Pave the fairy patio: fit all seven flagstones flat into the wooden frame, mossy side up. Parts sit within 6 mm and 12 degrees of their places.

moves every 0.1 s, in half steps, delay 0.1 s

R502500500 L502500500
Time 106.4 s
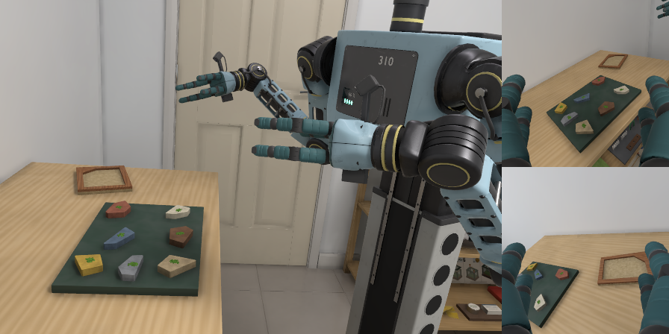C519 R463541533423516439446533577112t519434631i519566631m481566631r481434631e563574539 L517537394418515555557523579112t519566631i519434631m481434631r481566631e616577390

R502494500 L502494500
R502482500e500484500 L502482500e500484500
R502464500e500466500 L502466500e500466500
R500446500e498450502 L500448500e500450498
R502434500e495442507 L502434500e494444493
R502434500e497442505 L502434500e496442493
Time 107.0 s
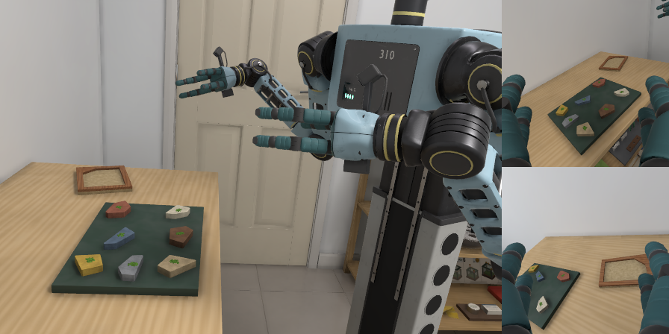C519 R463536533423516439446533577112t519434631i519566631m481566631r481434631e562569539 L517533394418515555557523579112t519566631i519434631m481434631r481566631e615573389

R502438500e498444502 L502436500e497444497
R502444500e500444500 L500444500e500444500
R500444500e500444500 L500444500e500444502
R500444500e500444500 L502444500e500444502
R502448500e501444496 L502448500e503444505
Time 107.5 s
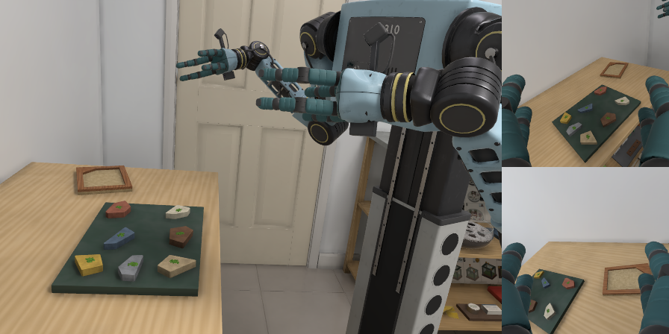C519 R462523533423516439446533577112t519434631i519566631m481566631r481434631e562556540 L516519394418515555557523579112t519566631i519434631m481434631r481566631e615559388

R502460500e504450491 L502462500e506450511
hold
hold
hold
hold
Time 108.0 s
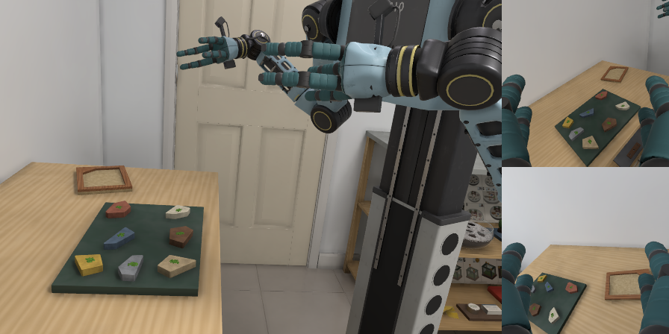C519 R463517533423516439446533577112t519434631i519566631m481566631r481434631e563550539 L516513394418515555557523579112t519566631i519434631m481434631r481566631e616553390

hold
B499498504
B497495512
B495490523
B493486533
B491482542
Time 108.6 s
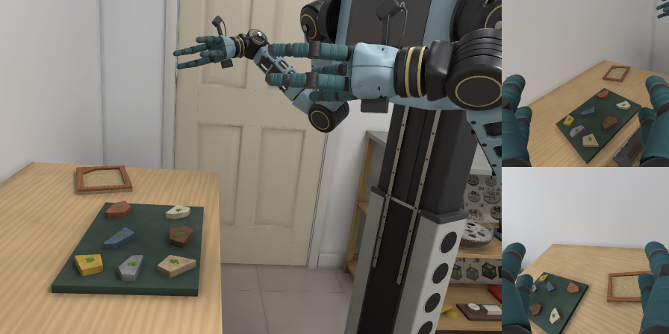C519 R460517530426516435442533575112t519434631i519566631m481566631r481434631e558549542 L520514393415514551553523582112t519566631i519434631m481434631r481566631e620553396

B489478550
R501500504 L501498504 B487474558
B486471566
B485469571
B485467575
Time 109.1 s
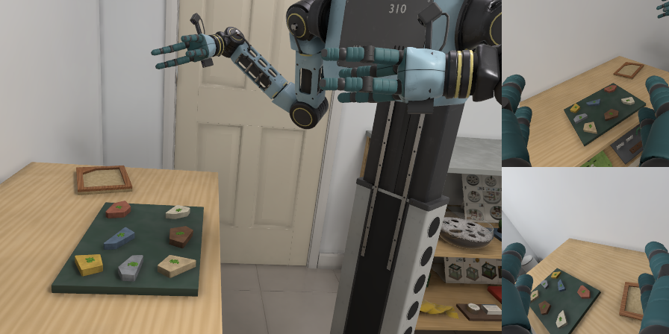C519 R448517516441516421427533560112t519434631i519566631m481566631r481434631e541549549 L537513396406515532535523591112t519566631i519434631m481434631r481566631e635553421

B484466578
B484465580
B484465580
B484465579
B484466577
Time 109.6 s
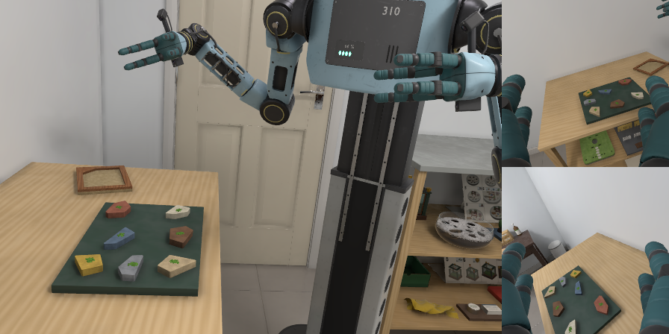C519 R438517494467516407413533537112t519434631i519566631m481566631r481434631e517549552 L558513404401515503507523597112t519566631i519434631m481434631r481566631e644553457

B485468573
B486470568
B487473562
B488476554
B490480546
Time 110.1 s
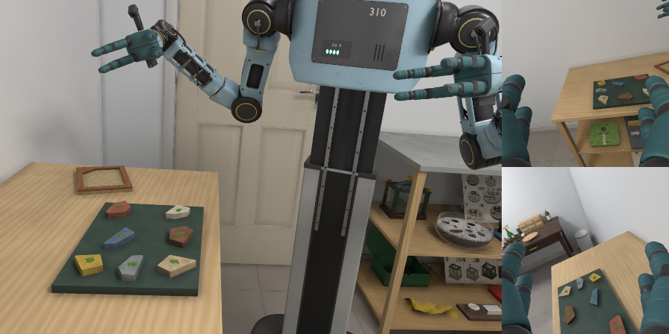C519 R434517473492516402407533513112t519434631i519566631m481566631r481434631e497549549 L573513417404515478481523596112t519566631i519434631m481434631r481566631e644553488

B492484537
B494489527
B496493517
hold
hold
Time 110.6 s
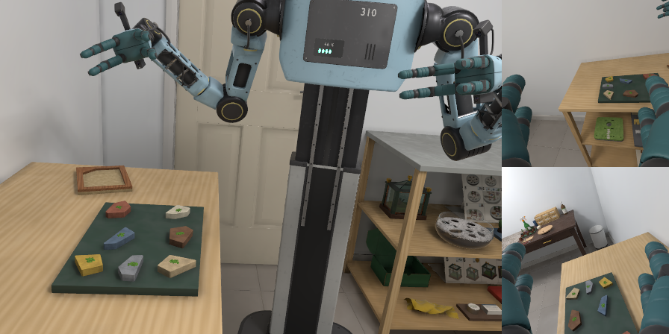C519 R434517463503516401406533503112t519434631i519566631m481566631r481434631e490549547 L578513423407515467471523593112t519566631i519434631m481434631r481566631e641553500

hold
R504498499 B500500501
R503494497496498493500
R510486490490496484500e496500499
R516474480483492469500e493500497
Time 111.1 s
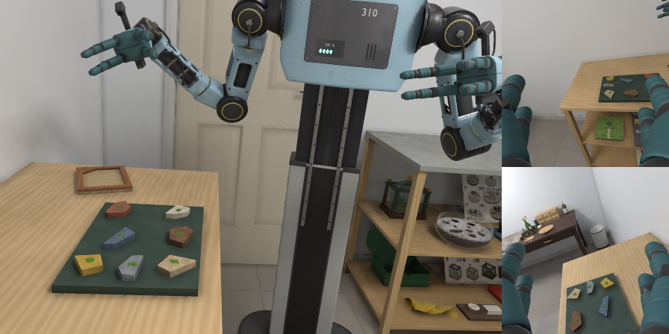C519 R435517463503516401406534502112t519434631i519566631m481566631r481434631e490550546 L579513423407515467471523593112t519566631i519434631m481434631r481566631e642553500

R527462472477488452500e489500498
R533448464471482433500e487500495
R537436461467476415500e484500493
R537426461465468395500e481500490
R535420464465458377500e479500490
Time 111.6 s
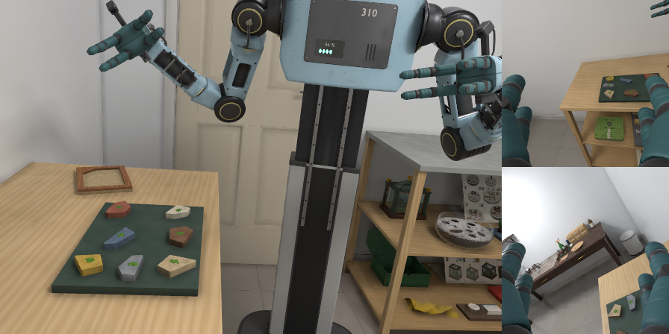C519 R441507456516494402428568484112t519434631i519566631m481566631r481434631e487549545 L579513423407515467471523593112t519566631i519434631m481434631r481566631e642552500

R527416465467448358500e477500489
R515418466471436338500e475500487
R499426466476422321500e472498486
R480442463483408307500e472498486
R461466453490396293500e470496484
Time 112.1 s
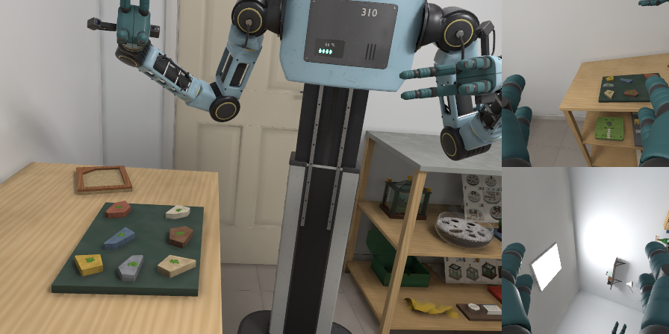C519 R445490449524450417533585459112t519434631i519566631m481566631r481434631e481549543 L579513423407515467471523593112t519566631i519434631m481434631r481566631e642553500

R448496438496384284500e470496484
R439536419502374272500e468494484
R443580398506368263500
R460626380510366254500
R488670368515370247500
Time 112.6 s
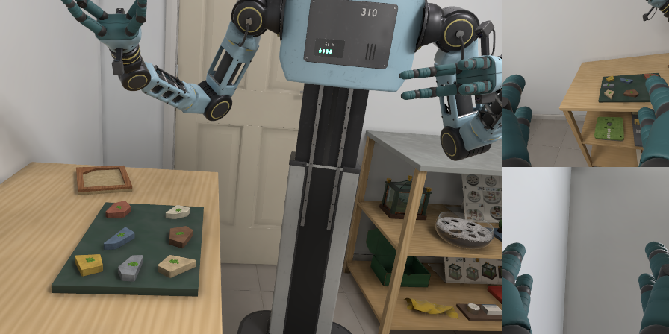C519 R434493434492434425587459526112t519434631i519566631m481566631r481434631e474548539 L579513423407515467471523593112t519566631i519434631m481434631r481566631e642553500

R526710365522378242500
R571740372534394239500
R598730385555422271500
R600680403571450335500e485506450
R582622425580472399500e492512434
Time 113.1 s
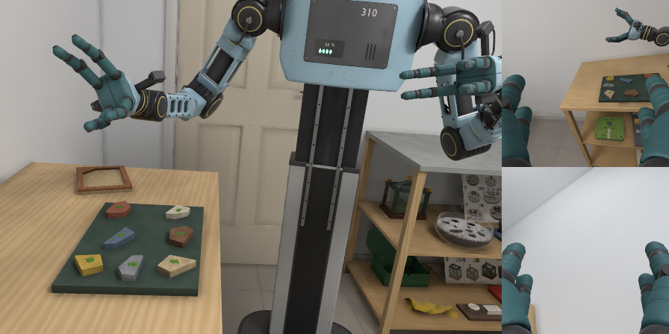C519 R440535408481486403429434524112t519434631i519566631m481566631r481434631e469547534 L579513423407515467471523593112t519566631i519434631m481434631r481566631e642553500

R559580450581486441500e494512426
R539556473579496460500e498512423
R527540492575504469500e499508420
R516530509572510474500e500504422
R511520522569516477500e498500425
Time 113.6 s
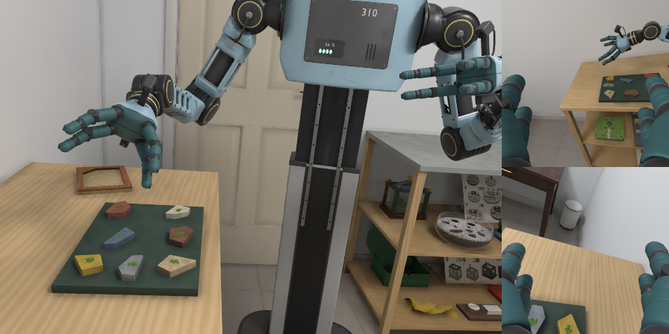C519 R451551399493538408407463492112t519434631i519566631m481566631r481434631e469549523 L579513423407515467471523593112t519566631i519434631m481434631r481566631e642553500

R507510533563518480500e499496429
R503504540558522483500e500496433
R498500547553526482500e503494440
R493502555548530477500e505496450
R490502557542532475500e510498459
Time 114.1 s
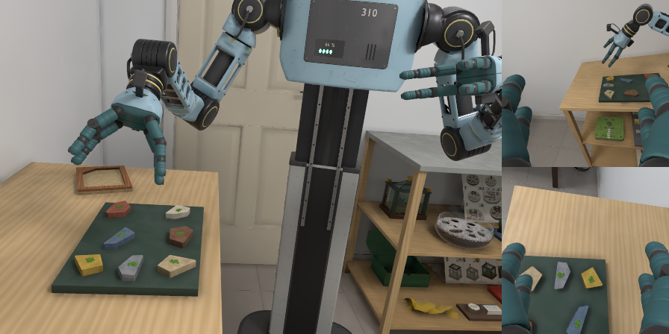C519 R452555406490575435402482494112t519434631i519566631m481566631r481434631e470549508 L579513423407515467471523593112t519566631i519434631m481434631r481566631e642552500

R488506558535532474500e512500469
R491506551528530478500e511500475
R495506542522524481500e508500482
R498504529515518486500e505500487
R499502516e504500491
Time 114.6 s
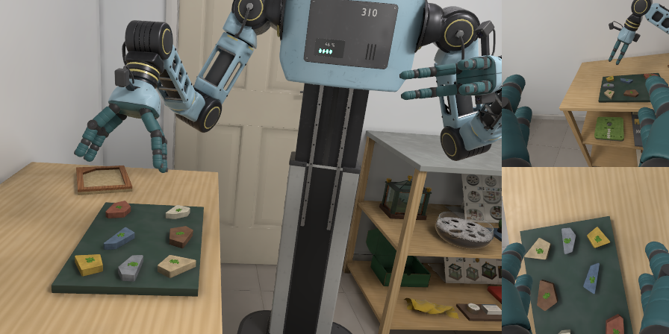C519 R450556416492588453401497511112t519434631i519566631m481566631r481434631e472549504 L579513423407515467471523593112t519566631i519434631m481434631r481566631e642553500

hold
hold
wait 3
R501498504
R499498506
hold
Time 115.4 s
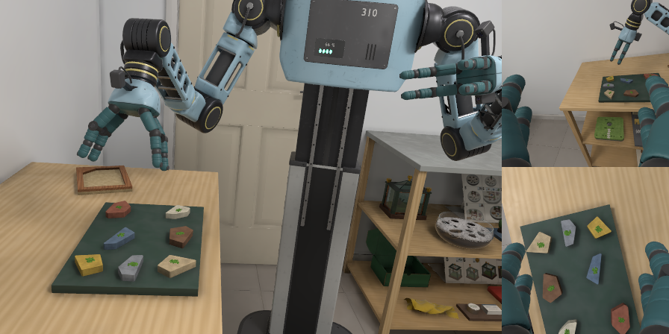C519 R450556418493590457401500515112t519434631i519566631m481566631r481434631e472549503 L579513423407515467471523593112t519566631i519434631m481434631r481566631e642553500

hold
R500498502
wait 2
R500518502500502500500t500508500i500492500m500492500r500508500
R499538504500504502500t500512500i500488500m500488500r500512500
R495562507498506502500t500511500i500489500m500489500r500511500
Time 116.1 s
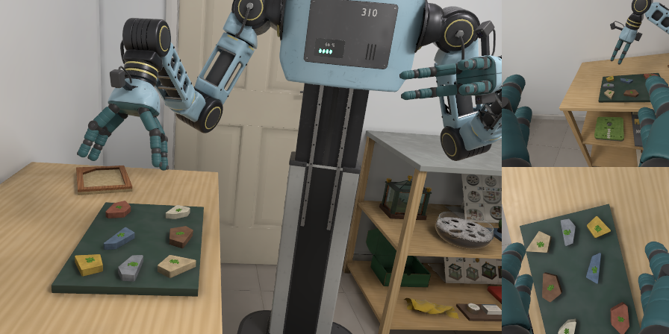C519 R450558418493590457401500516107t519439632i519562632m481562631r481438632e473550504 L579513423407515467471523593112t519566631i519434631m481434631r481566631e642553500

R493576508497510505500t500511500i500489500m500489500r500511500
R492586510497512505500t500511500i500489500m500489500r500511500
R492590510495514507500t500511500i500489500m500489500r500511500
R490592510497516507500t500511500i500489500m500489500r500511500
R490588510495516507500t500511500i500489500m500489500r500511500
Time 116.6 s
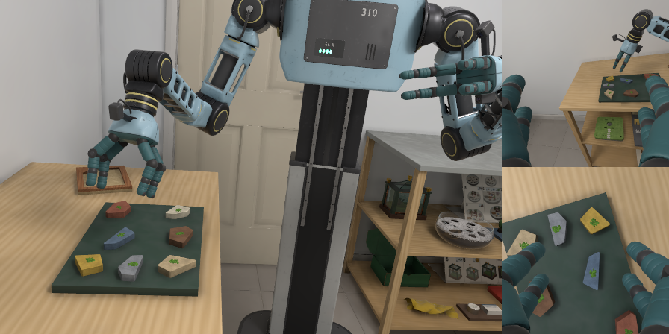C519 R448574419487589456403497523072t519457631i519545632m481545631r481455632e478553512 L579513423407515467471523593112t519566631i519434631m481434631r481566631e642553500

R490570510497514507500t500511500i500489500m500489500r500511500
R492550510497514507500t500512500i500489500m500489500r500511500
R493534508497512507500t500505500i500489500m500489500r500511500
R495526507497510505500t500505499i500495499m500495499r500505499
R497522505
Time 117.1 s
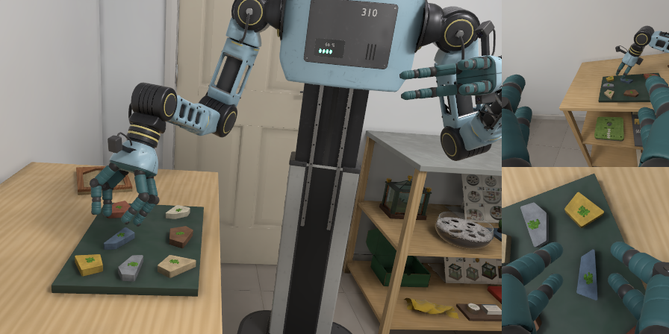C519 R446586421479588456406494532042t519472631i519529632m481530632r481471632e482555515 L579513423407515467471523593112t519566631i519434631m481434631r481566631e642553500

R499516504498504502500t500506499i500494499m500494499r500506499
R498510502t500499500i500499500m500499500r500501500
Rt500503499i500494499m500494499r500506499
Rt500498500i500500501m500500501r500500501
hold
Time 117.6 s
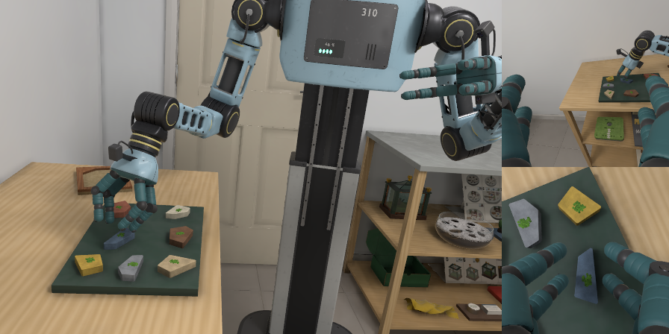C519 R445589421477587456406493535033t519476630i519525631m481525630r481475631e483555516 L579513423407515467471523593112t519566631i519434631m481434631r481566631e642553500

Rt500498501
Ri500501500m500501500r500499500
R498506502501500496500
R496516501504500489500
R494526501505500485500
R496532501
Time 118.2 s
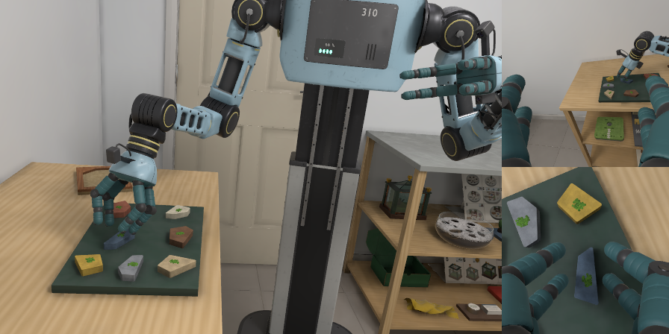C519 R445591421481588457406496534037t519474631i519526631m481526631r481474631e483555515 L579513423407515467471523593112t519566631i519434631m481434631r481566631e642553500

R498532502t500512500i500487500m500488500r500513500
R501524504
R500514502t500506500i500494500m500494500r500506500e495498503
Rt500503499i500495498m500494498r500506498
Rt500502498i500495497m500492497r500507497
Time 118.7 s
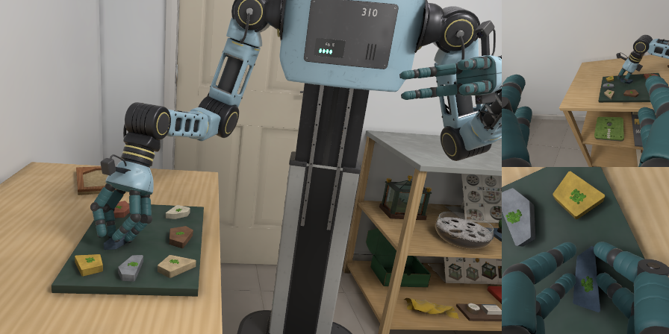C519 R445595421483589458406499534016t519484631i519516631m481520632r481482632e482554514 L579513423407515467471523593112t519566631i519434631m481434631r481566631e642552500

hold
hold
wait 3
R500494502
R501488504
R499476506500498500500
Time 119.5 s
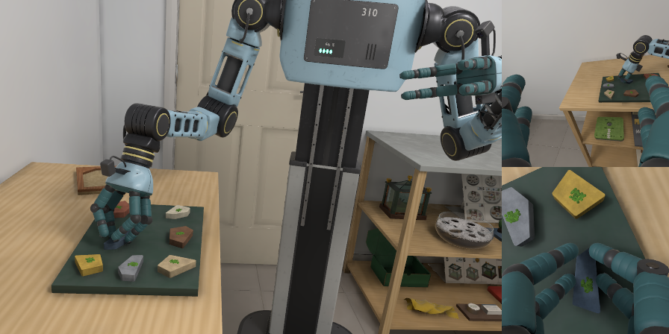C519 R445595421484589458406499534009t519486629i519511629m481519631r481482631e482554515 L579513423407515467471523593112t519566631i519434631m481434631r481566631e641552500

R495466513
R486462530500492502500
R474464551503488503500
R461476574503482503500
R451486595503478505500
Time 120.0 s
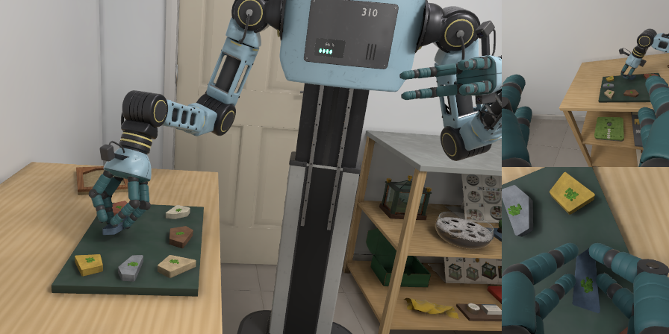C519 R441589428485590458404497529009t519486629i519511629m481519631r481482631e479553520 L579513423407515467471523593112t519566631i519434631m481434631r481566631e642552500

R442494609503474505500
R438498618504472507500
R434500623504472507500
R435498625504472507500
R435498625504470507500
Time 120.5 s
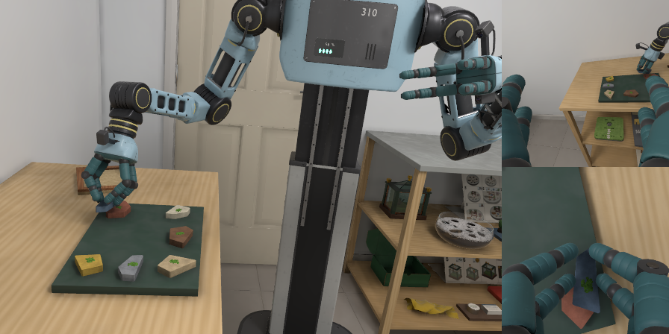C519 R429589451489590457401492510009t519486629i519511629m481519631r481482631e476549538 L579513423407515467471523593112t519566631i519434631m481434631r481566631e642552500

R435498627504470507500
R435498627504470507500
R433498627504472507500
R433500627502472508500
R435504627502472510500
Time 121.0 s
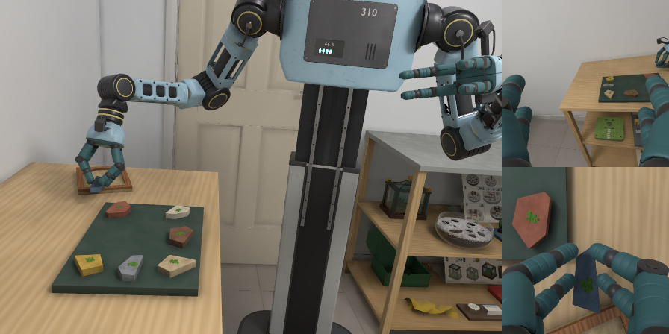C519 R416589476493590457401488490009t519486629i519511629m481519631r481482631e474541553 L579513423407515467471523593112t519566631i519434631m481434631r481566631e642552500

R436510622502472510500
R441516617502472508500
R448520601502476508500
R460522582501482506500
R473520555501488504500
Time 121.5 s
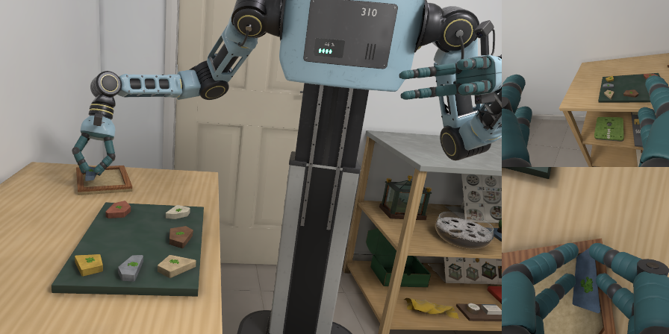C519 R404592498496590456406483472009t519486629i519511629m481519631r481482631e473535559 L579513423407515467471523593112t519566631i519434631m481434631r481566631e642552500

R484518532
hold
R499506506
hold
hold
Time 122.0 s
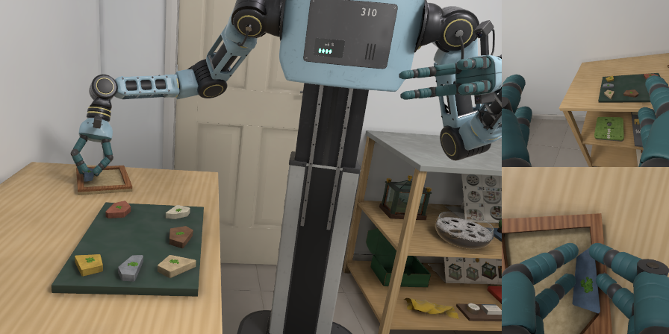C519 R402594502497590457406482470009t519486629i519511629m481519631r481482631e472535559 L579513423407515467471523593112t519566631i519434631m481434631r481566631e642552500

hold
hold
hold
R502498500
hold
R504498499
hold
hold
R502498500
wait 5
R500500502502500502500
hold
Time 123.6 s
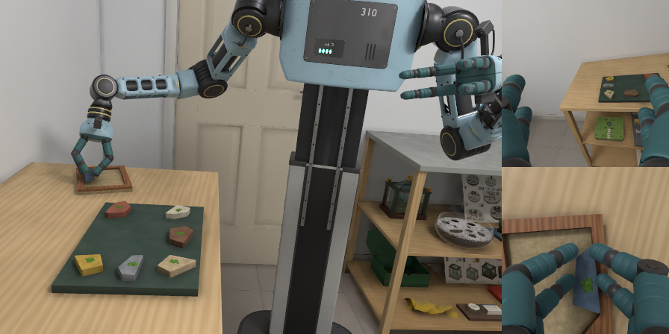C519 R402594501497590457406482470009t519486629i519511629m481519631r481482631e472535559 L579513423407515467471523593112t519566631i519434631m481434631r481566631e642552500

R500504502
R500506502
R500510502
R500510500
R500508500
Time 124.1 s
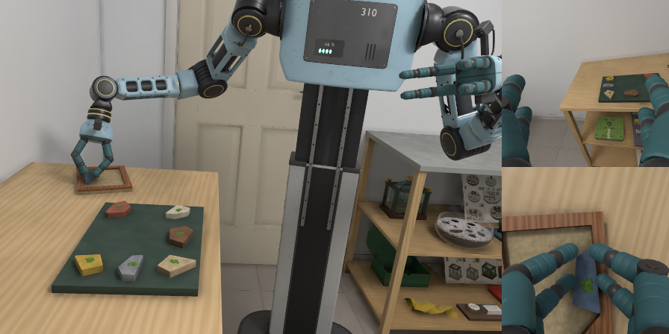C519 R402596502496591458407482469009t519486629i519511629m481519631r481482631e472535558 L579513423407515467471523593112t519566631i519434631m481434631r481566631e642552500

R500504500
R500502500t500497501i500504501m500496498r500503498
R500502500t500491501i500511502m500503499r500496499
Rt500488502i500515503m500508500r500492500
Rm500508500r500492500
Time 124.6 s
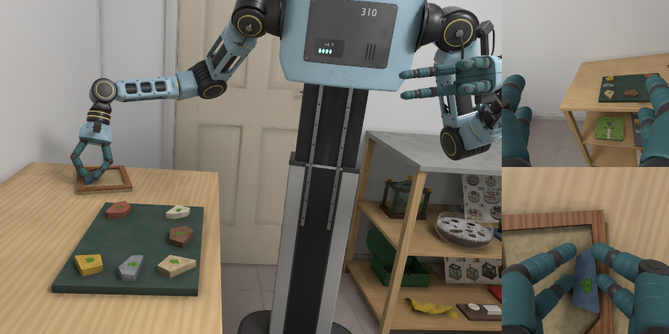C519 R402597502496591458407482469021t519480630i519517630m481520631r481480630e472536558 L579513423407515467471523593112t519566631i519434631m481434631r481566631e642552500

Ri500507501
Rt500498500
Rr500496501
hold
Rr500496501
hold
R502494500r500496501
R502482500r500495501
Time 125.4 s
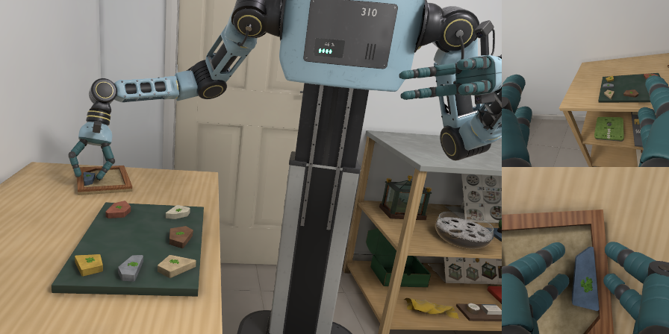C519 R402597502496591458407482469038t519473631i519527631m481527631r481474631e472536558 L579513423407515467471523593112t519566631i519434631m481434631r481566631e642552500

R503470497
R506458490500498500500r500501500
R513456475t500495500i500505500m500505501r500497500
R520458451502496498500
R529466424501496496500m500504500
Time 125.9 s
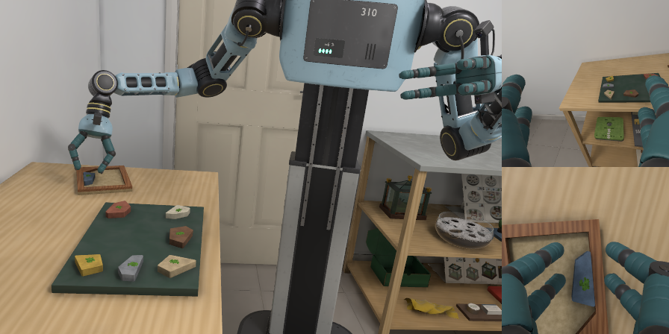C519 R403591499497591458407482469042t519470631i519529631m481529631r481470631e472534559 L579513423407515467471523593112t519566631i519434631m481434631r481566631e642552500

R539476397501494494500
R548486379501492494500
R553492368501492494500
R554494363501492494500
R556496361498492492500e457510436
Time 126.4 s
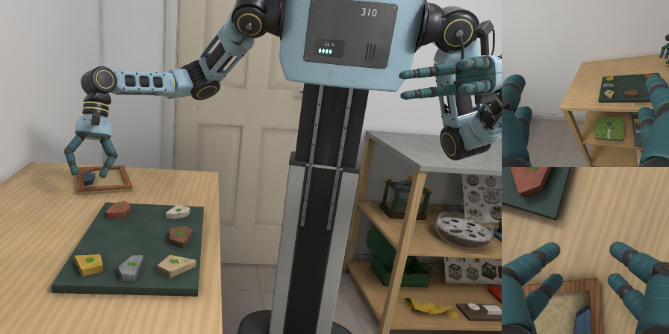C519 R412587475503591459408487464047t519468631i519531631m481532631r481468631e465537551 L579513423407515467471523593112t519566631i519434631m481434631r481566631e642552500

R556496361498492492500
R556498361500492492500
R556496361501492494500
R554496361501492494500
R554496361501492494500
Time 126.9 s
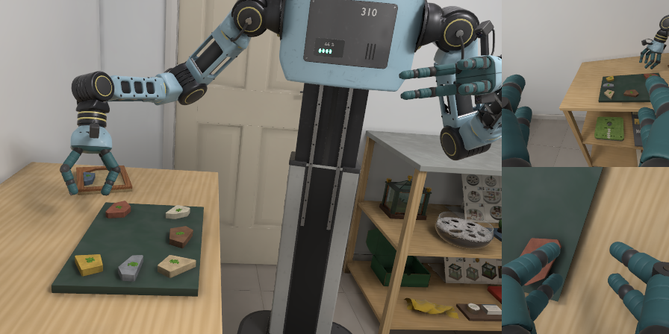C519 R423587446510591460409492459047t519468631i519531631m481532631r481468631e457538534 L579513423407515467471523593112t519566631i519434631m481434631r481566631e642552500

R554496361501492494500
R555496359501492494500
R555496359499492494500
R554496361499492494500
R553496366499492494500
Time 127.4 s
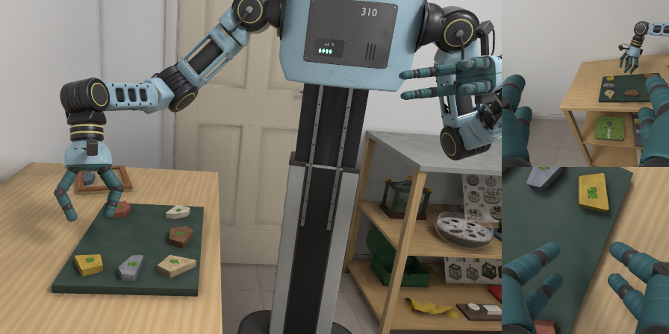C519 R433587421516591462411496454047t519468631i519531631m481532631r481468631e454539515 L579513423407515467471523593112t519566631i519434631m481434631r481566631e642552500

R549500379501494494500
R542508399499494496500
R533514425499496496500
R521516455
R513512477
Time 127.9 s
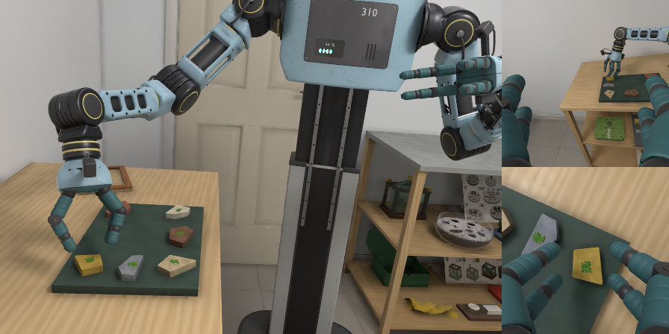C519 R441589400521591464413500451047t519468631i519531631m481532631r481468631e459536492 L579513422407515467471523593112t519566631i519434631m481434631r481566631e642552500

hold
R503502497
hold
hold
hold
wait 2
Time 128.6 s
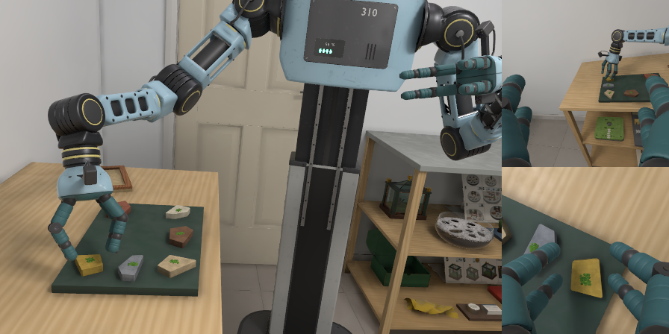C519 R442590398521591463413500451047t519468631i519531631m481532631r481468631e460536488 L579513423407515467471523593112t519566631i519434631m481434631r481566631e641552500

R501498504
R499498504
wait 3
R502510502
R502520500500498502500
R502528500
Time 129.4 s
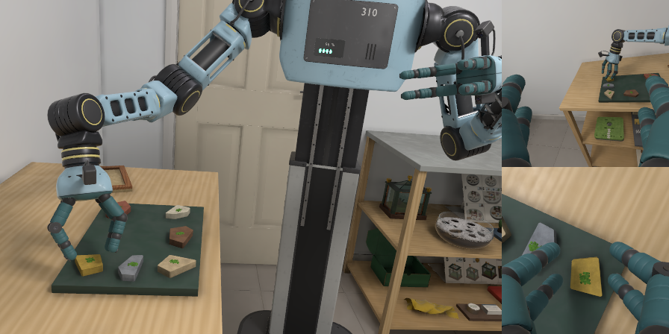C519 R442591398521591463413500451047t519468631i519531631m481532631r481468631e460536488 L579513423407515467471523593112t519566631i519434631m481434631r481566631e642552500

R502528502t500506500i500494500m500494500r500507500
R502522502t500512500i500488500m500488500r500513500
R502516502t500512500m500488500
Rt500503499i500494498m500495499r500506498
Rt500502499i500494498m500493498r500507498
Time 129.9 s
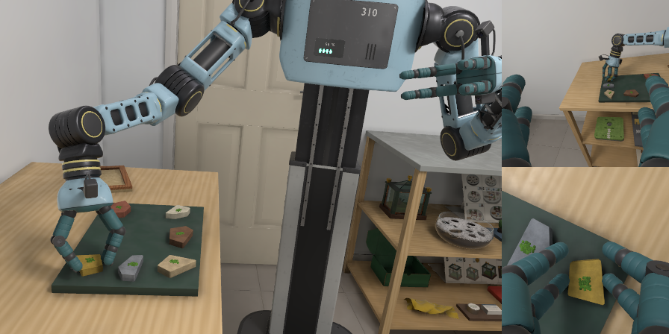C519 R442596398521591464413500450026t519479631i519521631m481525632r481475632e461536487 L579513423407515467471523593112t519566631i519434631m481434631r481566631e642552500

Rr500507497
Rr500507498
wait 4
R500494502
R501488504
R499476506500498500500
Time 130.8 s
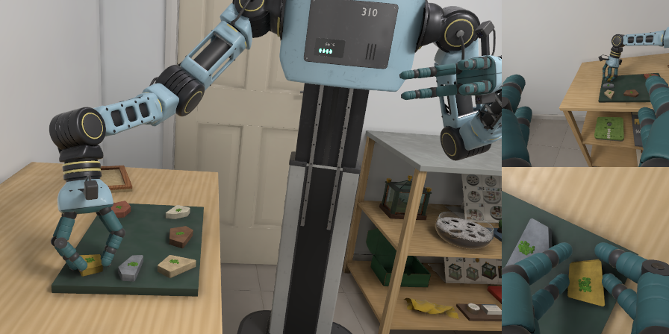C519 R442596398521591464413500450021t519480630i519517630m481525631r481476631e461536487 L579513423407515467471523593112t519566631i519434631m481434631r481566631e642552500

R499464513500492500500
R497460531500480500500
R491464555498466500500
R487474583498448500500
R482484604498434500500
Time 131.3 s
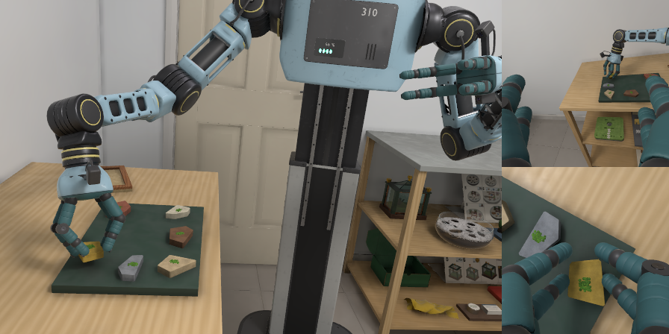C519 R441590401523591465418499443020t519480630i519517630m481525631r481476631e459536491 L579513423407515467471523593112t519566631i519434631m481434631r481566631e642552500

R477492622498422500500
R475496630498416500500
R474498637496414501500
R473498639496412501500
R471498639498410498500
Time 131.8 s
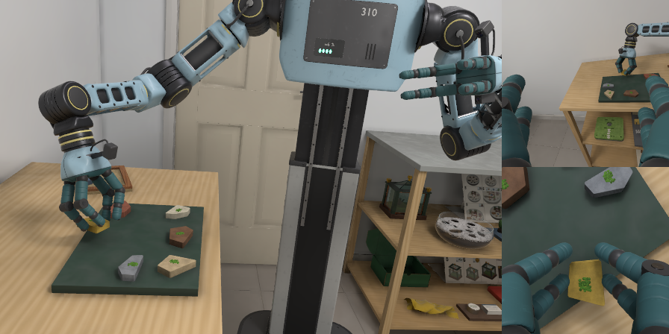C519 R436589427537591481461496408020t519480630i519517630m481525631r481476631e450533508 L579513423407515467471523593112t519566631i519434631m481434631r481566631e641552500

R469498642498410498500
R469496640498410498500
R469496640498410498500
R467496640498410498500
R467498640498410498500
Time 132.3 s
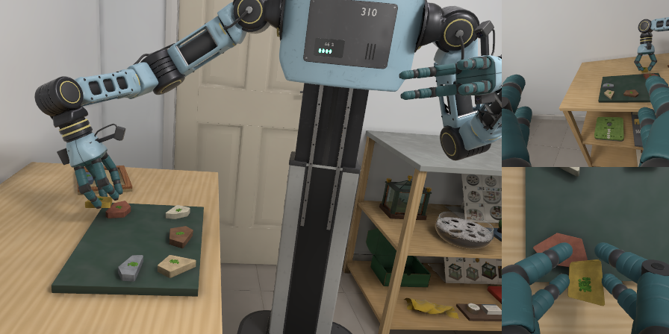C519 R430589455542591503521493403020t519480630i519517630m481525631r481476631e444527521 L579513423407515467471523593112t519566631i519434631m481434631r481566631e641552500

R465498641500410498500
R465496639499410496500
R462496637499410496500
R462496637499410496500
R462498635499410496500
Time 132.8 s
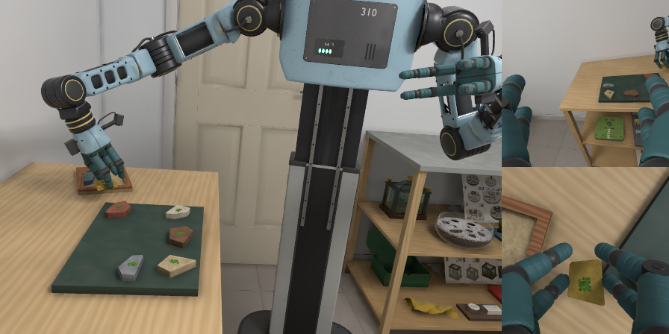C519 R422589483534591525573490433020t519480630i519517630m481525631r481476631e441518535 L579513423407515467471523593112t519566631i519434631m481434631r481566631e641552500

R461496633501410496500
R461496633502410498500
R461498631502412498500e529482578
R462500627502414498500e544502579
R463504621502418498500e555516576
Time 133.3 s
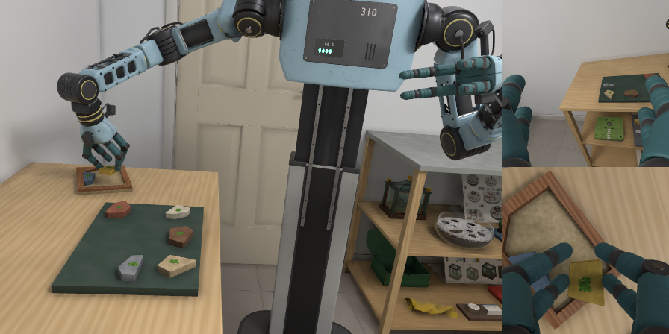C519 R415589507519590538597488481020t519480630i519517630m481525631r481476631e444513546 L579513423407515467471523593112t519566631i519434631m481434631r481566631e641552500

R469510605503428497500e557524563
R475516585504442499500e549522549
R484518559504460499500e537520531
R491516535502476502500e526518517
hold
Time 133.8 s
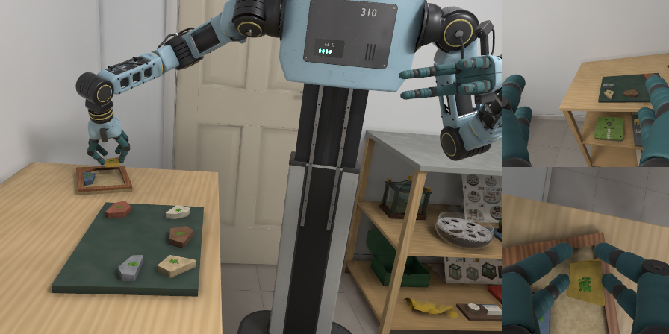C519 R408591526501590544595486527020t519480630i519517630m481525631r481476631e453517558 L579513423407515467471523593112t519566631i519434631m481434631r481566631e642553500

R499504506
hold
hold
R502500502
hold
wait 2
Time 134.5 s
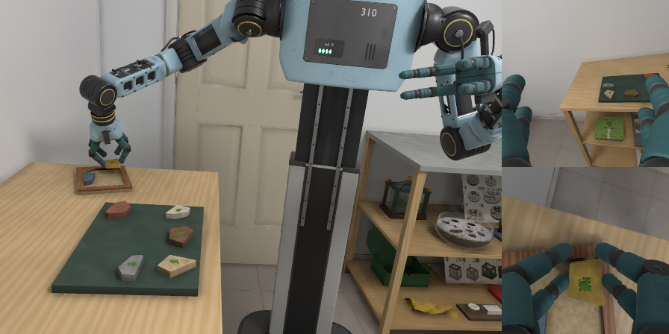C519 R407593528498590544594486531020t519480630i519517630m481525631r481476631e455518559 L579513423407515467471523593112t519566631i519434631m481434631r481566631e642553500

hold
R500500502498500498500
R500502502493502497500
R500506502
R500508502
R502516502
R502520502
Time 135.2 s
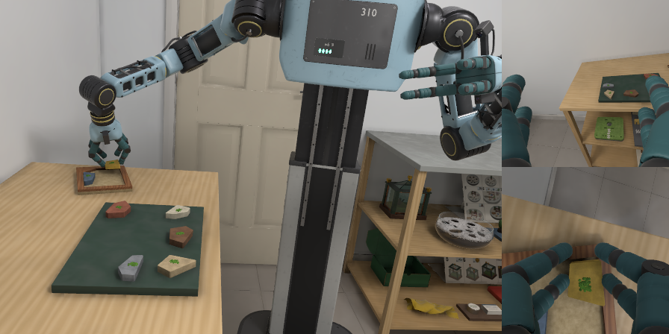C519 R407594529500591542594486531020t519480630i519517630m481525631r481476631e456519559 L579513423407515467471523593112t519566631i519434631m481434631r481566631e642553500

R502518502
R503510503
R503504503t500497500i500504500m500497499r500503499
R503502503t500491501i500511501m500503500r500497500
Rt500488501i500515502m500508500r500492500
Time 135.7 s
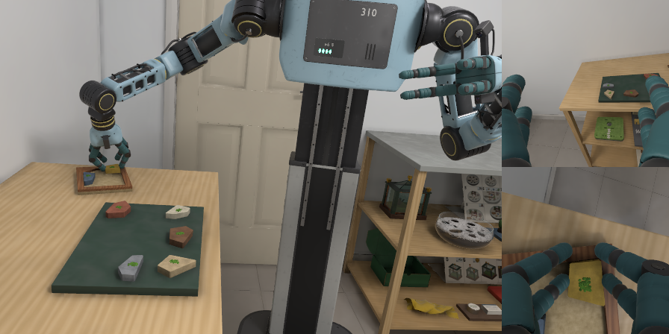C519 R407597529500591542594486531022t519480630i519517630m481525631r481475631e456520559 L579513423407515467471523593112t519566631i519434631m481434631r481566631e642552500

Rt500490500i500513501m500508500r500492500
Rr500491500
Rt500498500r500492500
Rm500501500
Rr500494500
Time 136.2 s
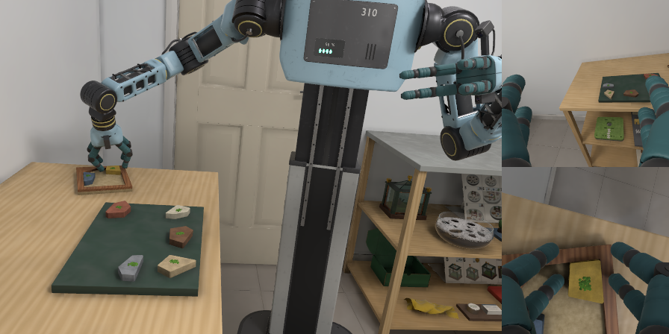C519 R408597529500591541594486531049t519467631i519533631m481533631r481468631e456520559 L579513423407515467471523593112t519566631i519434631m481434631r481566631e642552500

Rr500495501
hold
R500494500
R500484500
R502472500500502500500
R505460495500506500500r500502500
R510456488500518502500t500499500i500501500m500501500
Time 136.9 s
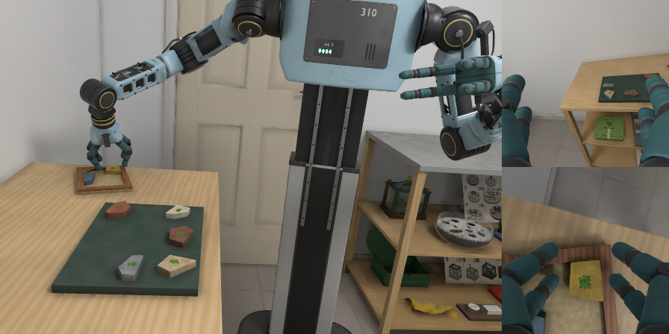C519 R407594529500591541594486531050t519467631i519533631m481533631r481463631e456519560 L578513423407515467471523593112t519566631i519434631m481434631r481566631e642553500

R516458478500536502500
R523466464500556502500
R528476451500576502500
R534484441500590502500
R537490435500598502500e481518461
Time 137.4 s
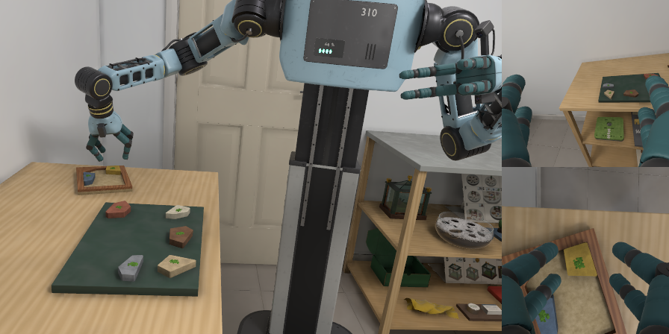C519 R411588523512591539599488498052t519466631i519534631m481534631r481466631e455523556 L579513423407515467471523593112t519566631i519434631m481434631r481566631e642553500

R538494430503602503500e477502468
R540496428503604503500e475490477
R539498426503606503500e478488482
R537498424502606502500e491500486
R537498424502606502500e496502493
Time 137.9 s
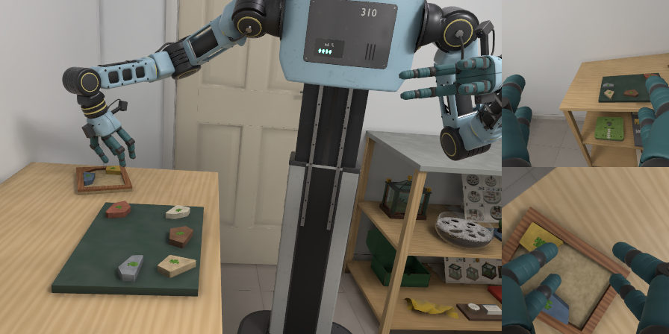C519 R419587508532591524574491434052t519466631i519534631m481534631r481466631e451522551 L579513423407515467471523593112t519566631i519434631m481434631r481566631e642553500

R536498423502606502500e507514494
R534498421502606502500e516524499
R534498419502606500500
R532500419500604500500
R530500420502604500500
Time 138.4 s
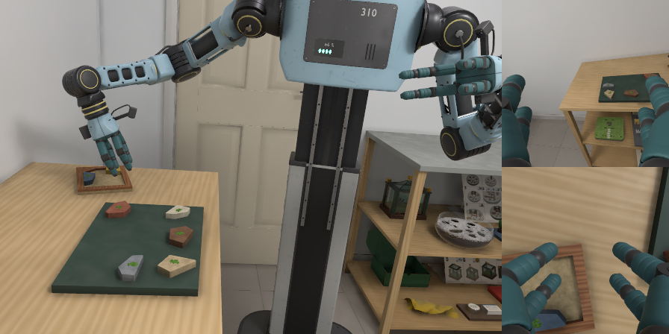C519 R426587492540592499511494401052t519466631i519534631m481534631r481466631e454527550 L579513423407515467471523593112t519566631i519434631m481434631r481566631e642553500

R530500420502606500500
R527498418502606500500
R525498419502606498500
R523498419500606498500
R522498422500606498500
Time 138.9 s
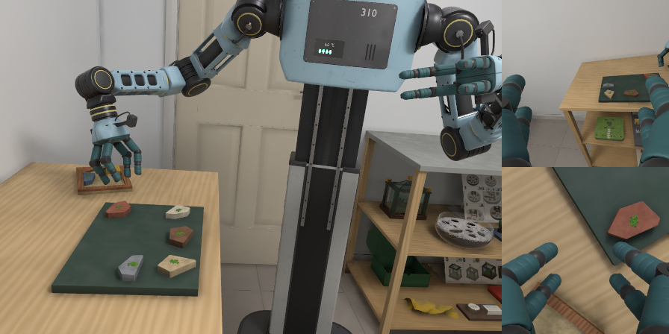C519 R431587475531592475442497418052t519466631i519534631m481534631r481466631e463537548 L579513423407515467471523593112t519566631i519434631m481434631r481566631e642553499

R520498422500606498500
R519498426500604498500
R519500428500600498500
R517502437498590498500
R513510448498576498500
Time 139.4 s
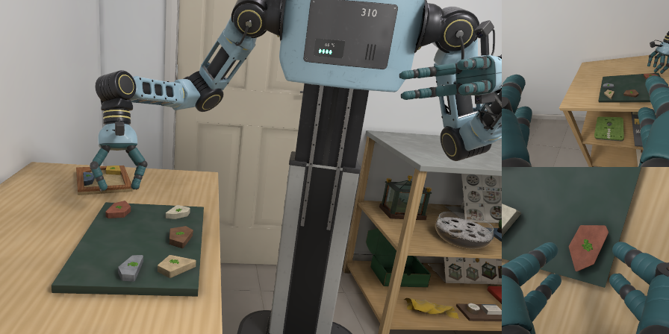C519 R434587459509592462403500476052t519466631i519534631m481534631r481466631e472545543 L579513423407515467471523593112t519566631i519434631m481434631r481566631e642553500

R510514461498556500500
R507516476500536500500
R504512489
R502508498498508500500
hold
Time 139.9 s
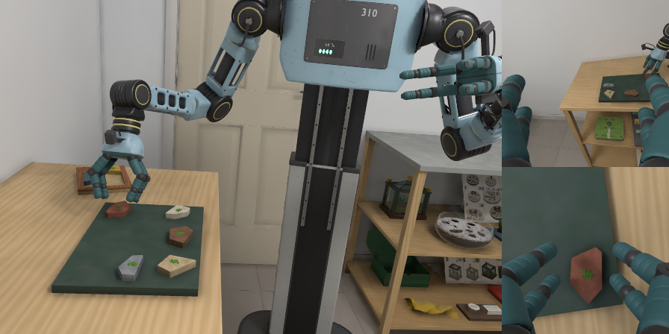C519 R435590453497592461400500508052t519466631i519534631m481534631r481466631e477549539 L579513423407515467471523593112t519566631i519434631m481434631r481566631e642553500

hold
hold
hold
R500510500
R500520498
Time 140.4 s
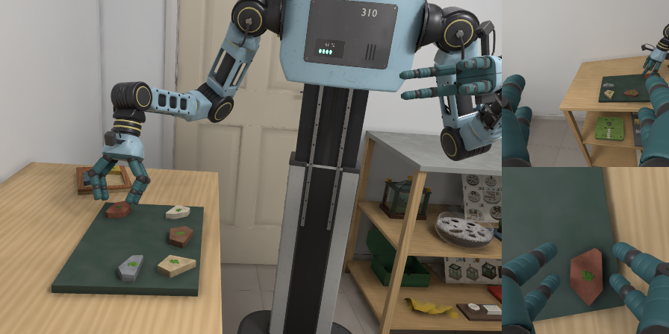C519 R435590453496592460400500509052t519466631i519534631m481534631r481466631e477549539 L579513423407515467471523593112t519566631i519434631m481434631r481566631e642553500

R500526498
R500528500t500506500i500494500m500494500r500506500
R502522502t500512500i500488500m500488500r500512500
R502516502t500512500i500488500m500488500r500512500
Rt500503499i500495499m500495499r500505499
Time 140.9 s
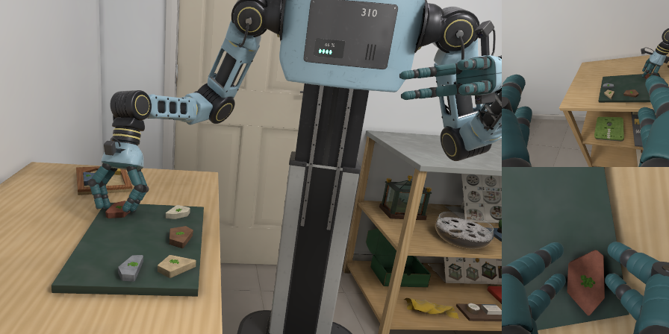C519 R435596452497592460400500509033t519476631i519525631m481527631r481473632e478550539 L579513423407515467471523593112t519566631i519434631m481434631r481566631e642553500

R500504502t500501499i500495499m500494499r500506498
Ri500497499m500493498r500507498
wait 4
R500496502
R500488502
R497476507500502500500
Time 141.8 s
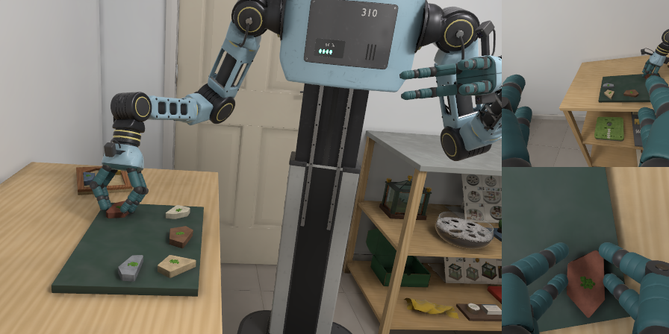C519 R435596452497592460400500509028t519477630i519521630m481526631r481474631e478550539 L579513423407515467471523593112t519566631i519434631m481434631r481566631e642553500

R495466513
R484462530500506502500
R472464551500508502500
R457474577500514502500
R443486598500516502500
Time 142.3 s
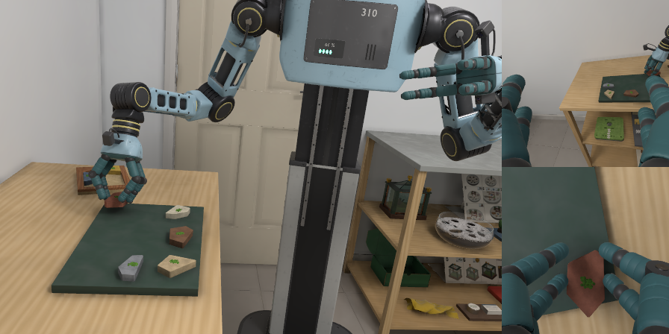C519 R433590456495592460401500511028t519477630i519521630m481526631r481474631e478549541 L579513423407515467471523593112t519566631i519434631m481434631r481566631e642553499

R435494616500520502500
R429498626501522504500
R426498631503522503500
R426500631503522503500
R424498633503522503500
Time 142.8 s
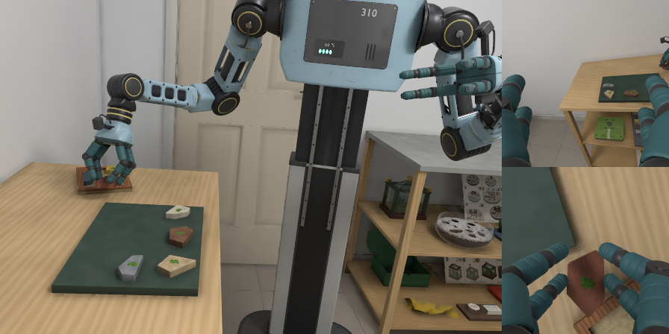C519 R418589481488592462403498526028t519477630i519521630m481526631r481474631e483544553 L579513423407515467471523593112t519566631i519434631m481434631r481566631e642553499

R426500631503522503500
R427504628501522504500
R432508621501522504500
R441514605503520503500
R453518584503516503500
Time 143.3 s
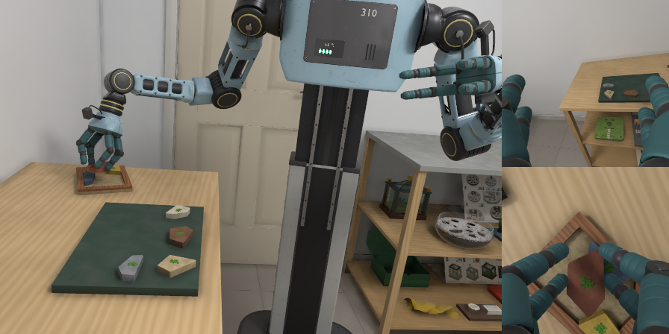C519 R403590506481591464408496540028t519477630i519521630m481526631r481474631e483541558 L579513423407515467471523593112t519566631i519434631m481434631r481566631e642553499

R469518556
R482516532
R493510516
hold
hold
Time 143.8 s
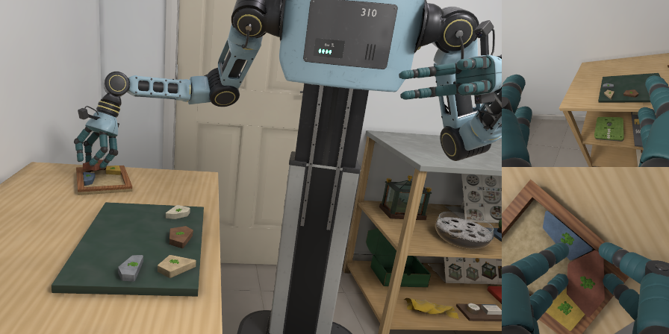C519 R398593516478591466411495545028t519477630i519521630m481526631r481474631e483540558 L579513423407515467471523593112t519566631i519434631m481434631r481566631e642553500

hold
R502500500
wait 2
R502498500500502500500
hold
R502498498
hold
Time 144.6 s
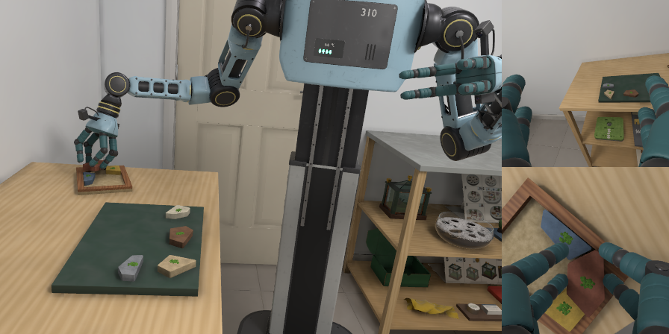C519 R398593516478592466411495545028t519477630i519521630m481526631r481474631e483541558 L579513423407515467471523593112t519566631i519434631m481434631r481566631e642553500

hold
hold
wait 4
R505500503498498502500
R505502503499498504500
R505504503499498504500
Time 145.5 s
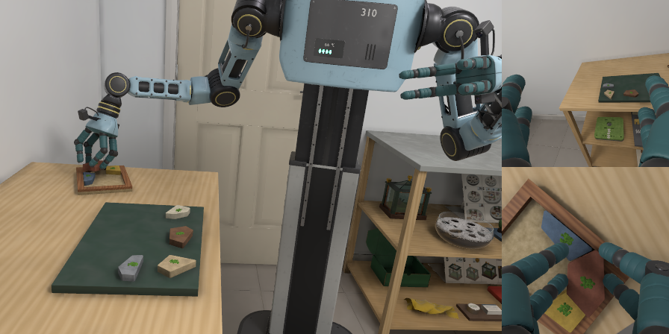C519 R398593516477591466411494545028t519477630i519521630m481526631r481474631e483541558 L579513423407515467471523593112t519566631i519434631m481434631r481566631e642553500

R504508501
R502512502
R502518502
R500514500
R500508500500498500500m500494499
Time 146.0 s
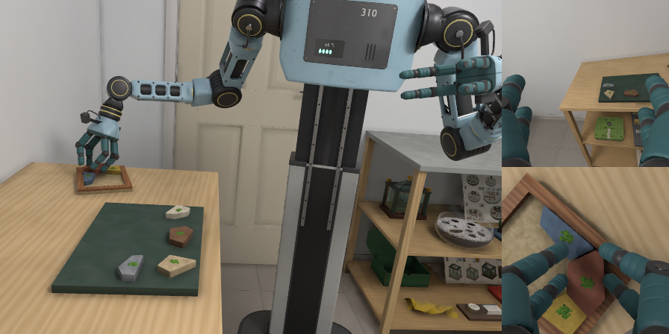C519 R398596516476591466411494544028t519477630i519521630m481526631r481474631e484541558 L579513423407515467471523593112t519566631i519434631m481434631r481566631e642553500

R500504500t500498500i500503500m500497499r500503499
Rt500492501i500509501m500503500r500496500
Rt500489501i500513501m500508500r500492500
Ri500511501m500508500r500492500
Rt500495500
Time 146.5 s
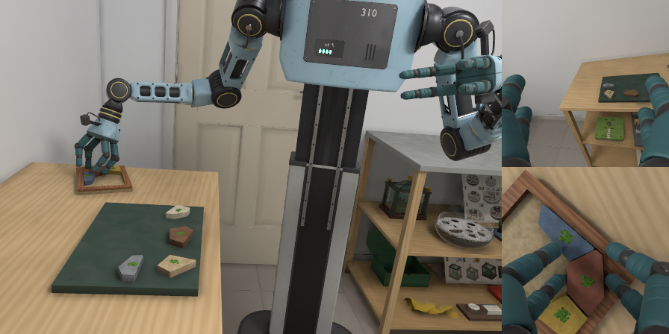C519 R398597516477591465410494544048t519467631i519531631m481532631r481468631e484541558 L579513423407515467471523593112t519566631i519434631m481434631r481566631e642553500

hold
Ri500502500m500501500r500499500
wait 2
R500488500
R502476500
R505462495
R512456487500498500500t500501500i500498500m500498500r500502500
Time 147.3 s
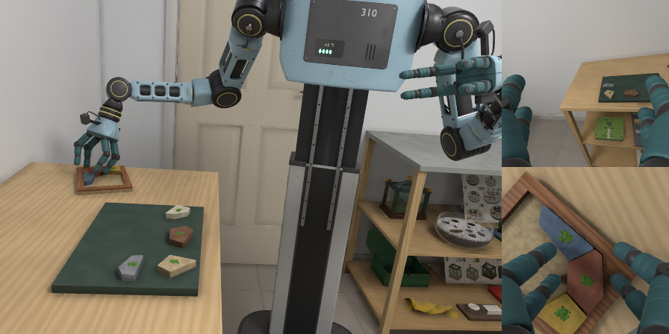C519 R398595516477591465410493544053t519465631i519535631m481535631r481465631e484541558 L579513423407515467471523593112t519566631i519434631m481434631r481566631e642553500

R527458472500496500500t500505499i500493499m500493499r500507499
R541464452500492500500t500501500i500499500m500499500r500501500
R559474432500490498500e519502504
R574482415498486498500
R586490404497486497500
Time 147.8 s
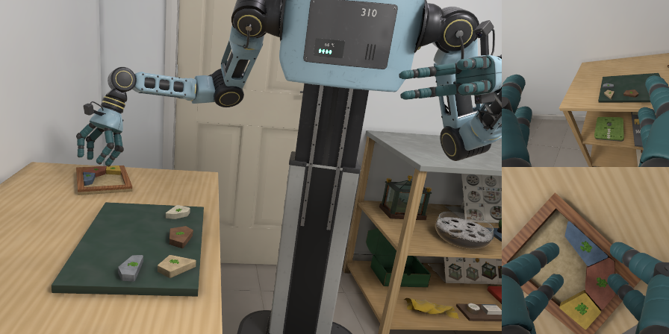C519 R404588509477591465409493541049t519467631i519532631m481532631r481468631e486541559 L579513423407515467471523593112t519566631i519434631m481434631r481566631e642553500

R590494397497484497500
R592498394499484496500
R591498392499484496500
R593498392499484496500
R593498392497484497500
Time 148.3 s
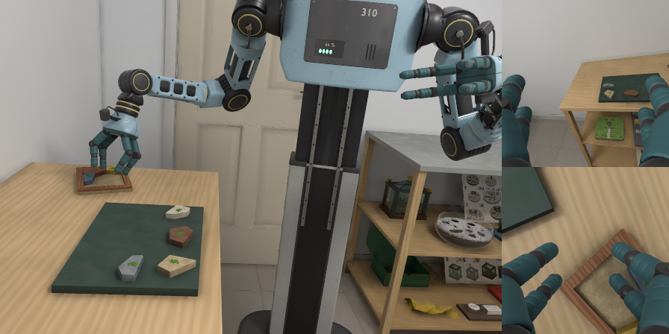C519 R423587487483591463405495530051t519466631i519533631m481533631r481467631e491544556 L579513423407515467471523593112t519566631i519434631m481434631r481566631e642553500

R593498392497484497500
R592498394499484496500
R591498392499484496500
R592498394499484496500
R592498394500484498500
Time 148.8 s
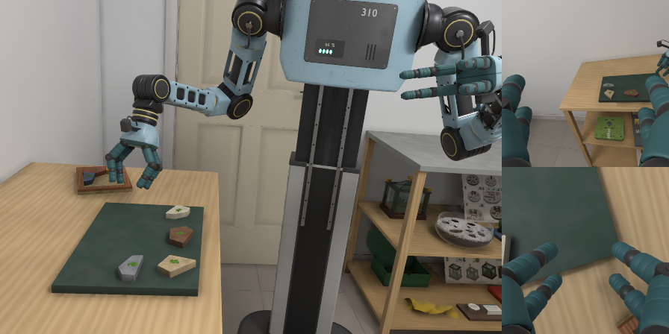C519 R441587465489591461402497520051t519466631i519533631m481533631r481467631e491549547 L579513423407515467471523593112t519566631i519434631m481434631r481566631e642553500

R592498394500484498500
R592498394499484496500
R592498394499484496500
R591498399499484496500e494518426
R586500404498484498500
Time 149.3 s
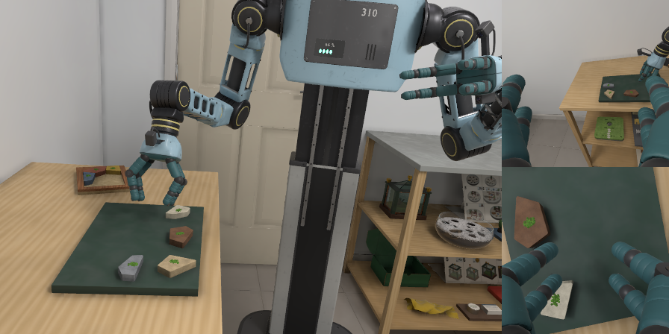C519 R460587443495592460400499509051t519466631i519533631m481533631r481467631e490554533 L579513423407515467471523593112t519566631i519434631m481434631r481566631e642553500

R572506419498486498500
R557512434498490498500
R540516457500492498500
R524516476500496498500
R512512489
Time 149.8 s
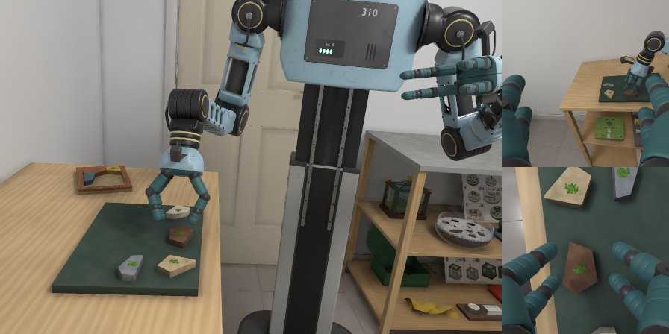C519 R472589429499592460400499501051t519466631i519533631m481533631r481467631e490556523 L579513423407515467471523593112t519566631i519434631m481434631r481566631e642552500

hold
hold
R500500502
hold
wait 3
R497498505
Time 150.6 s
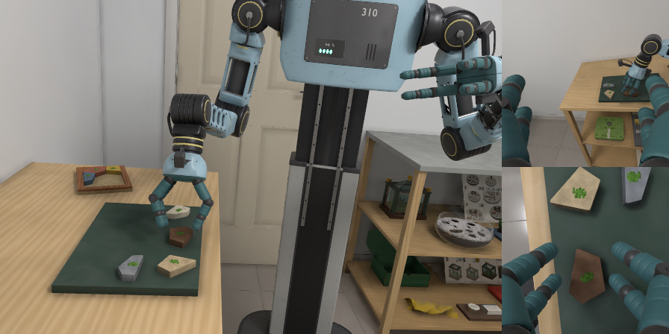C519 R473590428499592460400500501051t519466631i519533631m481533631r481467631e491556523 L579513423407515467471523593112t519566631i519434631m481434631r481566631e642553500

hold
hold
hold
hold
R500510500
R500520500
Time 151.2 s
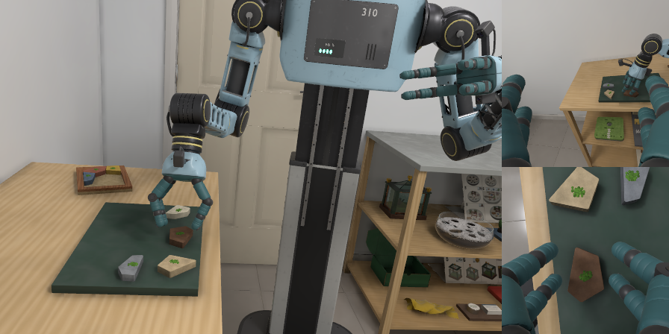C519 R473590428499592460400500501051t519466631i519533631m481533631r481467631e490556523 L579513423407515467471523593112t519566631i519434631m481434631r481566631e642553500

R500528500498498500500
R498528502t500506500i500494500m500494500r500506500
R498524502t500512500i500488500m500488500r500512500
R500516502t500512500m500488500r500512500
R500510502t500503499i500494499m500494499r500506499
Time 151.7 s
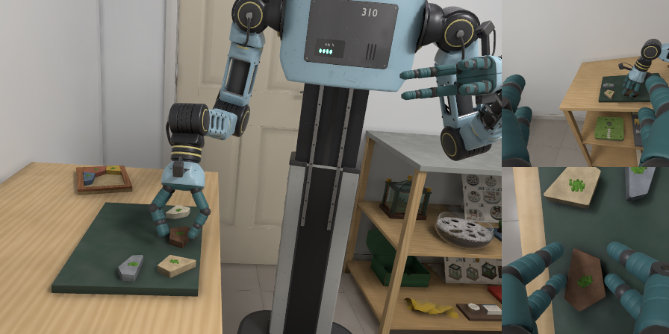C519 R473595428500591459400500500036t519474631i519526631m481527631r481473631e491556524 L579513423407515467471523593112t519566631i519434631m481434631r481566631e642553500

Rt500501499i500495498m500493498r500507498
Rm500493498
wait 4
R500496502
R499488504
R497476507500502500500
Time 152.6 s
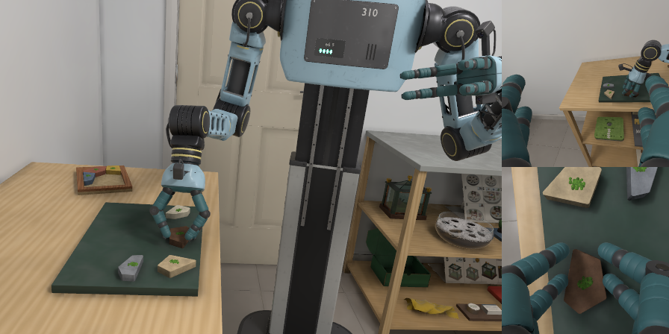C519 R473596428500591459400500500026t519477630i519520629m481526631r481474631e491556524 L579513423407515467471523593112t519566631i519434631m481434631r481566631e642553500

R492466512500506500500
R481462527500516500500
R465466546500526502500
R447476569501540504500
R433486586501550506500
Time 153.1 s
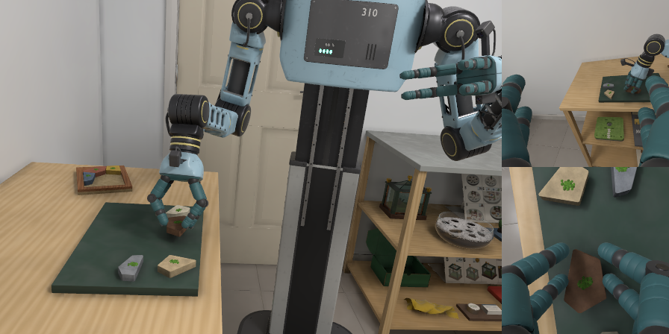C519 R470590431497591459400500507026t519477630i519520629m481526631r481474631e492556526 L579513423407515467471523593112t519566631i519434631m481434631r481566631e642553500

R422494601502558508500
R415498610504564507500e534486562
R412498615504566507500
R411500618506566507500
R411500619506568509500
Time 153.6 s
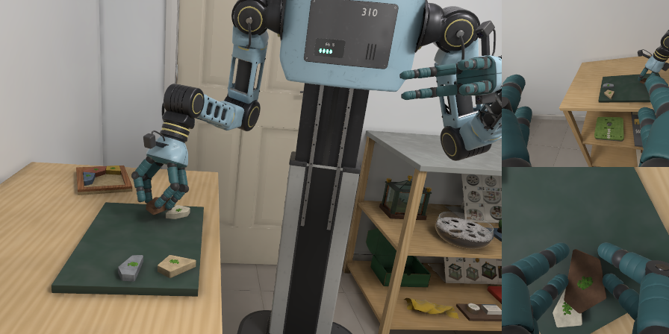C519 R453589453477591466412496548026t519477630i519520629m481526631r481474631e499553539 L579513423407515467471523593112t519566631i519434631m481434631r481566631e642552500

R409500620508568509500
R411500619508568507500
R411500619508568507500e514498507
R411500619508568507500e504500501
R412500621510568506500e495502495
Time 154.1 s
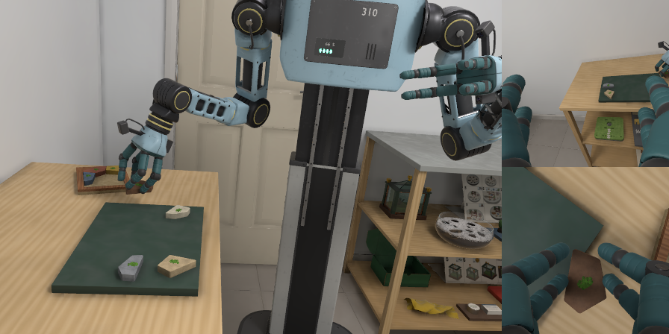C519 R435589476461591484443490582026t519477630i519520629m481526631r481474631e504552543 L579513423407515467471523593112t519566631i519434631m481434631r481566631e642553500

R412500621509568504500e487506488
R414500621509568502500e478508482
R415500617509566502500e469508480
R419502610509562502500e463506479
R430508595509554502500
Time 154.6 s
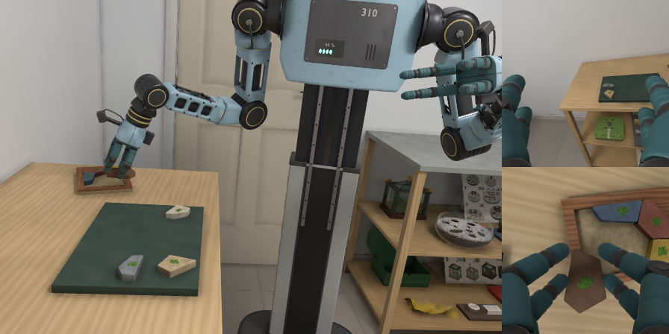C519 R417589500458591508485484598026t519477630i519520629m481526631r481474631e500553540 L579513423407515467471523593112t519566631i519434631m481434631r481566631e642553500

R445516577506544501500
R464518553504530501500
R480516531502518502500
R491510514
hold
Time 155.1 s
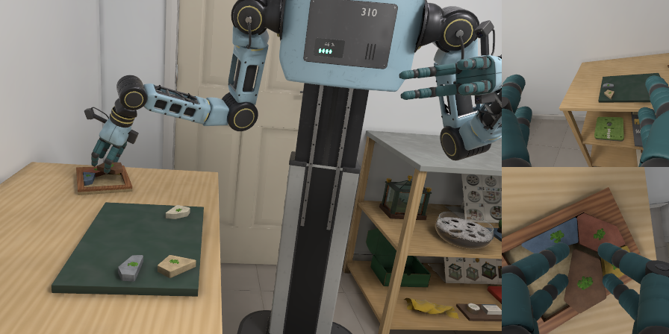C519 R408592513461590521509481598026t519477630i519520629m481526631r481474631e496554537 L579513423407515467471523593112t519566631i519434631m481434631r481566631e642552500

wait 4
R502500502
hold
hold
R502498502
hold
hold
hold
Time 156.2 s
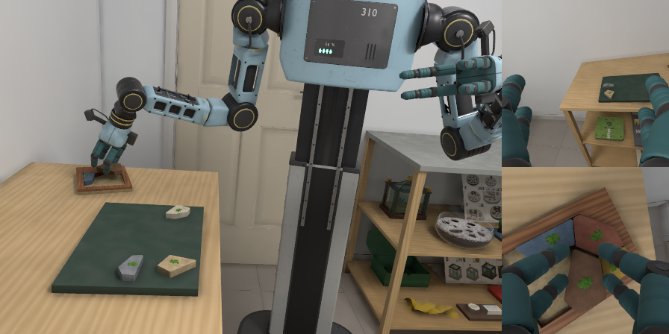C519 R408592514461590521510481598026t519477630i519520629m481526631r481474631e496554537 L579513423407515467471523593112t519566631i519434631m481434631r481566631e642552500

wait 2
R500500500502500500500
R500500500504500501500
R500502502509500502500
R500504502
R502508502
R502514502502500502500
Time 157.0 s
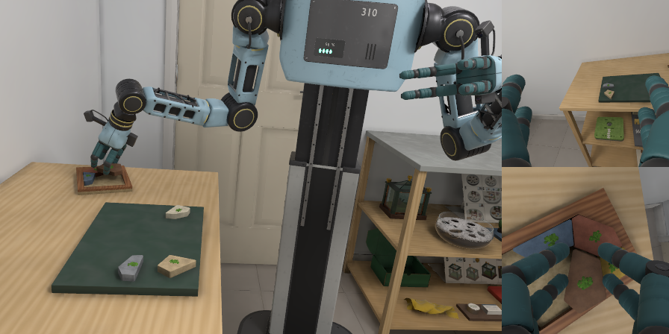C519 R408593514460588525510477597026t519477630i519520629m481526631r481474631e496554537 L579513423407515467471523593112t519566631i519434631m481434631r481566631e642552500

R502520502
R501518504
R501512506
Rt500497500i500504501m500497499r500503499
R501502504t500492501i500510502m500504500r500497500
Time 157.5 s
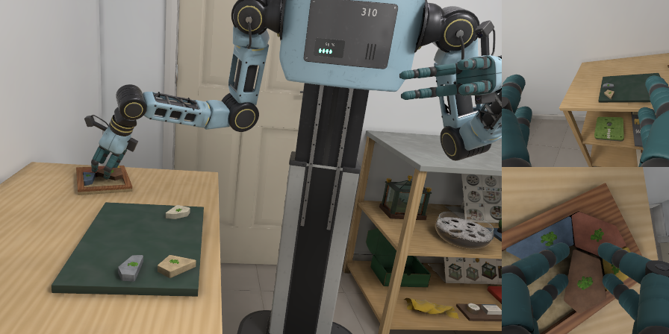C519 R408596514460588525510477597027t519477630i519520629m481526631r481473631e497554537 L579513423407515467471523593112t519566631i519434631m481434631r481566631e642552500

Rt500489501i500514502m500508500r500492500
Ri500512501m500508500r500492500
R500500502t500495500i500507500r500494500
Rr500495500
hold
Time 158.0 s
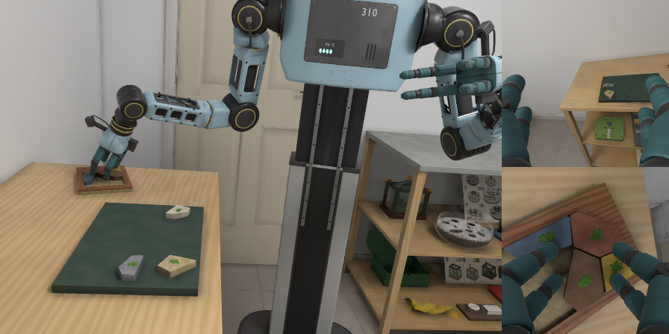C519 R408596515460588525510477597053t519465631i519534631m481534631r481467631e497554537 L579513423407515467471523593112t519566631i519434631m481434631r481566631e642552500

Rr500496500
Rr500495500
Rr500495501
R500494500r500495501
R500484500r500494501
R502470498500498500500
R505460493500496500500r500501500e493498508
R511456477498490500500t500505500i500495500m500495500r500504500e495498507
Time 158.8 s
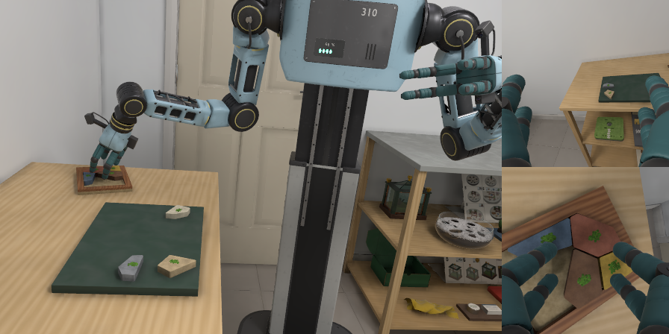C519 R408593514460588525510477597053t519465631i519534631m481535631r481462631e496554537 L579513423407515467471523593112t519566631i519434631m481434631r481566631e642552500

R519460455498484500500r500510499e498500502
R530468430496474501500t500505500i500495500m500495500r500505500e503502497
R539480408494466499500t500503500i500497500m500496500r500505500e509502494
R548490389494458499500t500503500i500496500m500497500r500503500e510502492
R551496378492454500500t500505499i500492499m500492499r500508499e508504488
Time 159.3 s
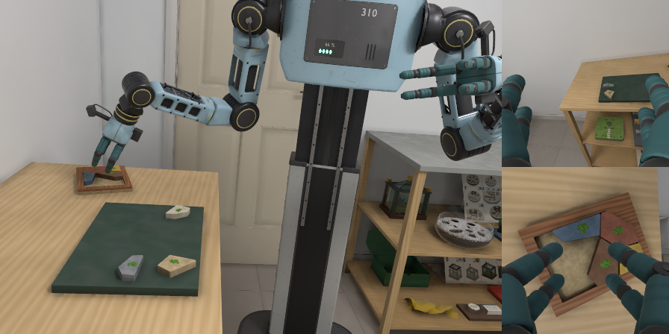C519 R414587500456589515492479598041t519472631i519529631m481529631r481470631e497554537 L579513423407515467471523593112t519566631i519434631m481434631r481566631e642553500

R555498374491452498500t500501500i500499500m500499500r500502500e502504483
R554498372491450498500t500499500e498506480
R554498370491450498500e493506477
R554498370491450498500e488506472
R556500369491450496500i500501500r500499500e483506467
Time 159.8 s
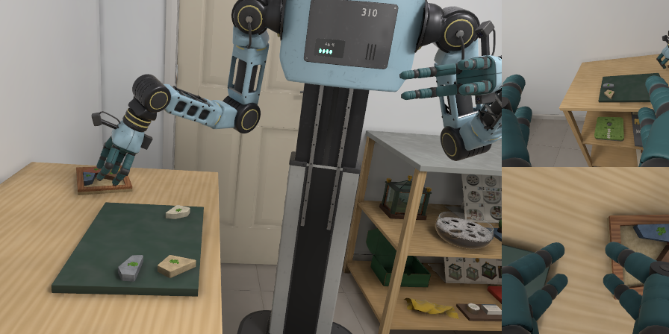C519 R424586473455589496460484590039t519472631i519527631m481527631r481473631e496555533 L579513423407515467471523593112t519566631i519434631m481434631r481566631e642553500

R556500371491450496500e480506463
R556500371491450496500m500501500e477506458
R556498371492450493500e475504452
R556498371492450493500e472502447
R555498374492450493500
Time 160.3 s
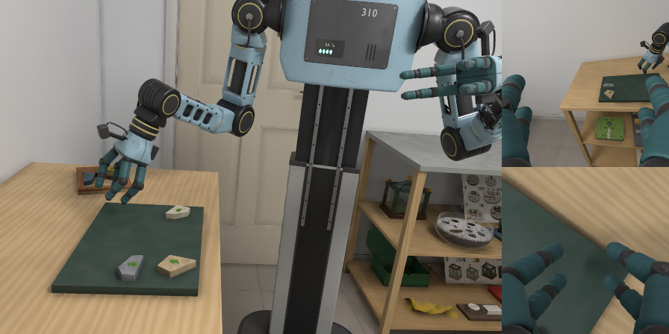C519 R435587447462590478432489572040t519472631i519528631m481528631r481472631e492556524 L579513423407515467471523593112t519566631i519434631m481434631r481566631e642552500

R555500374492450493500
R555498374492450493500
R555498374494450493500
R555498374494450493500
R553498374494450493500
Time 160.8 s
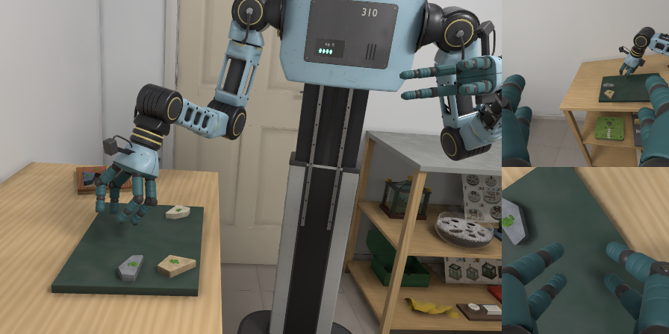C519 R445587423475590465413494548040t519472631i519528631m481528631r481472631e488556513 L579513423407515467471523593112t519566631i519434631m481434631r481566631e642552500

R551498378494452493500
R546502392496458493500
R540510410497464495500
R529514434497472495500
R520516459
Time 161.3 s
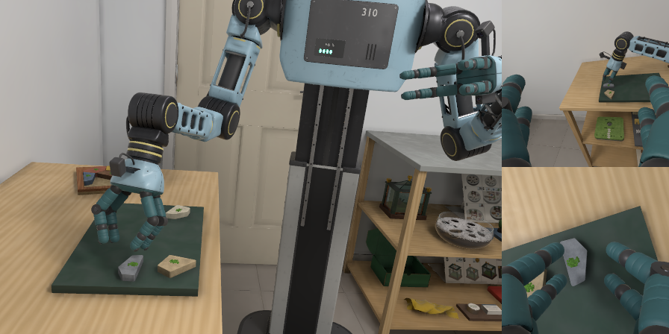C519 R455588401490591459402498521040t519472631i519528631m481528631r481472631e484552497 L579513422407515467471523593112t519566631i519434631m481434631r481566631e642552500

R510512479
R505508493498496498500
hold
R500500500
hold
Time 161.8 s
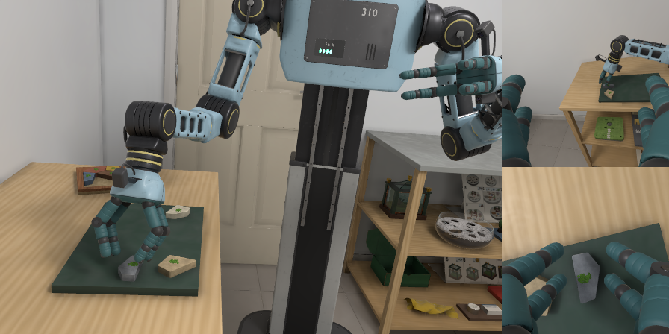C519 R457590397494590457401500515040t519472631i519528631m481528631r481472631e484550493 L579513423407515467471523593112t519566631i519434631m481434631r481566631e642552500

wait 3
R498498502
hold
hold
R498508502
R497518503
R498526502
R498528502t500506500i500494500m500495500r500506500
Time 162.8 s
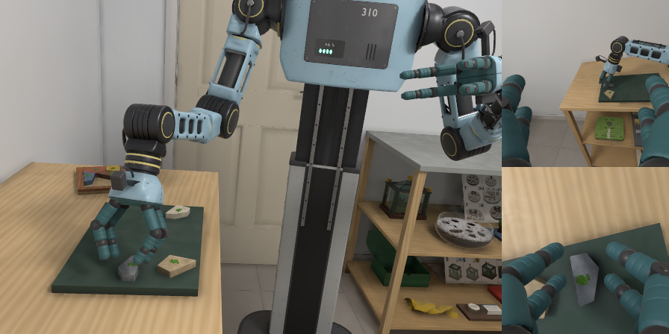C519 R457592397494590457401500515040t519472631i519528631m481528631r481472631e484550493 L579513423407515467471523593112t519566631i519434631m481434631r481566631e642552500

R500522502t500512500i500488500m500489500r500512500
R500516502t500511500i500488500m500489500r500512500
Rt500502499i500497499m500497499r500504499
Rt500500499i500496498m500495498r500506498
Rt500500499m500494498r500506497
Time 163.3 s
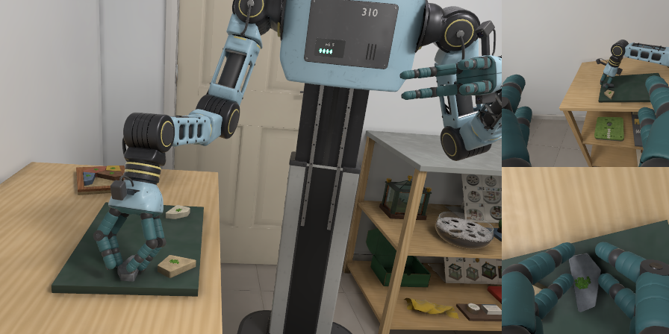C519 R457595397494590457401500515020t519482630i519518631m481522631r481479631e484550493 L579513423407515467471523593112t519566631i519434631m481434631r481566631e642552500

hold
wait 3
R500496502
R498488502
R497478505e490498502
R494466511500502500500
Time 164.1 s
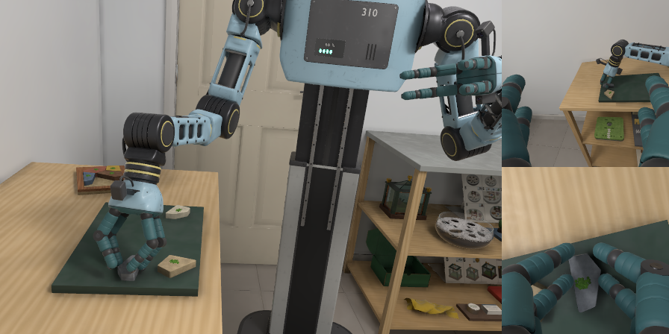C519 R456594397494590457401500515016t519483630i519515629m481522631r481480630e484550493 L579513422407515467471523593112t519566631i519434631m481434631r481566631e642553500

R486462530500510500500
R476466550500516498500
R463476574499526496500
R450486593499532496500
R444494608499538494500
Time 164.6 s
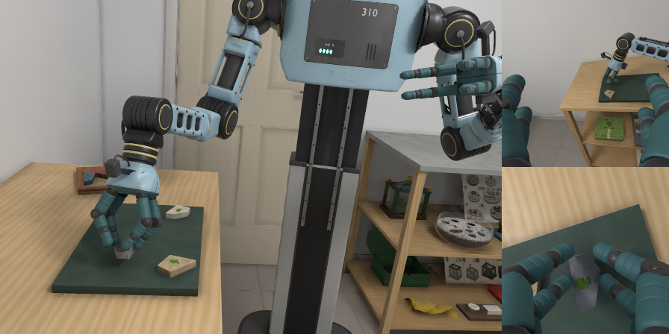C519 R451588407490590457404502527016t519483630i519515629m481522631r481480630e483553501 L579513423407515467471523593112t519566631i519434631m481434631r481566631e642552500

R439498617499540494500
R436500622499542494500
R435500625499542496500
R435500625499544496500
R435500627497544497500e520504573
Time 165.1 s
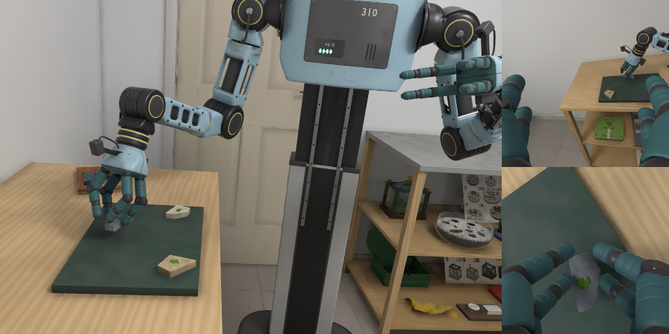C519 R438588430482590460415506552016t519483630i519515629m481522631r481480630e487555517 L579513423407515467471523593112t519566631i519434631m481434631r481566631e642552500

R435500627497544497500
R436500629497544497500
R436500629497544497500
R437500626497544497500
R437500626497544497500
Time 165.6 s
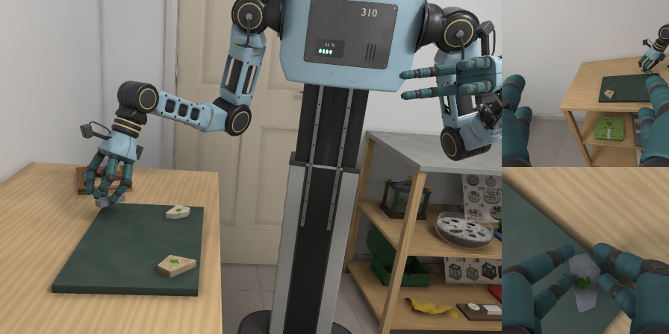C519 R425588455473589464434510575016t519483630i519515629m481522631r481480630e492555529 L579513423407515467471523593112t519566631i519434631m481434631r481566631e642553500

R438500628497544497500
R438500628497544497500e517492539
R440500628495542497500e512490536
R441502625496542499500e511492532
R446506618496540499500
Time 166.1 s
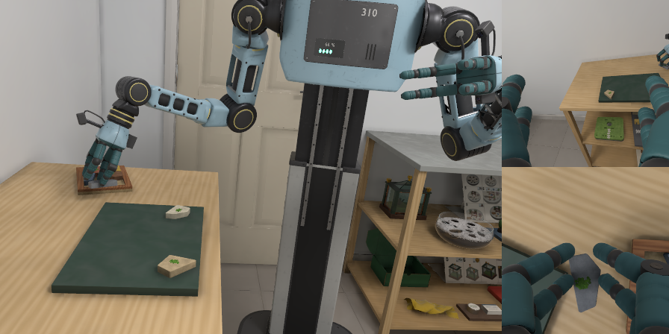C519 R413588480466589470459515590016t519483630i519515629m481522631r481480630e495554537 L579513423407515467471523593112t519566631i519434631m481434631r481566631e642553500

R453512602498534498500
R462518582498528498500
R475518555500518500500
R486516532500512500500
R495510515
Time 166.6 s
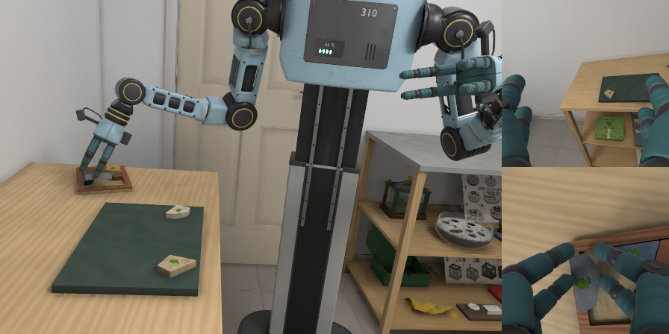C519 R405591496462589475476517596016t519483630i519515629m481522631r481480630e496553539 L579513423407515467471523593112t519566631i519434631m481434631r481566631e642553500

hold
hold
R500500502
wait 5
R502502500502500498500
R502504502503498493500
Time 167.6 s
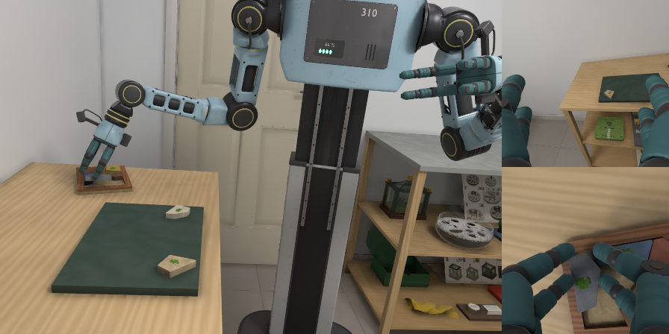C519 R405592497462589476477516596016t519483630i519515629m481522631r481480630e496554539 L579513423407515467471523593112t519566631i519434631m481434631r481566631e642553500

R502508502
R502510502
R502516500500500498500
R502522500
R500520498
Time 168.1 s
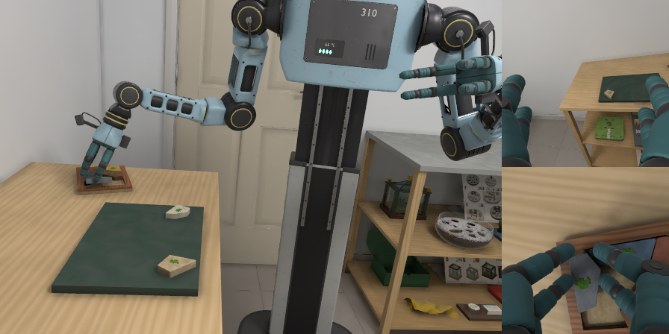C519 R405595496465590476477516596016t519483630i519515629m481522631r481480630e495554538 L579513423407515467471523593112t519566631i519434631m481434631r481566631e642553500

R495512497
R495506497t500497500i500503500m500498499r500502499
Rt500492501i500509501m500503500r500496500
Rt500489502i500513502m500507501r500492501
Rt500491501i500511502m500508501r500492501
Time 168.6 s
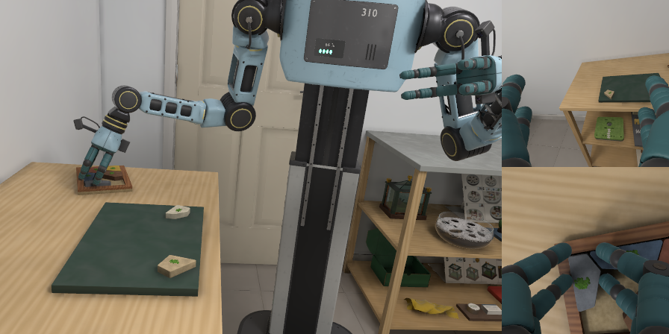C519 R405597496465590476477516596031t519475631i519522630m481524631r481476631e495554537 L579513423407515467471523593112t519566631i519434631m481434631r481566631e642553500

Ri500507501m500505500
R500500502m500505500
Rr500499500
Rm500504501
hold
Rm500504501
R500494502
R500484502m500505501
R502470498500498500500
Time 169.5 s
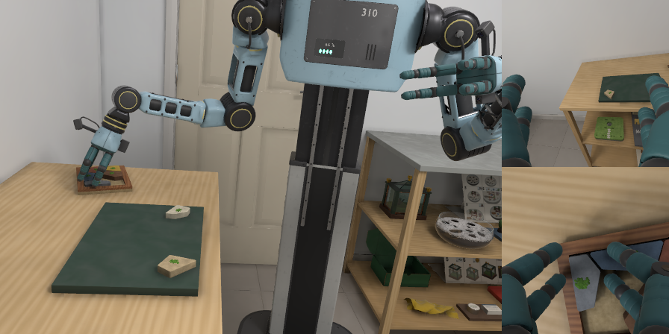C519 R405597496465590476477516596042t519470631i519529631m481529631r481471631e495554537 L579513423407515467471523593112t519566631i519434631m481434631r481566631e642553500

R507460492500494500500m500499500
R516456478502484500500t500492500i500509500m500506500r500492500
R530458459502470500500m500506499
R545466435502454502500e487492515
R561476413502436502500
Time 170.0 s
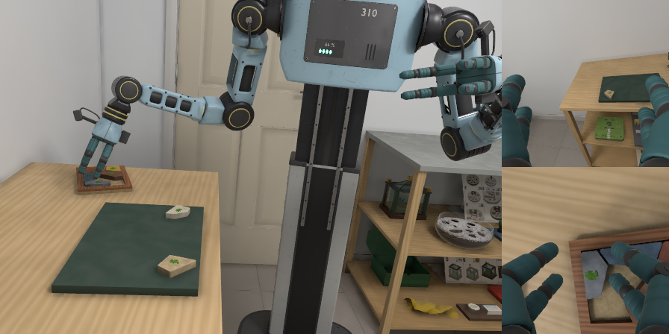C519 R407589492467591474468515593056t519464631i519536631m481536631r481465631e493553539 L579513423407515467471523593112t519566631i519434631m481434631r481566631e642553500

R574484396502424502500m500501500
R582490386502416502500
R587496383503414503500r500499500
R591498380503412503500
R593500382503410503500
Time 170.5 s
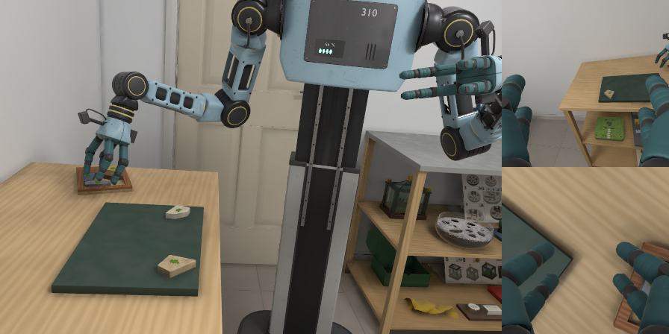C519 R422587470482591463425511565059t519463631i519538631m481538631r481463631e488552539 L579513423407515467471523593112t519566631i519434631m481434631r481566631e642553500

R593500382501410504500
R593498384501410504500
R592498386499410504500
R592498388499410504500
R592498388498412502500
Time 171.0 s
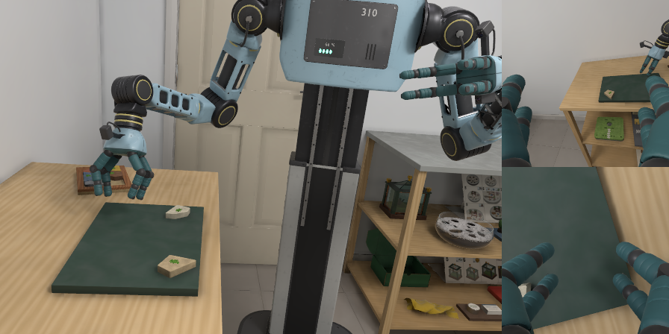C519 R441587446503592460401507510059t519463631i519538631m481538631r481463631e477551531 L579513423407515467471523593112t519566631i519434631m481434631r481566631e642553500

R593498390497412503500
R593498390497412505500
R591498392495410505500
R592496394495410503500
R588496397495412503500
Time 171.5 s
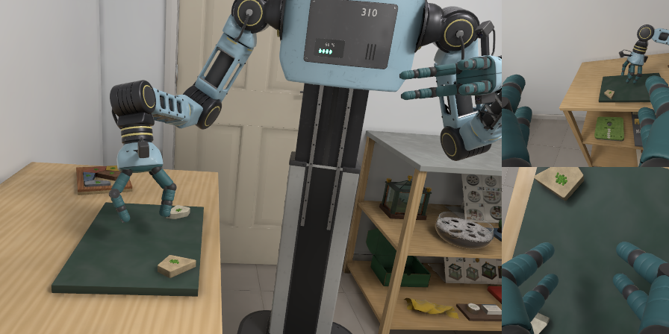C519 R460587424523592468413504451059t519463631i519538631m481538631r481463631e469549512 L579513423407515467471523593112t519566631i519434631m481434631r481566631e642553500

R585498400495416503500
R577502410495424503500
R564508425495436503500
R547512445496452501500
R530514467496470501500
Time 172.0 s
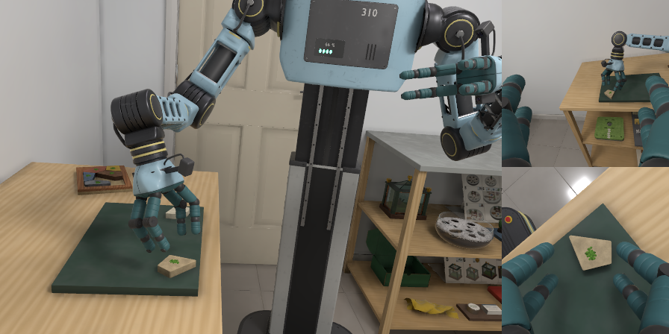C519 R476588406535592481450501413059t519463631i519538631m481538631r481463631e469543490 L579513422407515467471523593112t519566631i519434631m481434631r481566631e642553500

R515512484
R507506494498494500500
hold
hold
hold
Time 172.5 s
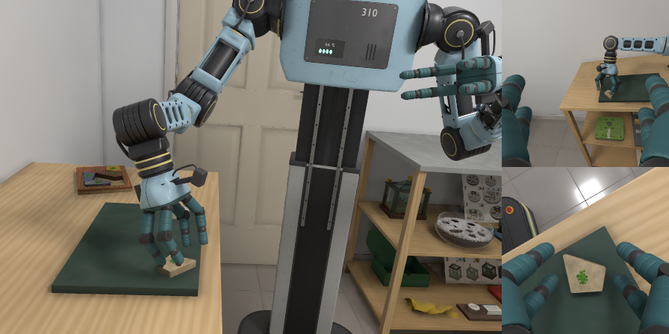C519 R478590403536592484459500409059t519463631i519538631m481538631r481463631e470542487 L579513423407515467471523593112t519566631i519434631m481434631r481566631e642553500

R502510502
R502520502498500500500
R502530502
R500530502t500506500i500494500m500494500r500506500
R500524502t500512500i500488500m500488500r500512500
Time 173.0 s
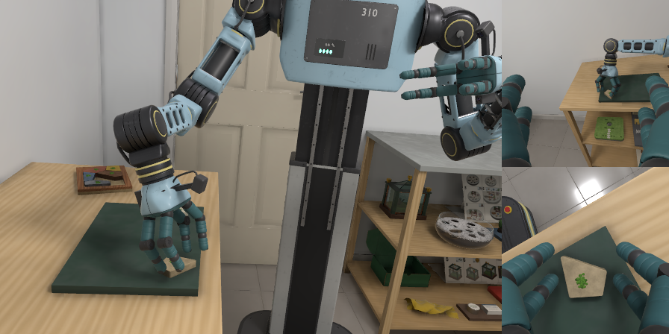C519 R479594402536592483459500409057t519464631i519537631m481537631r481463631e471542487 L579513423407515467471523593112t519566631i519434631m481434631r481566631e642553500

R500516502t500512500i500488500m500488500r500512500
Rt500503499i500495499m500495499r500505499
Rt500501499i500495498m500494498r500507498
Ri500497499
Rm500493499
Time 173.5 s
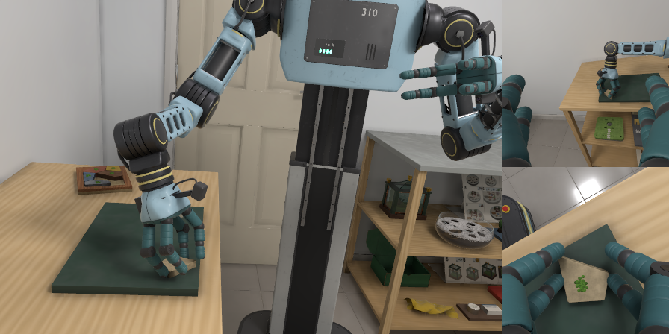C519 R479596402536592483459500409035t519473630i519524630m481531631r481469631e471543487 L579513423407515467471523593112t519566631i519434631m481434631r481566631e642553500

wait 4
R500496502
R500488502
R499476504500498500500
R494466511500496500500
R484462528502486500500
R472466549502474498500
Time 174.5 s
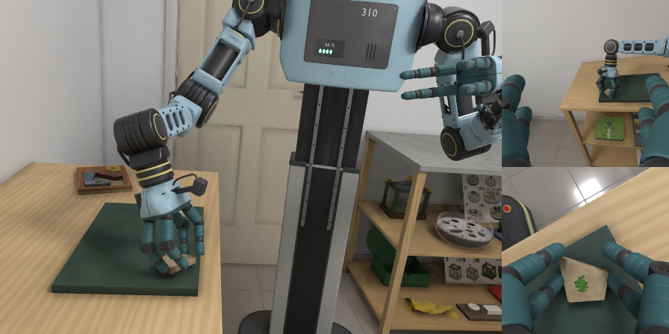C519 R478592403536592484460500408035t519473630i519524630m481531631r481469631e470542488 L579513422407515467471523593112t519566631i519434631m481434631r481566631e642553500

R458474572503462497500
R446484591505452497500
R435492606506442499500
R431496615508438498500
R428498620508434500500
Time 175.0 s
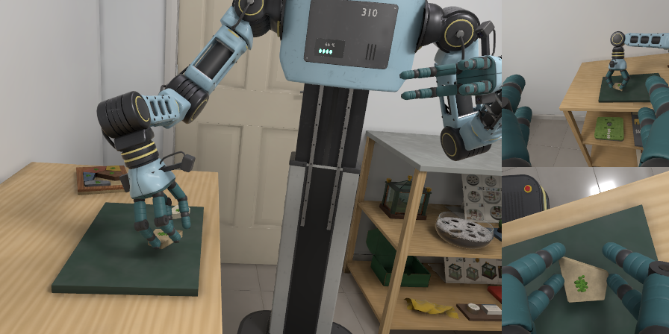C519 R470589417540592495484502401034t519473630i519524630m481531631r481469631e463541495 L579513423407515467471523593112t519566631i519434631m481434631r481566631e642553500

R426498622508434500500e440466556
R426498622508432500500e433452558
R424498623508434500500e427438561
R424498623508434500500e433436561
R425498625509434502500
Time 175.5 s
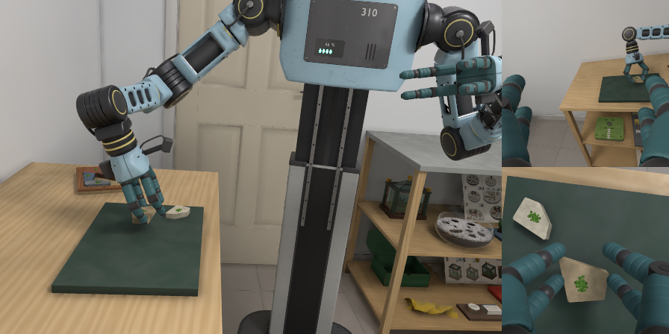C519 R456589441536592516528506404034t519473630i519524630m481531631r481469631e450534507 L579513423407515467471523593112t519566631i519434631m481434631r481566631e642552500

R425498625507434503500
R424496623507434505500
R424496623507434505500
R424496623507434505500
R422498623505434505500
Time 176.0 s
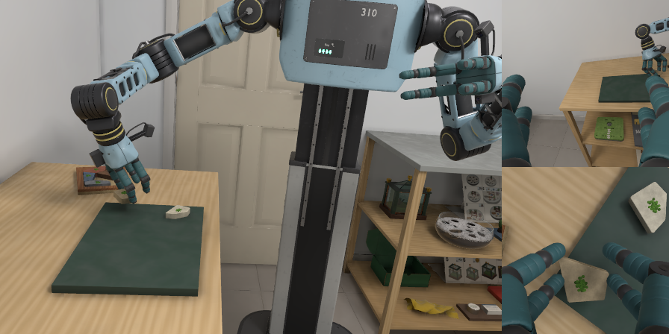C519 R438589468521591535570511429034t519473630i519524630m481531631r481469631e439518523 L579513423407515467471523593112t519566631i519434631m481434631r481566631e642553500

R424498621505432505500e477412562
R427498618505432505500e492436567
R429496616503432505500e514476585
R428496614504434507500e536510601
R428498612502438510500e553532605
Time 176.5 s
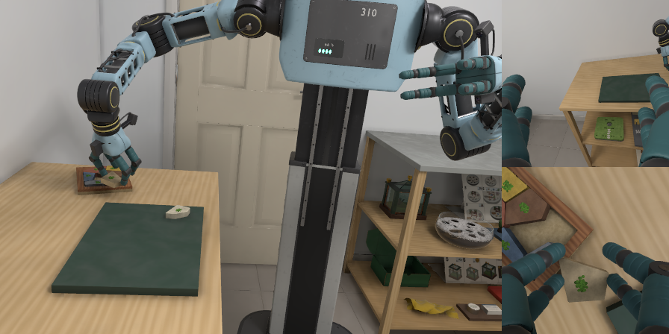C519 R423589491501591541594514468034t519474630i519524630m481531631r481469631e438508539 L579513423407515467471523593112t519566631i519434631m481434631r481566631e642553500

R436504600504448509500e556536590
R446512583504458507500e550532569
R463516557503472505500e538526545
R479516533501482506500e526522525
R491510516e515514513
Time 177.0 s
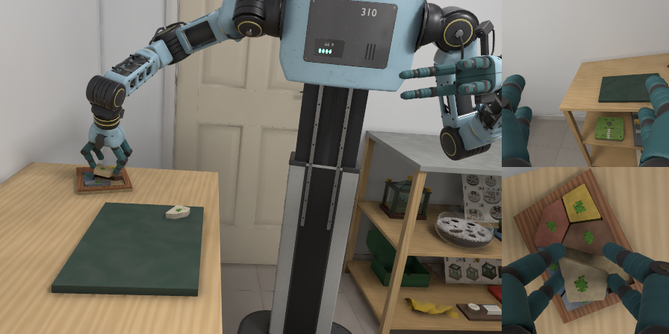C519 R411591508484591540598518498034t519474630i519524630m481531631r481469631e447514552 L579513423407515467471523593112t519566631i519434631m481434631r481566631e642552500

Re507508505
hold
hold
R502498502500500500500
hold
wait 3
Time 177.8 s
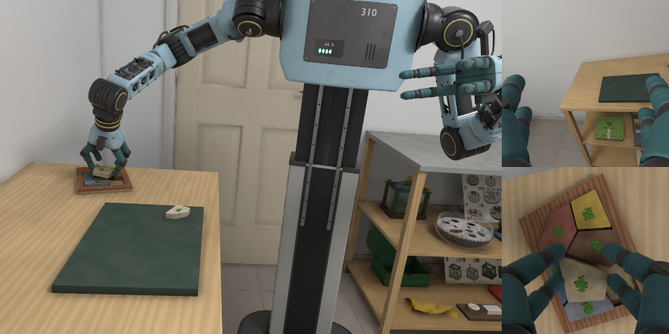C519 R410592509482590539598519501034t519474630i519524630m481531631r481469631e448515553 L579513423407515467471523593112t519566631i519434631m481434631r481566631e642552500

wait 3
R502500502e504508501
R504502501498500498500e511516504
R504506501e513520503
R504508501e513520501
R502514502e508516498
R502520502
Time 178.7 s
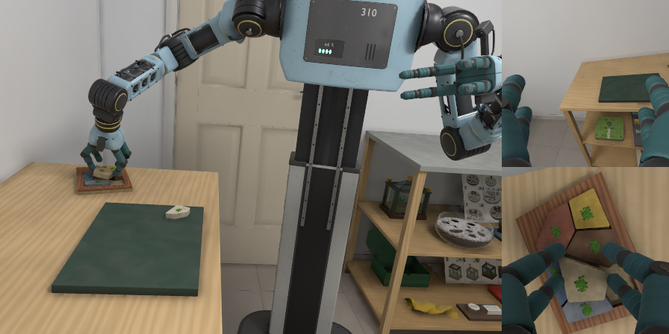C519 R411593509483591539598518501034t519474630i519524630m481531631r481469631e450518553 L579513423407515467471523593112t519566631i519434631m481434631r481566631e642553500

R500518502
R500510500
R500504500t500497500i500504500m500497499r500503499
R500502500t500492501i500510501m500503500r500497500
Rt500489501i500513501m500507500r500493500
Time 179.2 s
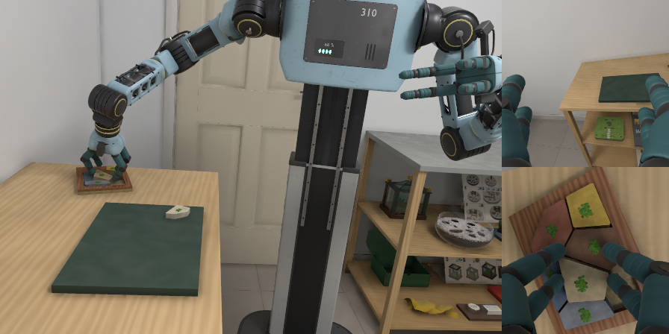C519 R410596509483591539598518501038t519472630i519526630m481531631r481469631e450519552 L579513423407515467471523593112t519566631i519434631m481434631r481566631e642553500

Ri500511501m500508501r500492501
Rt500495500m500506500r500494500
Rm500503500r500497500
hold
hold
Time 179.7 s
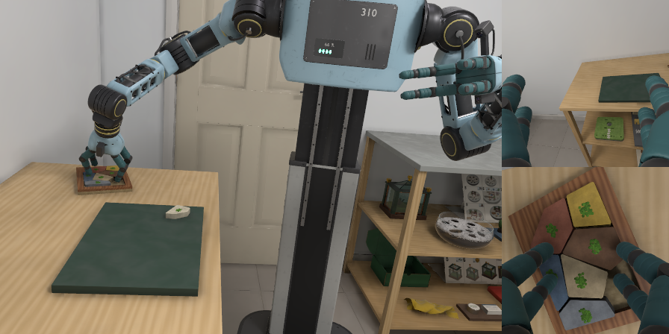C519 R410596509483591539598518501060t519462631i519538631m481538631r481461631e450519552 L579513423407515467471523593112t519566631i519434631m481434631r481566631e642553500

hold
hold
R504500501
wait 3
R502488502m500502500
R504474501
R507462496500502500500
R514456491500510498500t500501500i500499500m500498500r500502500
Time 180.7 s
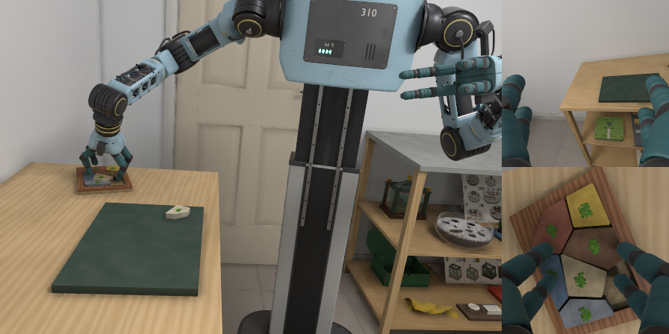C519 R410595509483591538598518501060t519462631i519538631m481539631r481461631e451519553 L579513423407515467471523593112t519566631i519434631m481434631r481566631e642553500

R530456479499524496500m500499500r500501500
R548462465501540496500
R570474446501556494500
R586484432498570492500e483522450
R596492422498582492500e474506448
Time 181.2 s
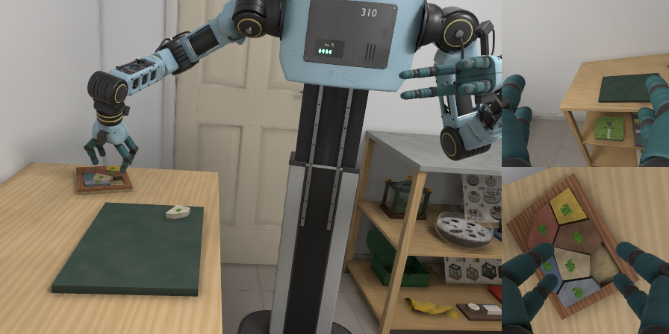C519 R419587503494591540596516478059t519462631i519537631m481538631r481462631e450522549 L579513423407515467471523593112t519566631i519434631m481434631r481566631e642553500

R601494419496588493500e469492449
R605496416496590491500e468484456
R605498418494592491500e474484465
R605498416492592491500e491502475
R605498416492592491500e509526486
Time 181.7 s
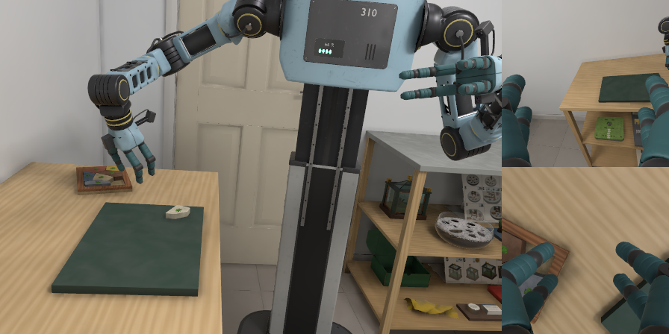C519 R440587486521592533568511427059t519462631i519537631m481538631r481462631e444520540 L579513423407515467471523593112t519566631i519434631m481434631r481566631e642553500

R606498414490592494500
R604498414490592494500
R601498417489590496500
R595500420489586496500
R583508431489574498500
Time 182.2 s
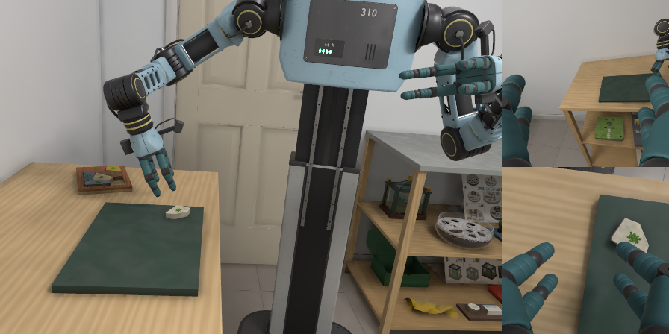C519 R460587469537593509513505401059t519462631i519537631m481538631r481462631e450529539 L579513423407515467471523593112t519566631i519434631m481434631r481566631e642553500

R568514444492560500500
R545518464494540499500
R528516478496524499500
hold
hold
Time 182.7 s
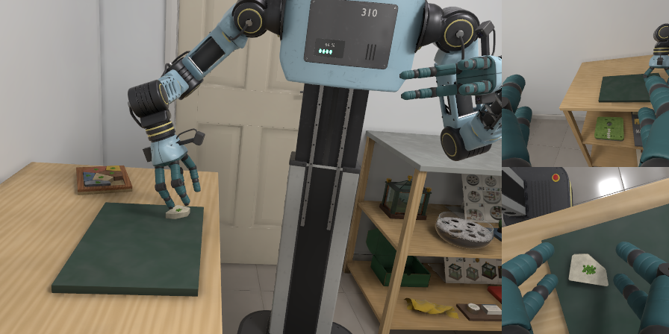C519 R471590459537592493479501402059t519462631i519537631m481538631r481462631e455535539 L579513423407515467471523593112t519566631i519434631m481434631r481566631e642553500

hold
hold
hold
R500512502
R500522502498502500500
R500530502
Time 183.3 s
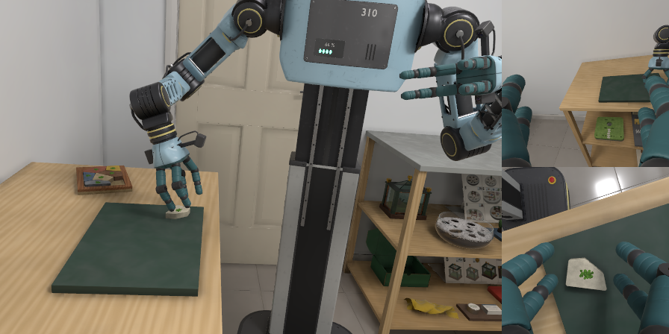C519 R471590458538592492478500402059t519462631i519537631m481538631r481462631e456536539 L579513423407515467471523593112t519566631i519434631m481434631r481566631e642553500

R501530504t500506500i500494500m500494500r500506500
R500524502t500512500i500488500m500488500r500512500
R500516502t500512500i500488500m500488500r500512500
R500510502t500503499i500495499m500495499r500505499
Rt500502499i500494498m500493498r500507498
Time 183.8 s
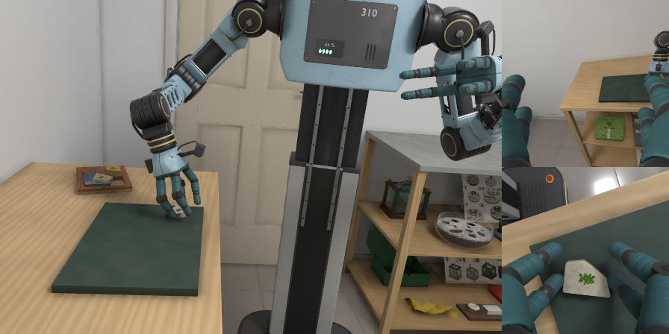C519 R471596459538592491478500403037t519474631i519527631m481530631r481470631e457537539 L579513423407515467471523593112t519566631i519434631m481434631r481566631e642553500

Rt500501499r500508498
hold
Rm500493499r500507499
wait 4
R500494502
R500488502
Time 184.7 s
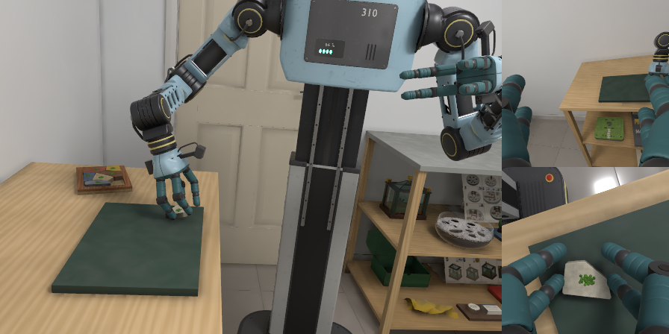C519 R471596459537592491477500403032t519474630i519523630m481530631r481470631e457537539 L579513423407515467471523593112t519566631i519434631m481434631r481566631e642553500

R498476502500502500500
R495466505500508500500
R486462513500522500500
R476464522498536500500
R462474533498554502500
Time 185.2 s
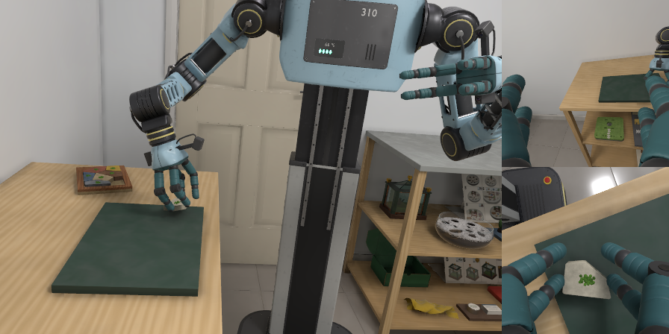C519 R469590460536592487468499405032t519474630i519523630m481530631r481470631e458535543 L579513422407515467471523593112t519566631i519434631m481434631r481566631e642553500

R450486542498570502500
R439492550498582502500
R434498553498590502500
R430498556499592504500
R428500556499594504500
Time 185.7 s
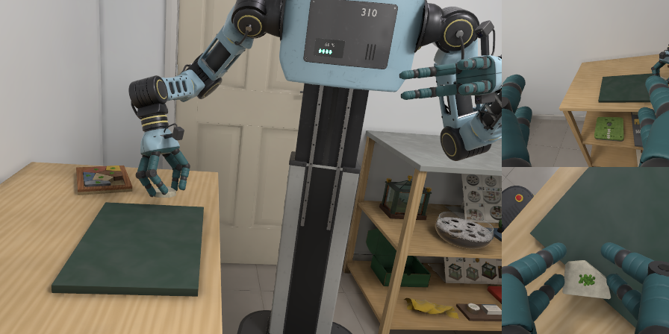C519 R457588468523592469424498436032t519475630i519523630m481530631r481470631e470535557 L579513423407515467471523593112t519566631i519434631m481434631r481566631e642553500

R428500556499594504500
R429500558499596504500
R427500561499596506500
R427500561499596506500
R427500561501596506500
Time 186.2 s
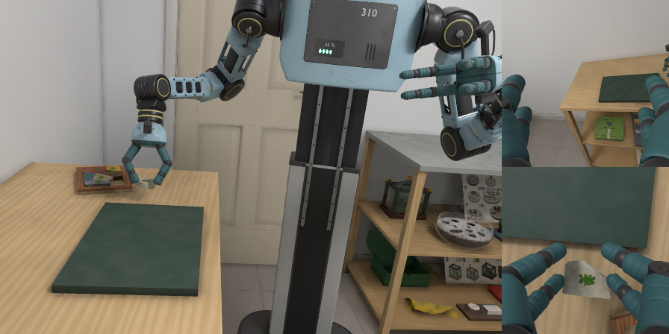C519 R443588479500592461401495489032t519475630i519523630m481530631r481470631e484537563 L579513423407515467471523593112t519566631i519434631m481434631r481566631e642553500

R427502561501596504500
R428500563503596503500
R428502563503594505500
R430504562503592505500
R435508559503588505500
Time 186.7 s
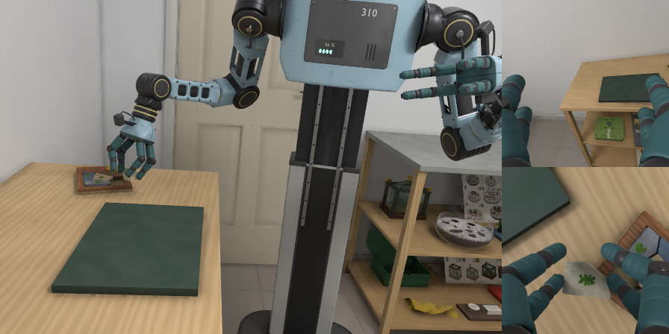C519 R426589493473592473418493557032t519475630i519523630m481530631r481470631e497542560 L579513423407515467471523593112t519566631i519434631m481434631r481566631e642553500

R445514551503576503500
R456518540503562503500
R471522527502542502500
R483518516502524502500
hold
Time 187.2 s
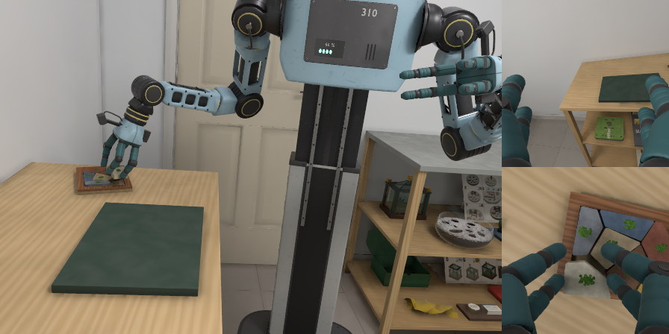C519 R417592501463592487447491584032t519475630i519523630m481530631r481470631e499547553 L579513423407515467471523593112t519566631i519434631m481434631r481566631e642553500

R498506502
R500502500500502500500
hold
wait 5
R498500500
hold
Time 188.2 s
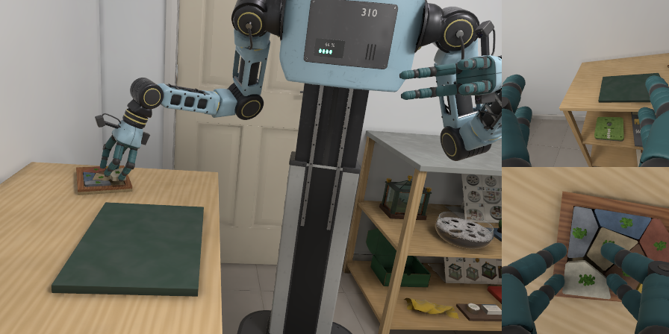C519 R417593501463592488449491585032t519475630i519523630m481530631r481470631e500548552 L579513423407515467471523593112t519566631i519434631m481434631r481566631e642553500

hold
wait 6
R500502502500502500500
R500504502
R500506500
R500508500
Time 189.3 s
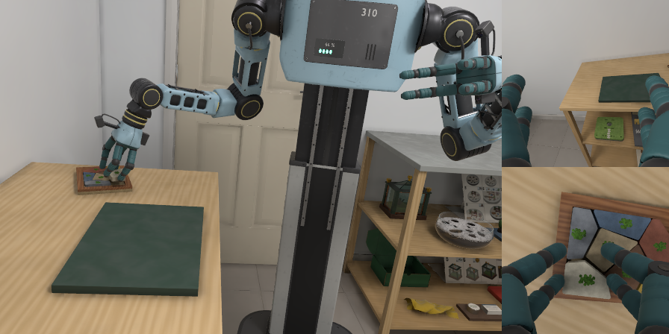C519 R417593501463592488449491586032t519475630i519523630m481530631r481470631e499548552 L579513423407515467471523593112t519566631i519434631m481434631r481566631e642553500

R500510500
R500510502t500497501i500504501m500497500r500503500
R500508502t500491501i500511501m500503500r500497500
Rt500488500i500515501m500508500r500492500
R502502500t500490500m500508500r500492500
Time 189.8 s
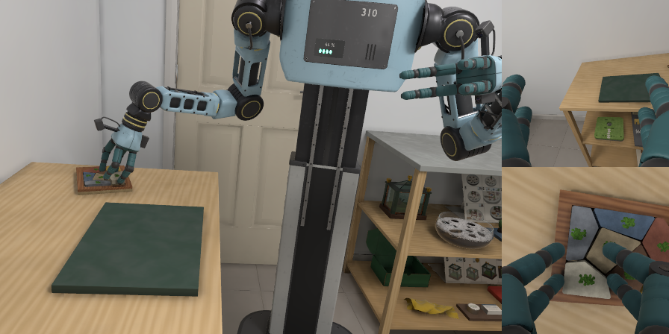C519 R416595501463592488450491586043t519469631i519529630m481532631r481468631e500548551 L579513423407515467471523593112t519566631i519434631m481434631r481566631e642553500

hold
Ri500504500
hold
hold
R500488500
R500474502t500494500i500506500m500506500r500494500
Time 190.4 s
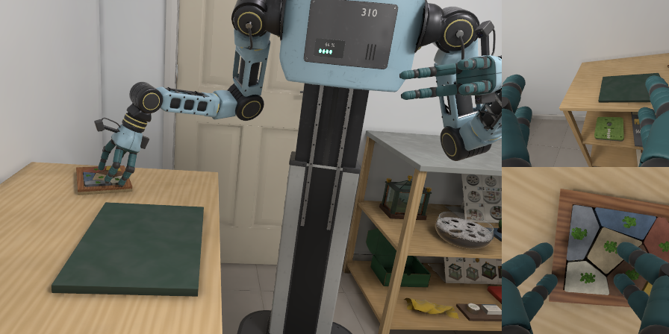C519 R417596501463592488450491586061t519461631i519538631m481539631r481462631e500548551 L579513423407515467471523593112t519566631i519434631m481434631r481566631e642553500

R500450502t500482500i500518500m500518500r500482500e488492511
R500432502t500475500i500526500m500526500r500475500e482492512
R500414500t500481500r500478500e476492511
R500406500t500489499e471494508
R500410502i500505500e470494504
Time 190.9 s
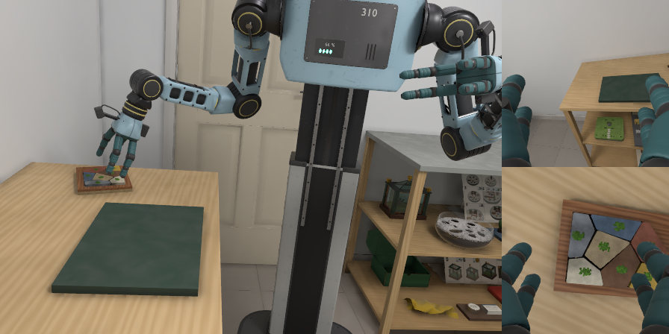C519 R417584501463592488450491586111t519436631i519563631m481563631r481437631e497547553 L579513423407515467471523593112t519566631i519434631m481434631r481566631e642553500

R500420500t500499500r500499500e470496502
R500442500
R500462500
R500480500
R500490502
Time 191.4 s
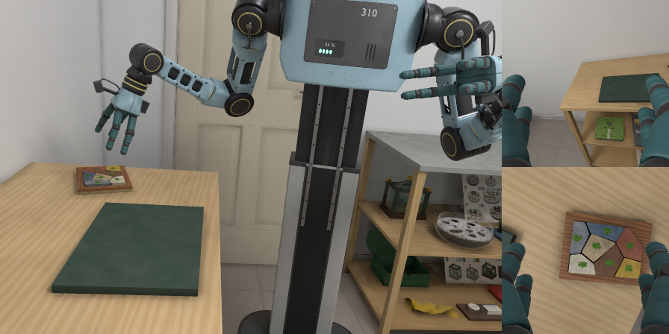C519 R417571501463592488449491586112t519434631i519566631m481566631r481434631e492546553 L579513423407515467471523593112t519566631i519434631m481434631r481566631e642553500

hold
hold
hold
hold
hold
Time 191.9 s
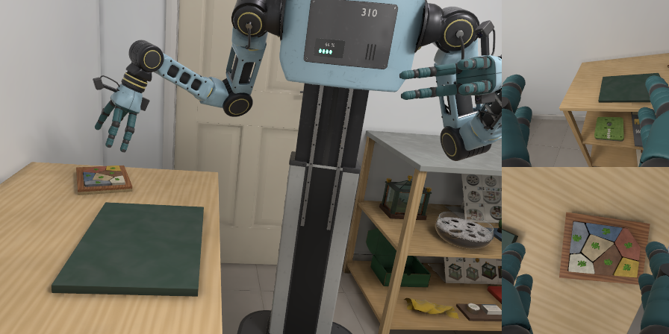C519 R417570501463592488450491586112t519434631i519566631m481566631r481434631e492546553 L579513423407515467471523593112t519566631i519434631m481434631r481566631e642553500

hold
hold
hold
hold
hold
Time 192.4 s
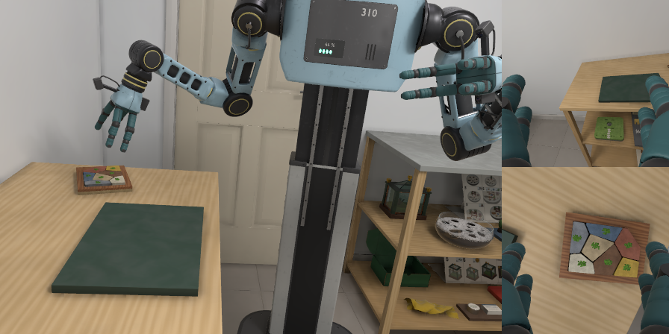C519 R417570501463592488449491586112t519434631i519566631m481566631r481434631e492546553 L579513423407515467471523593112t519566631i519434631m481434631r481566631e642553500

done
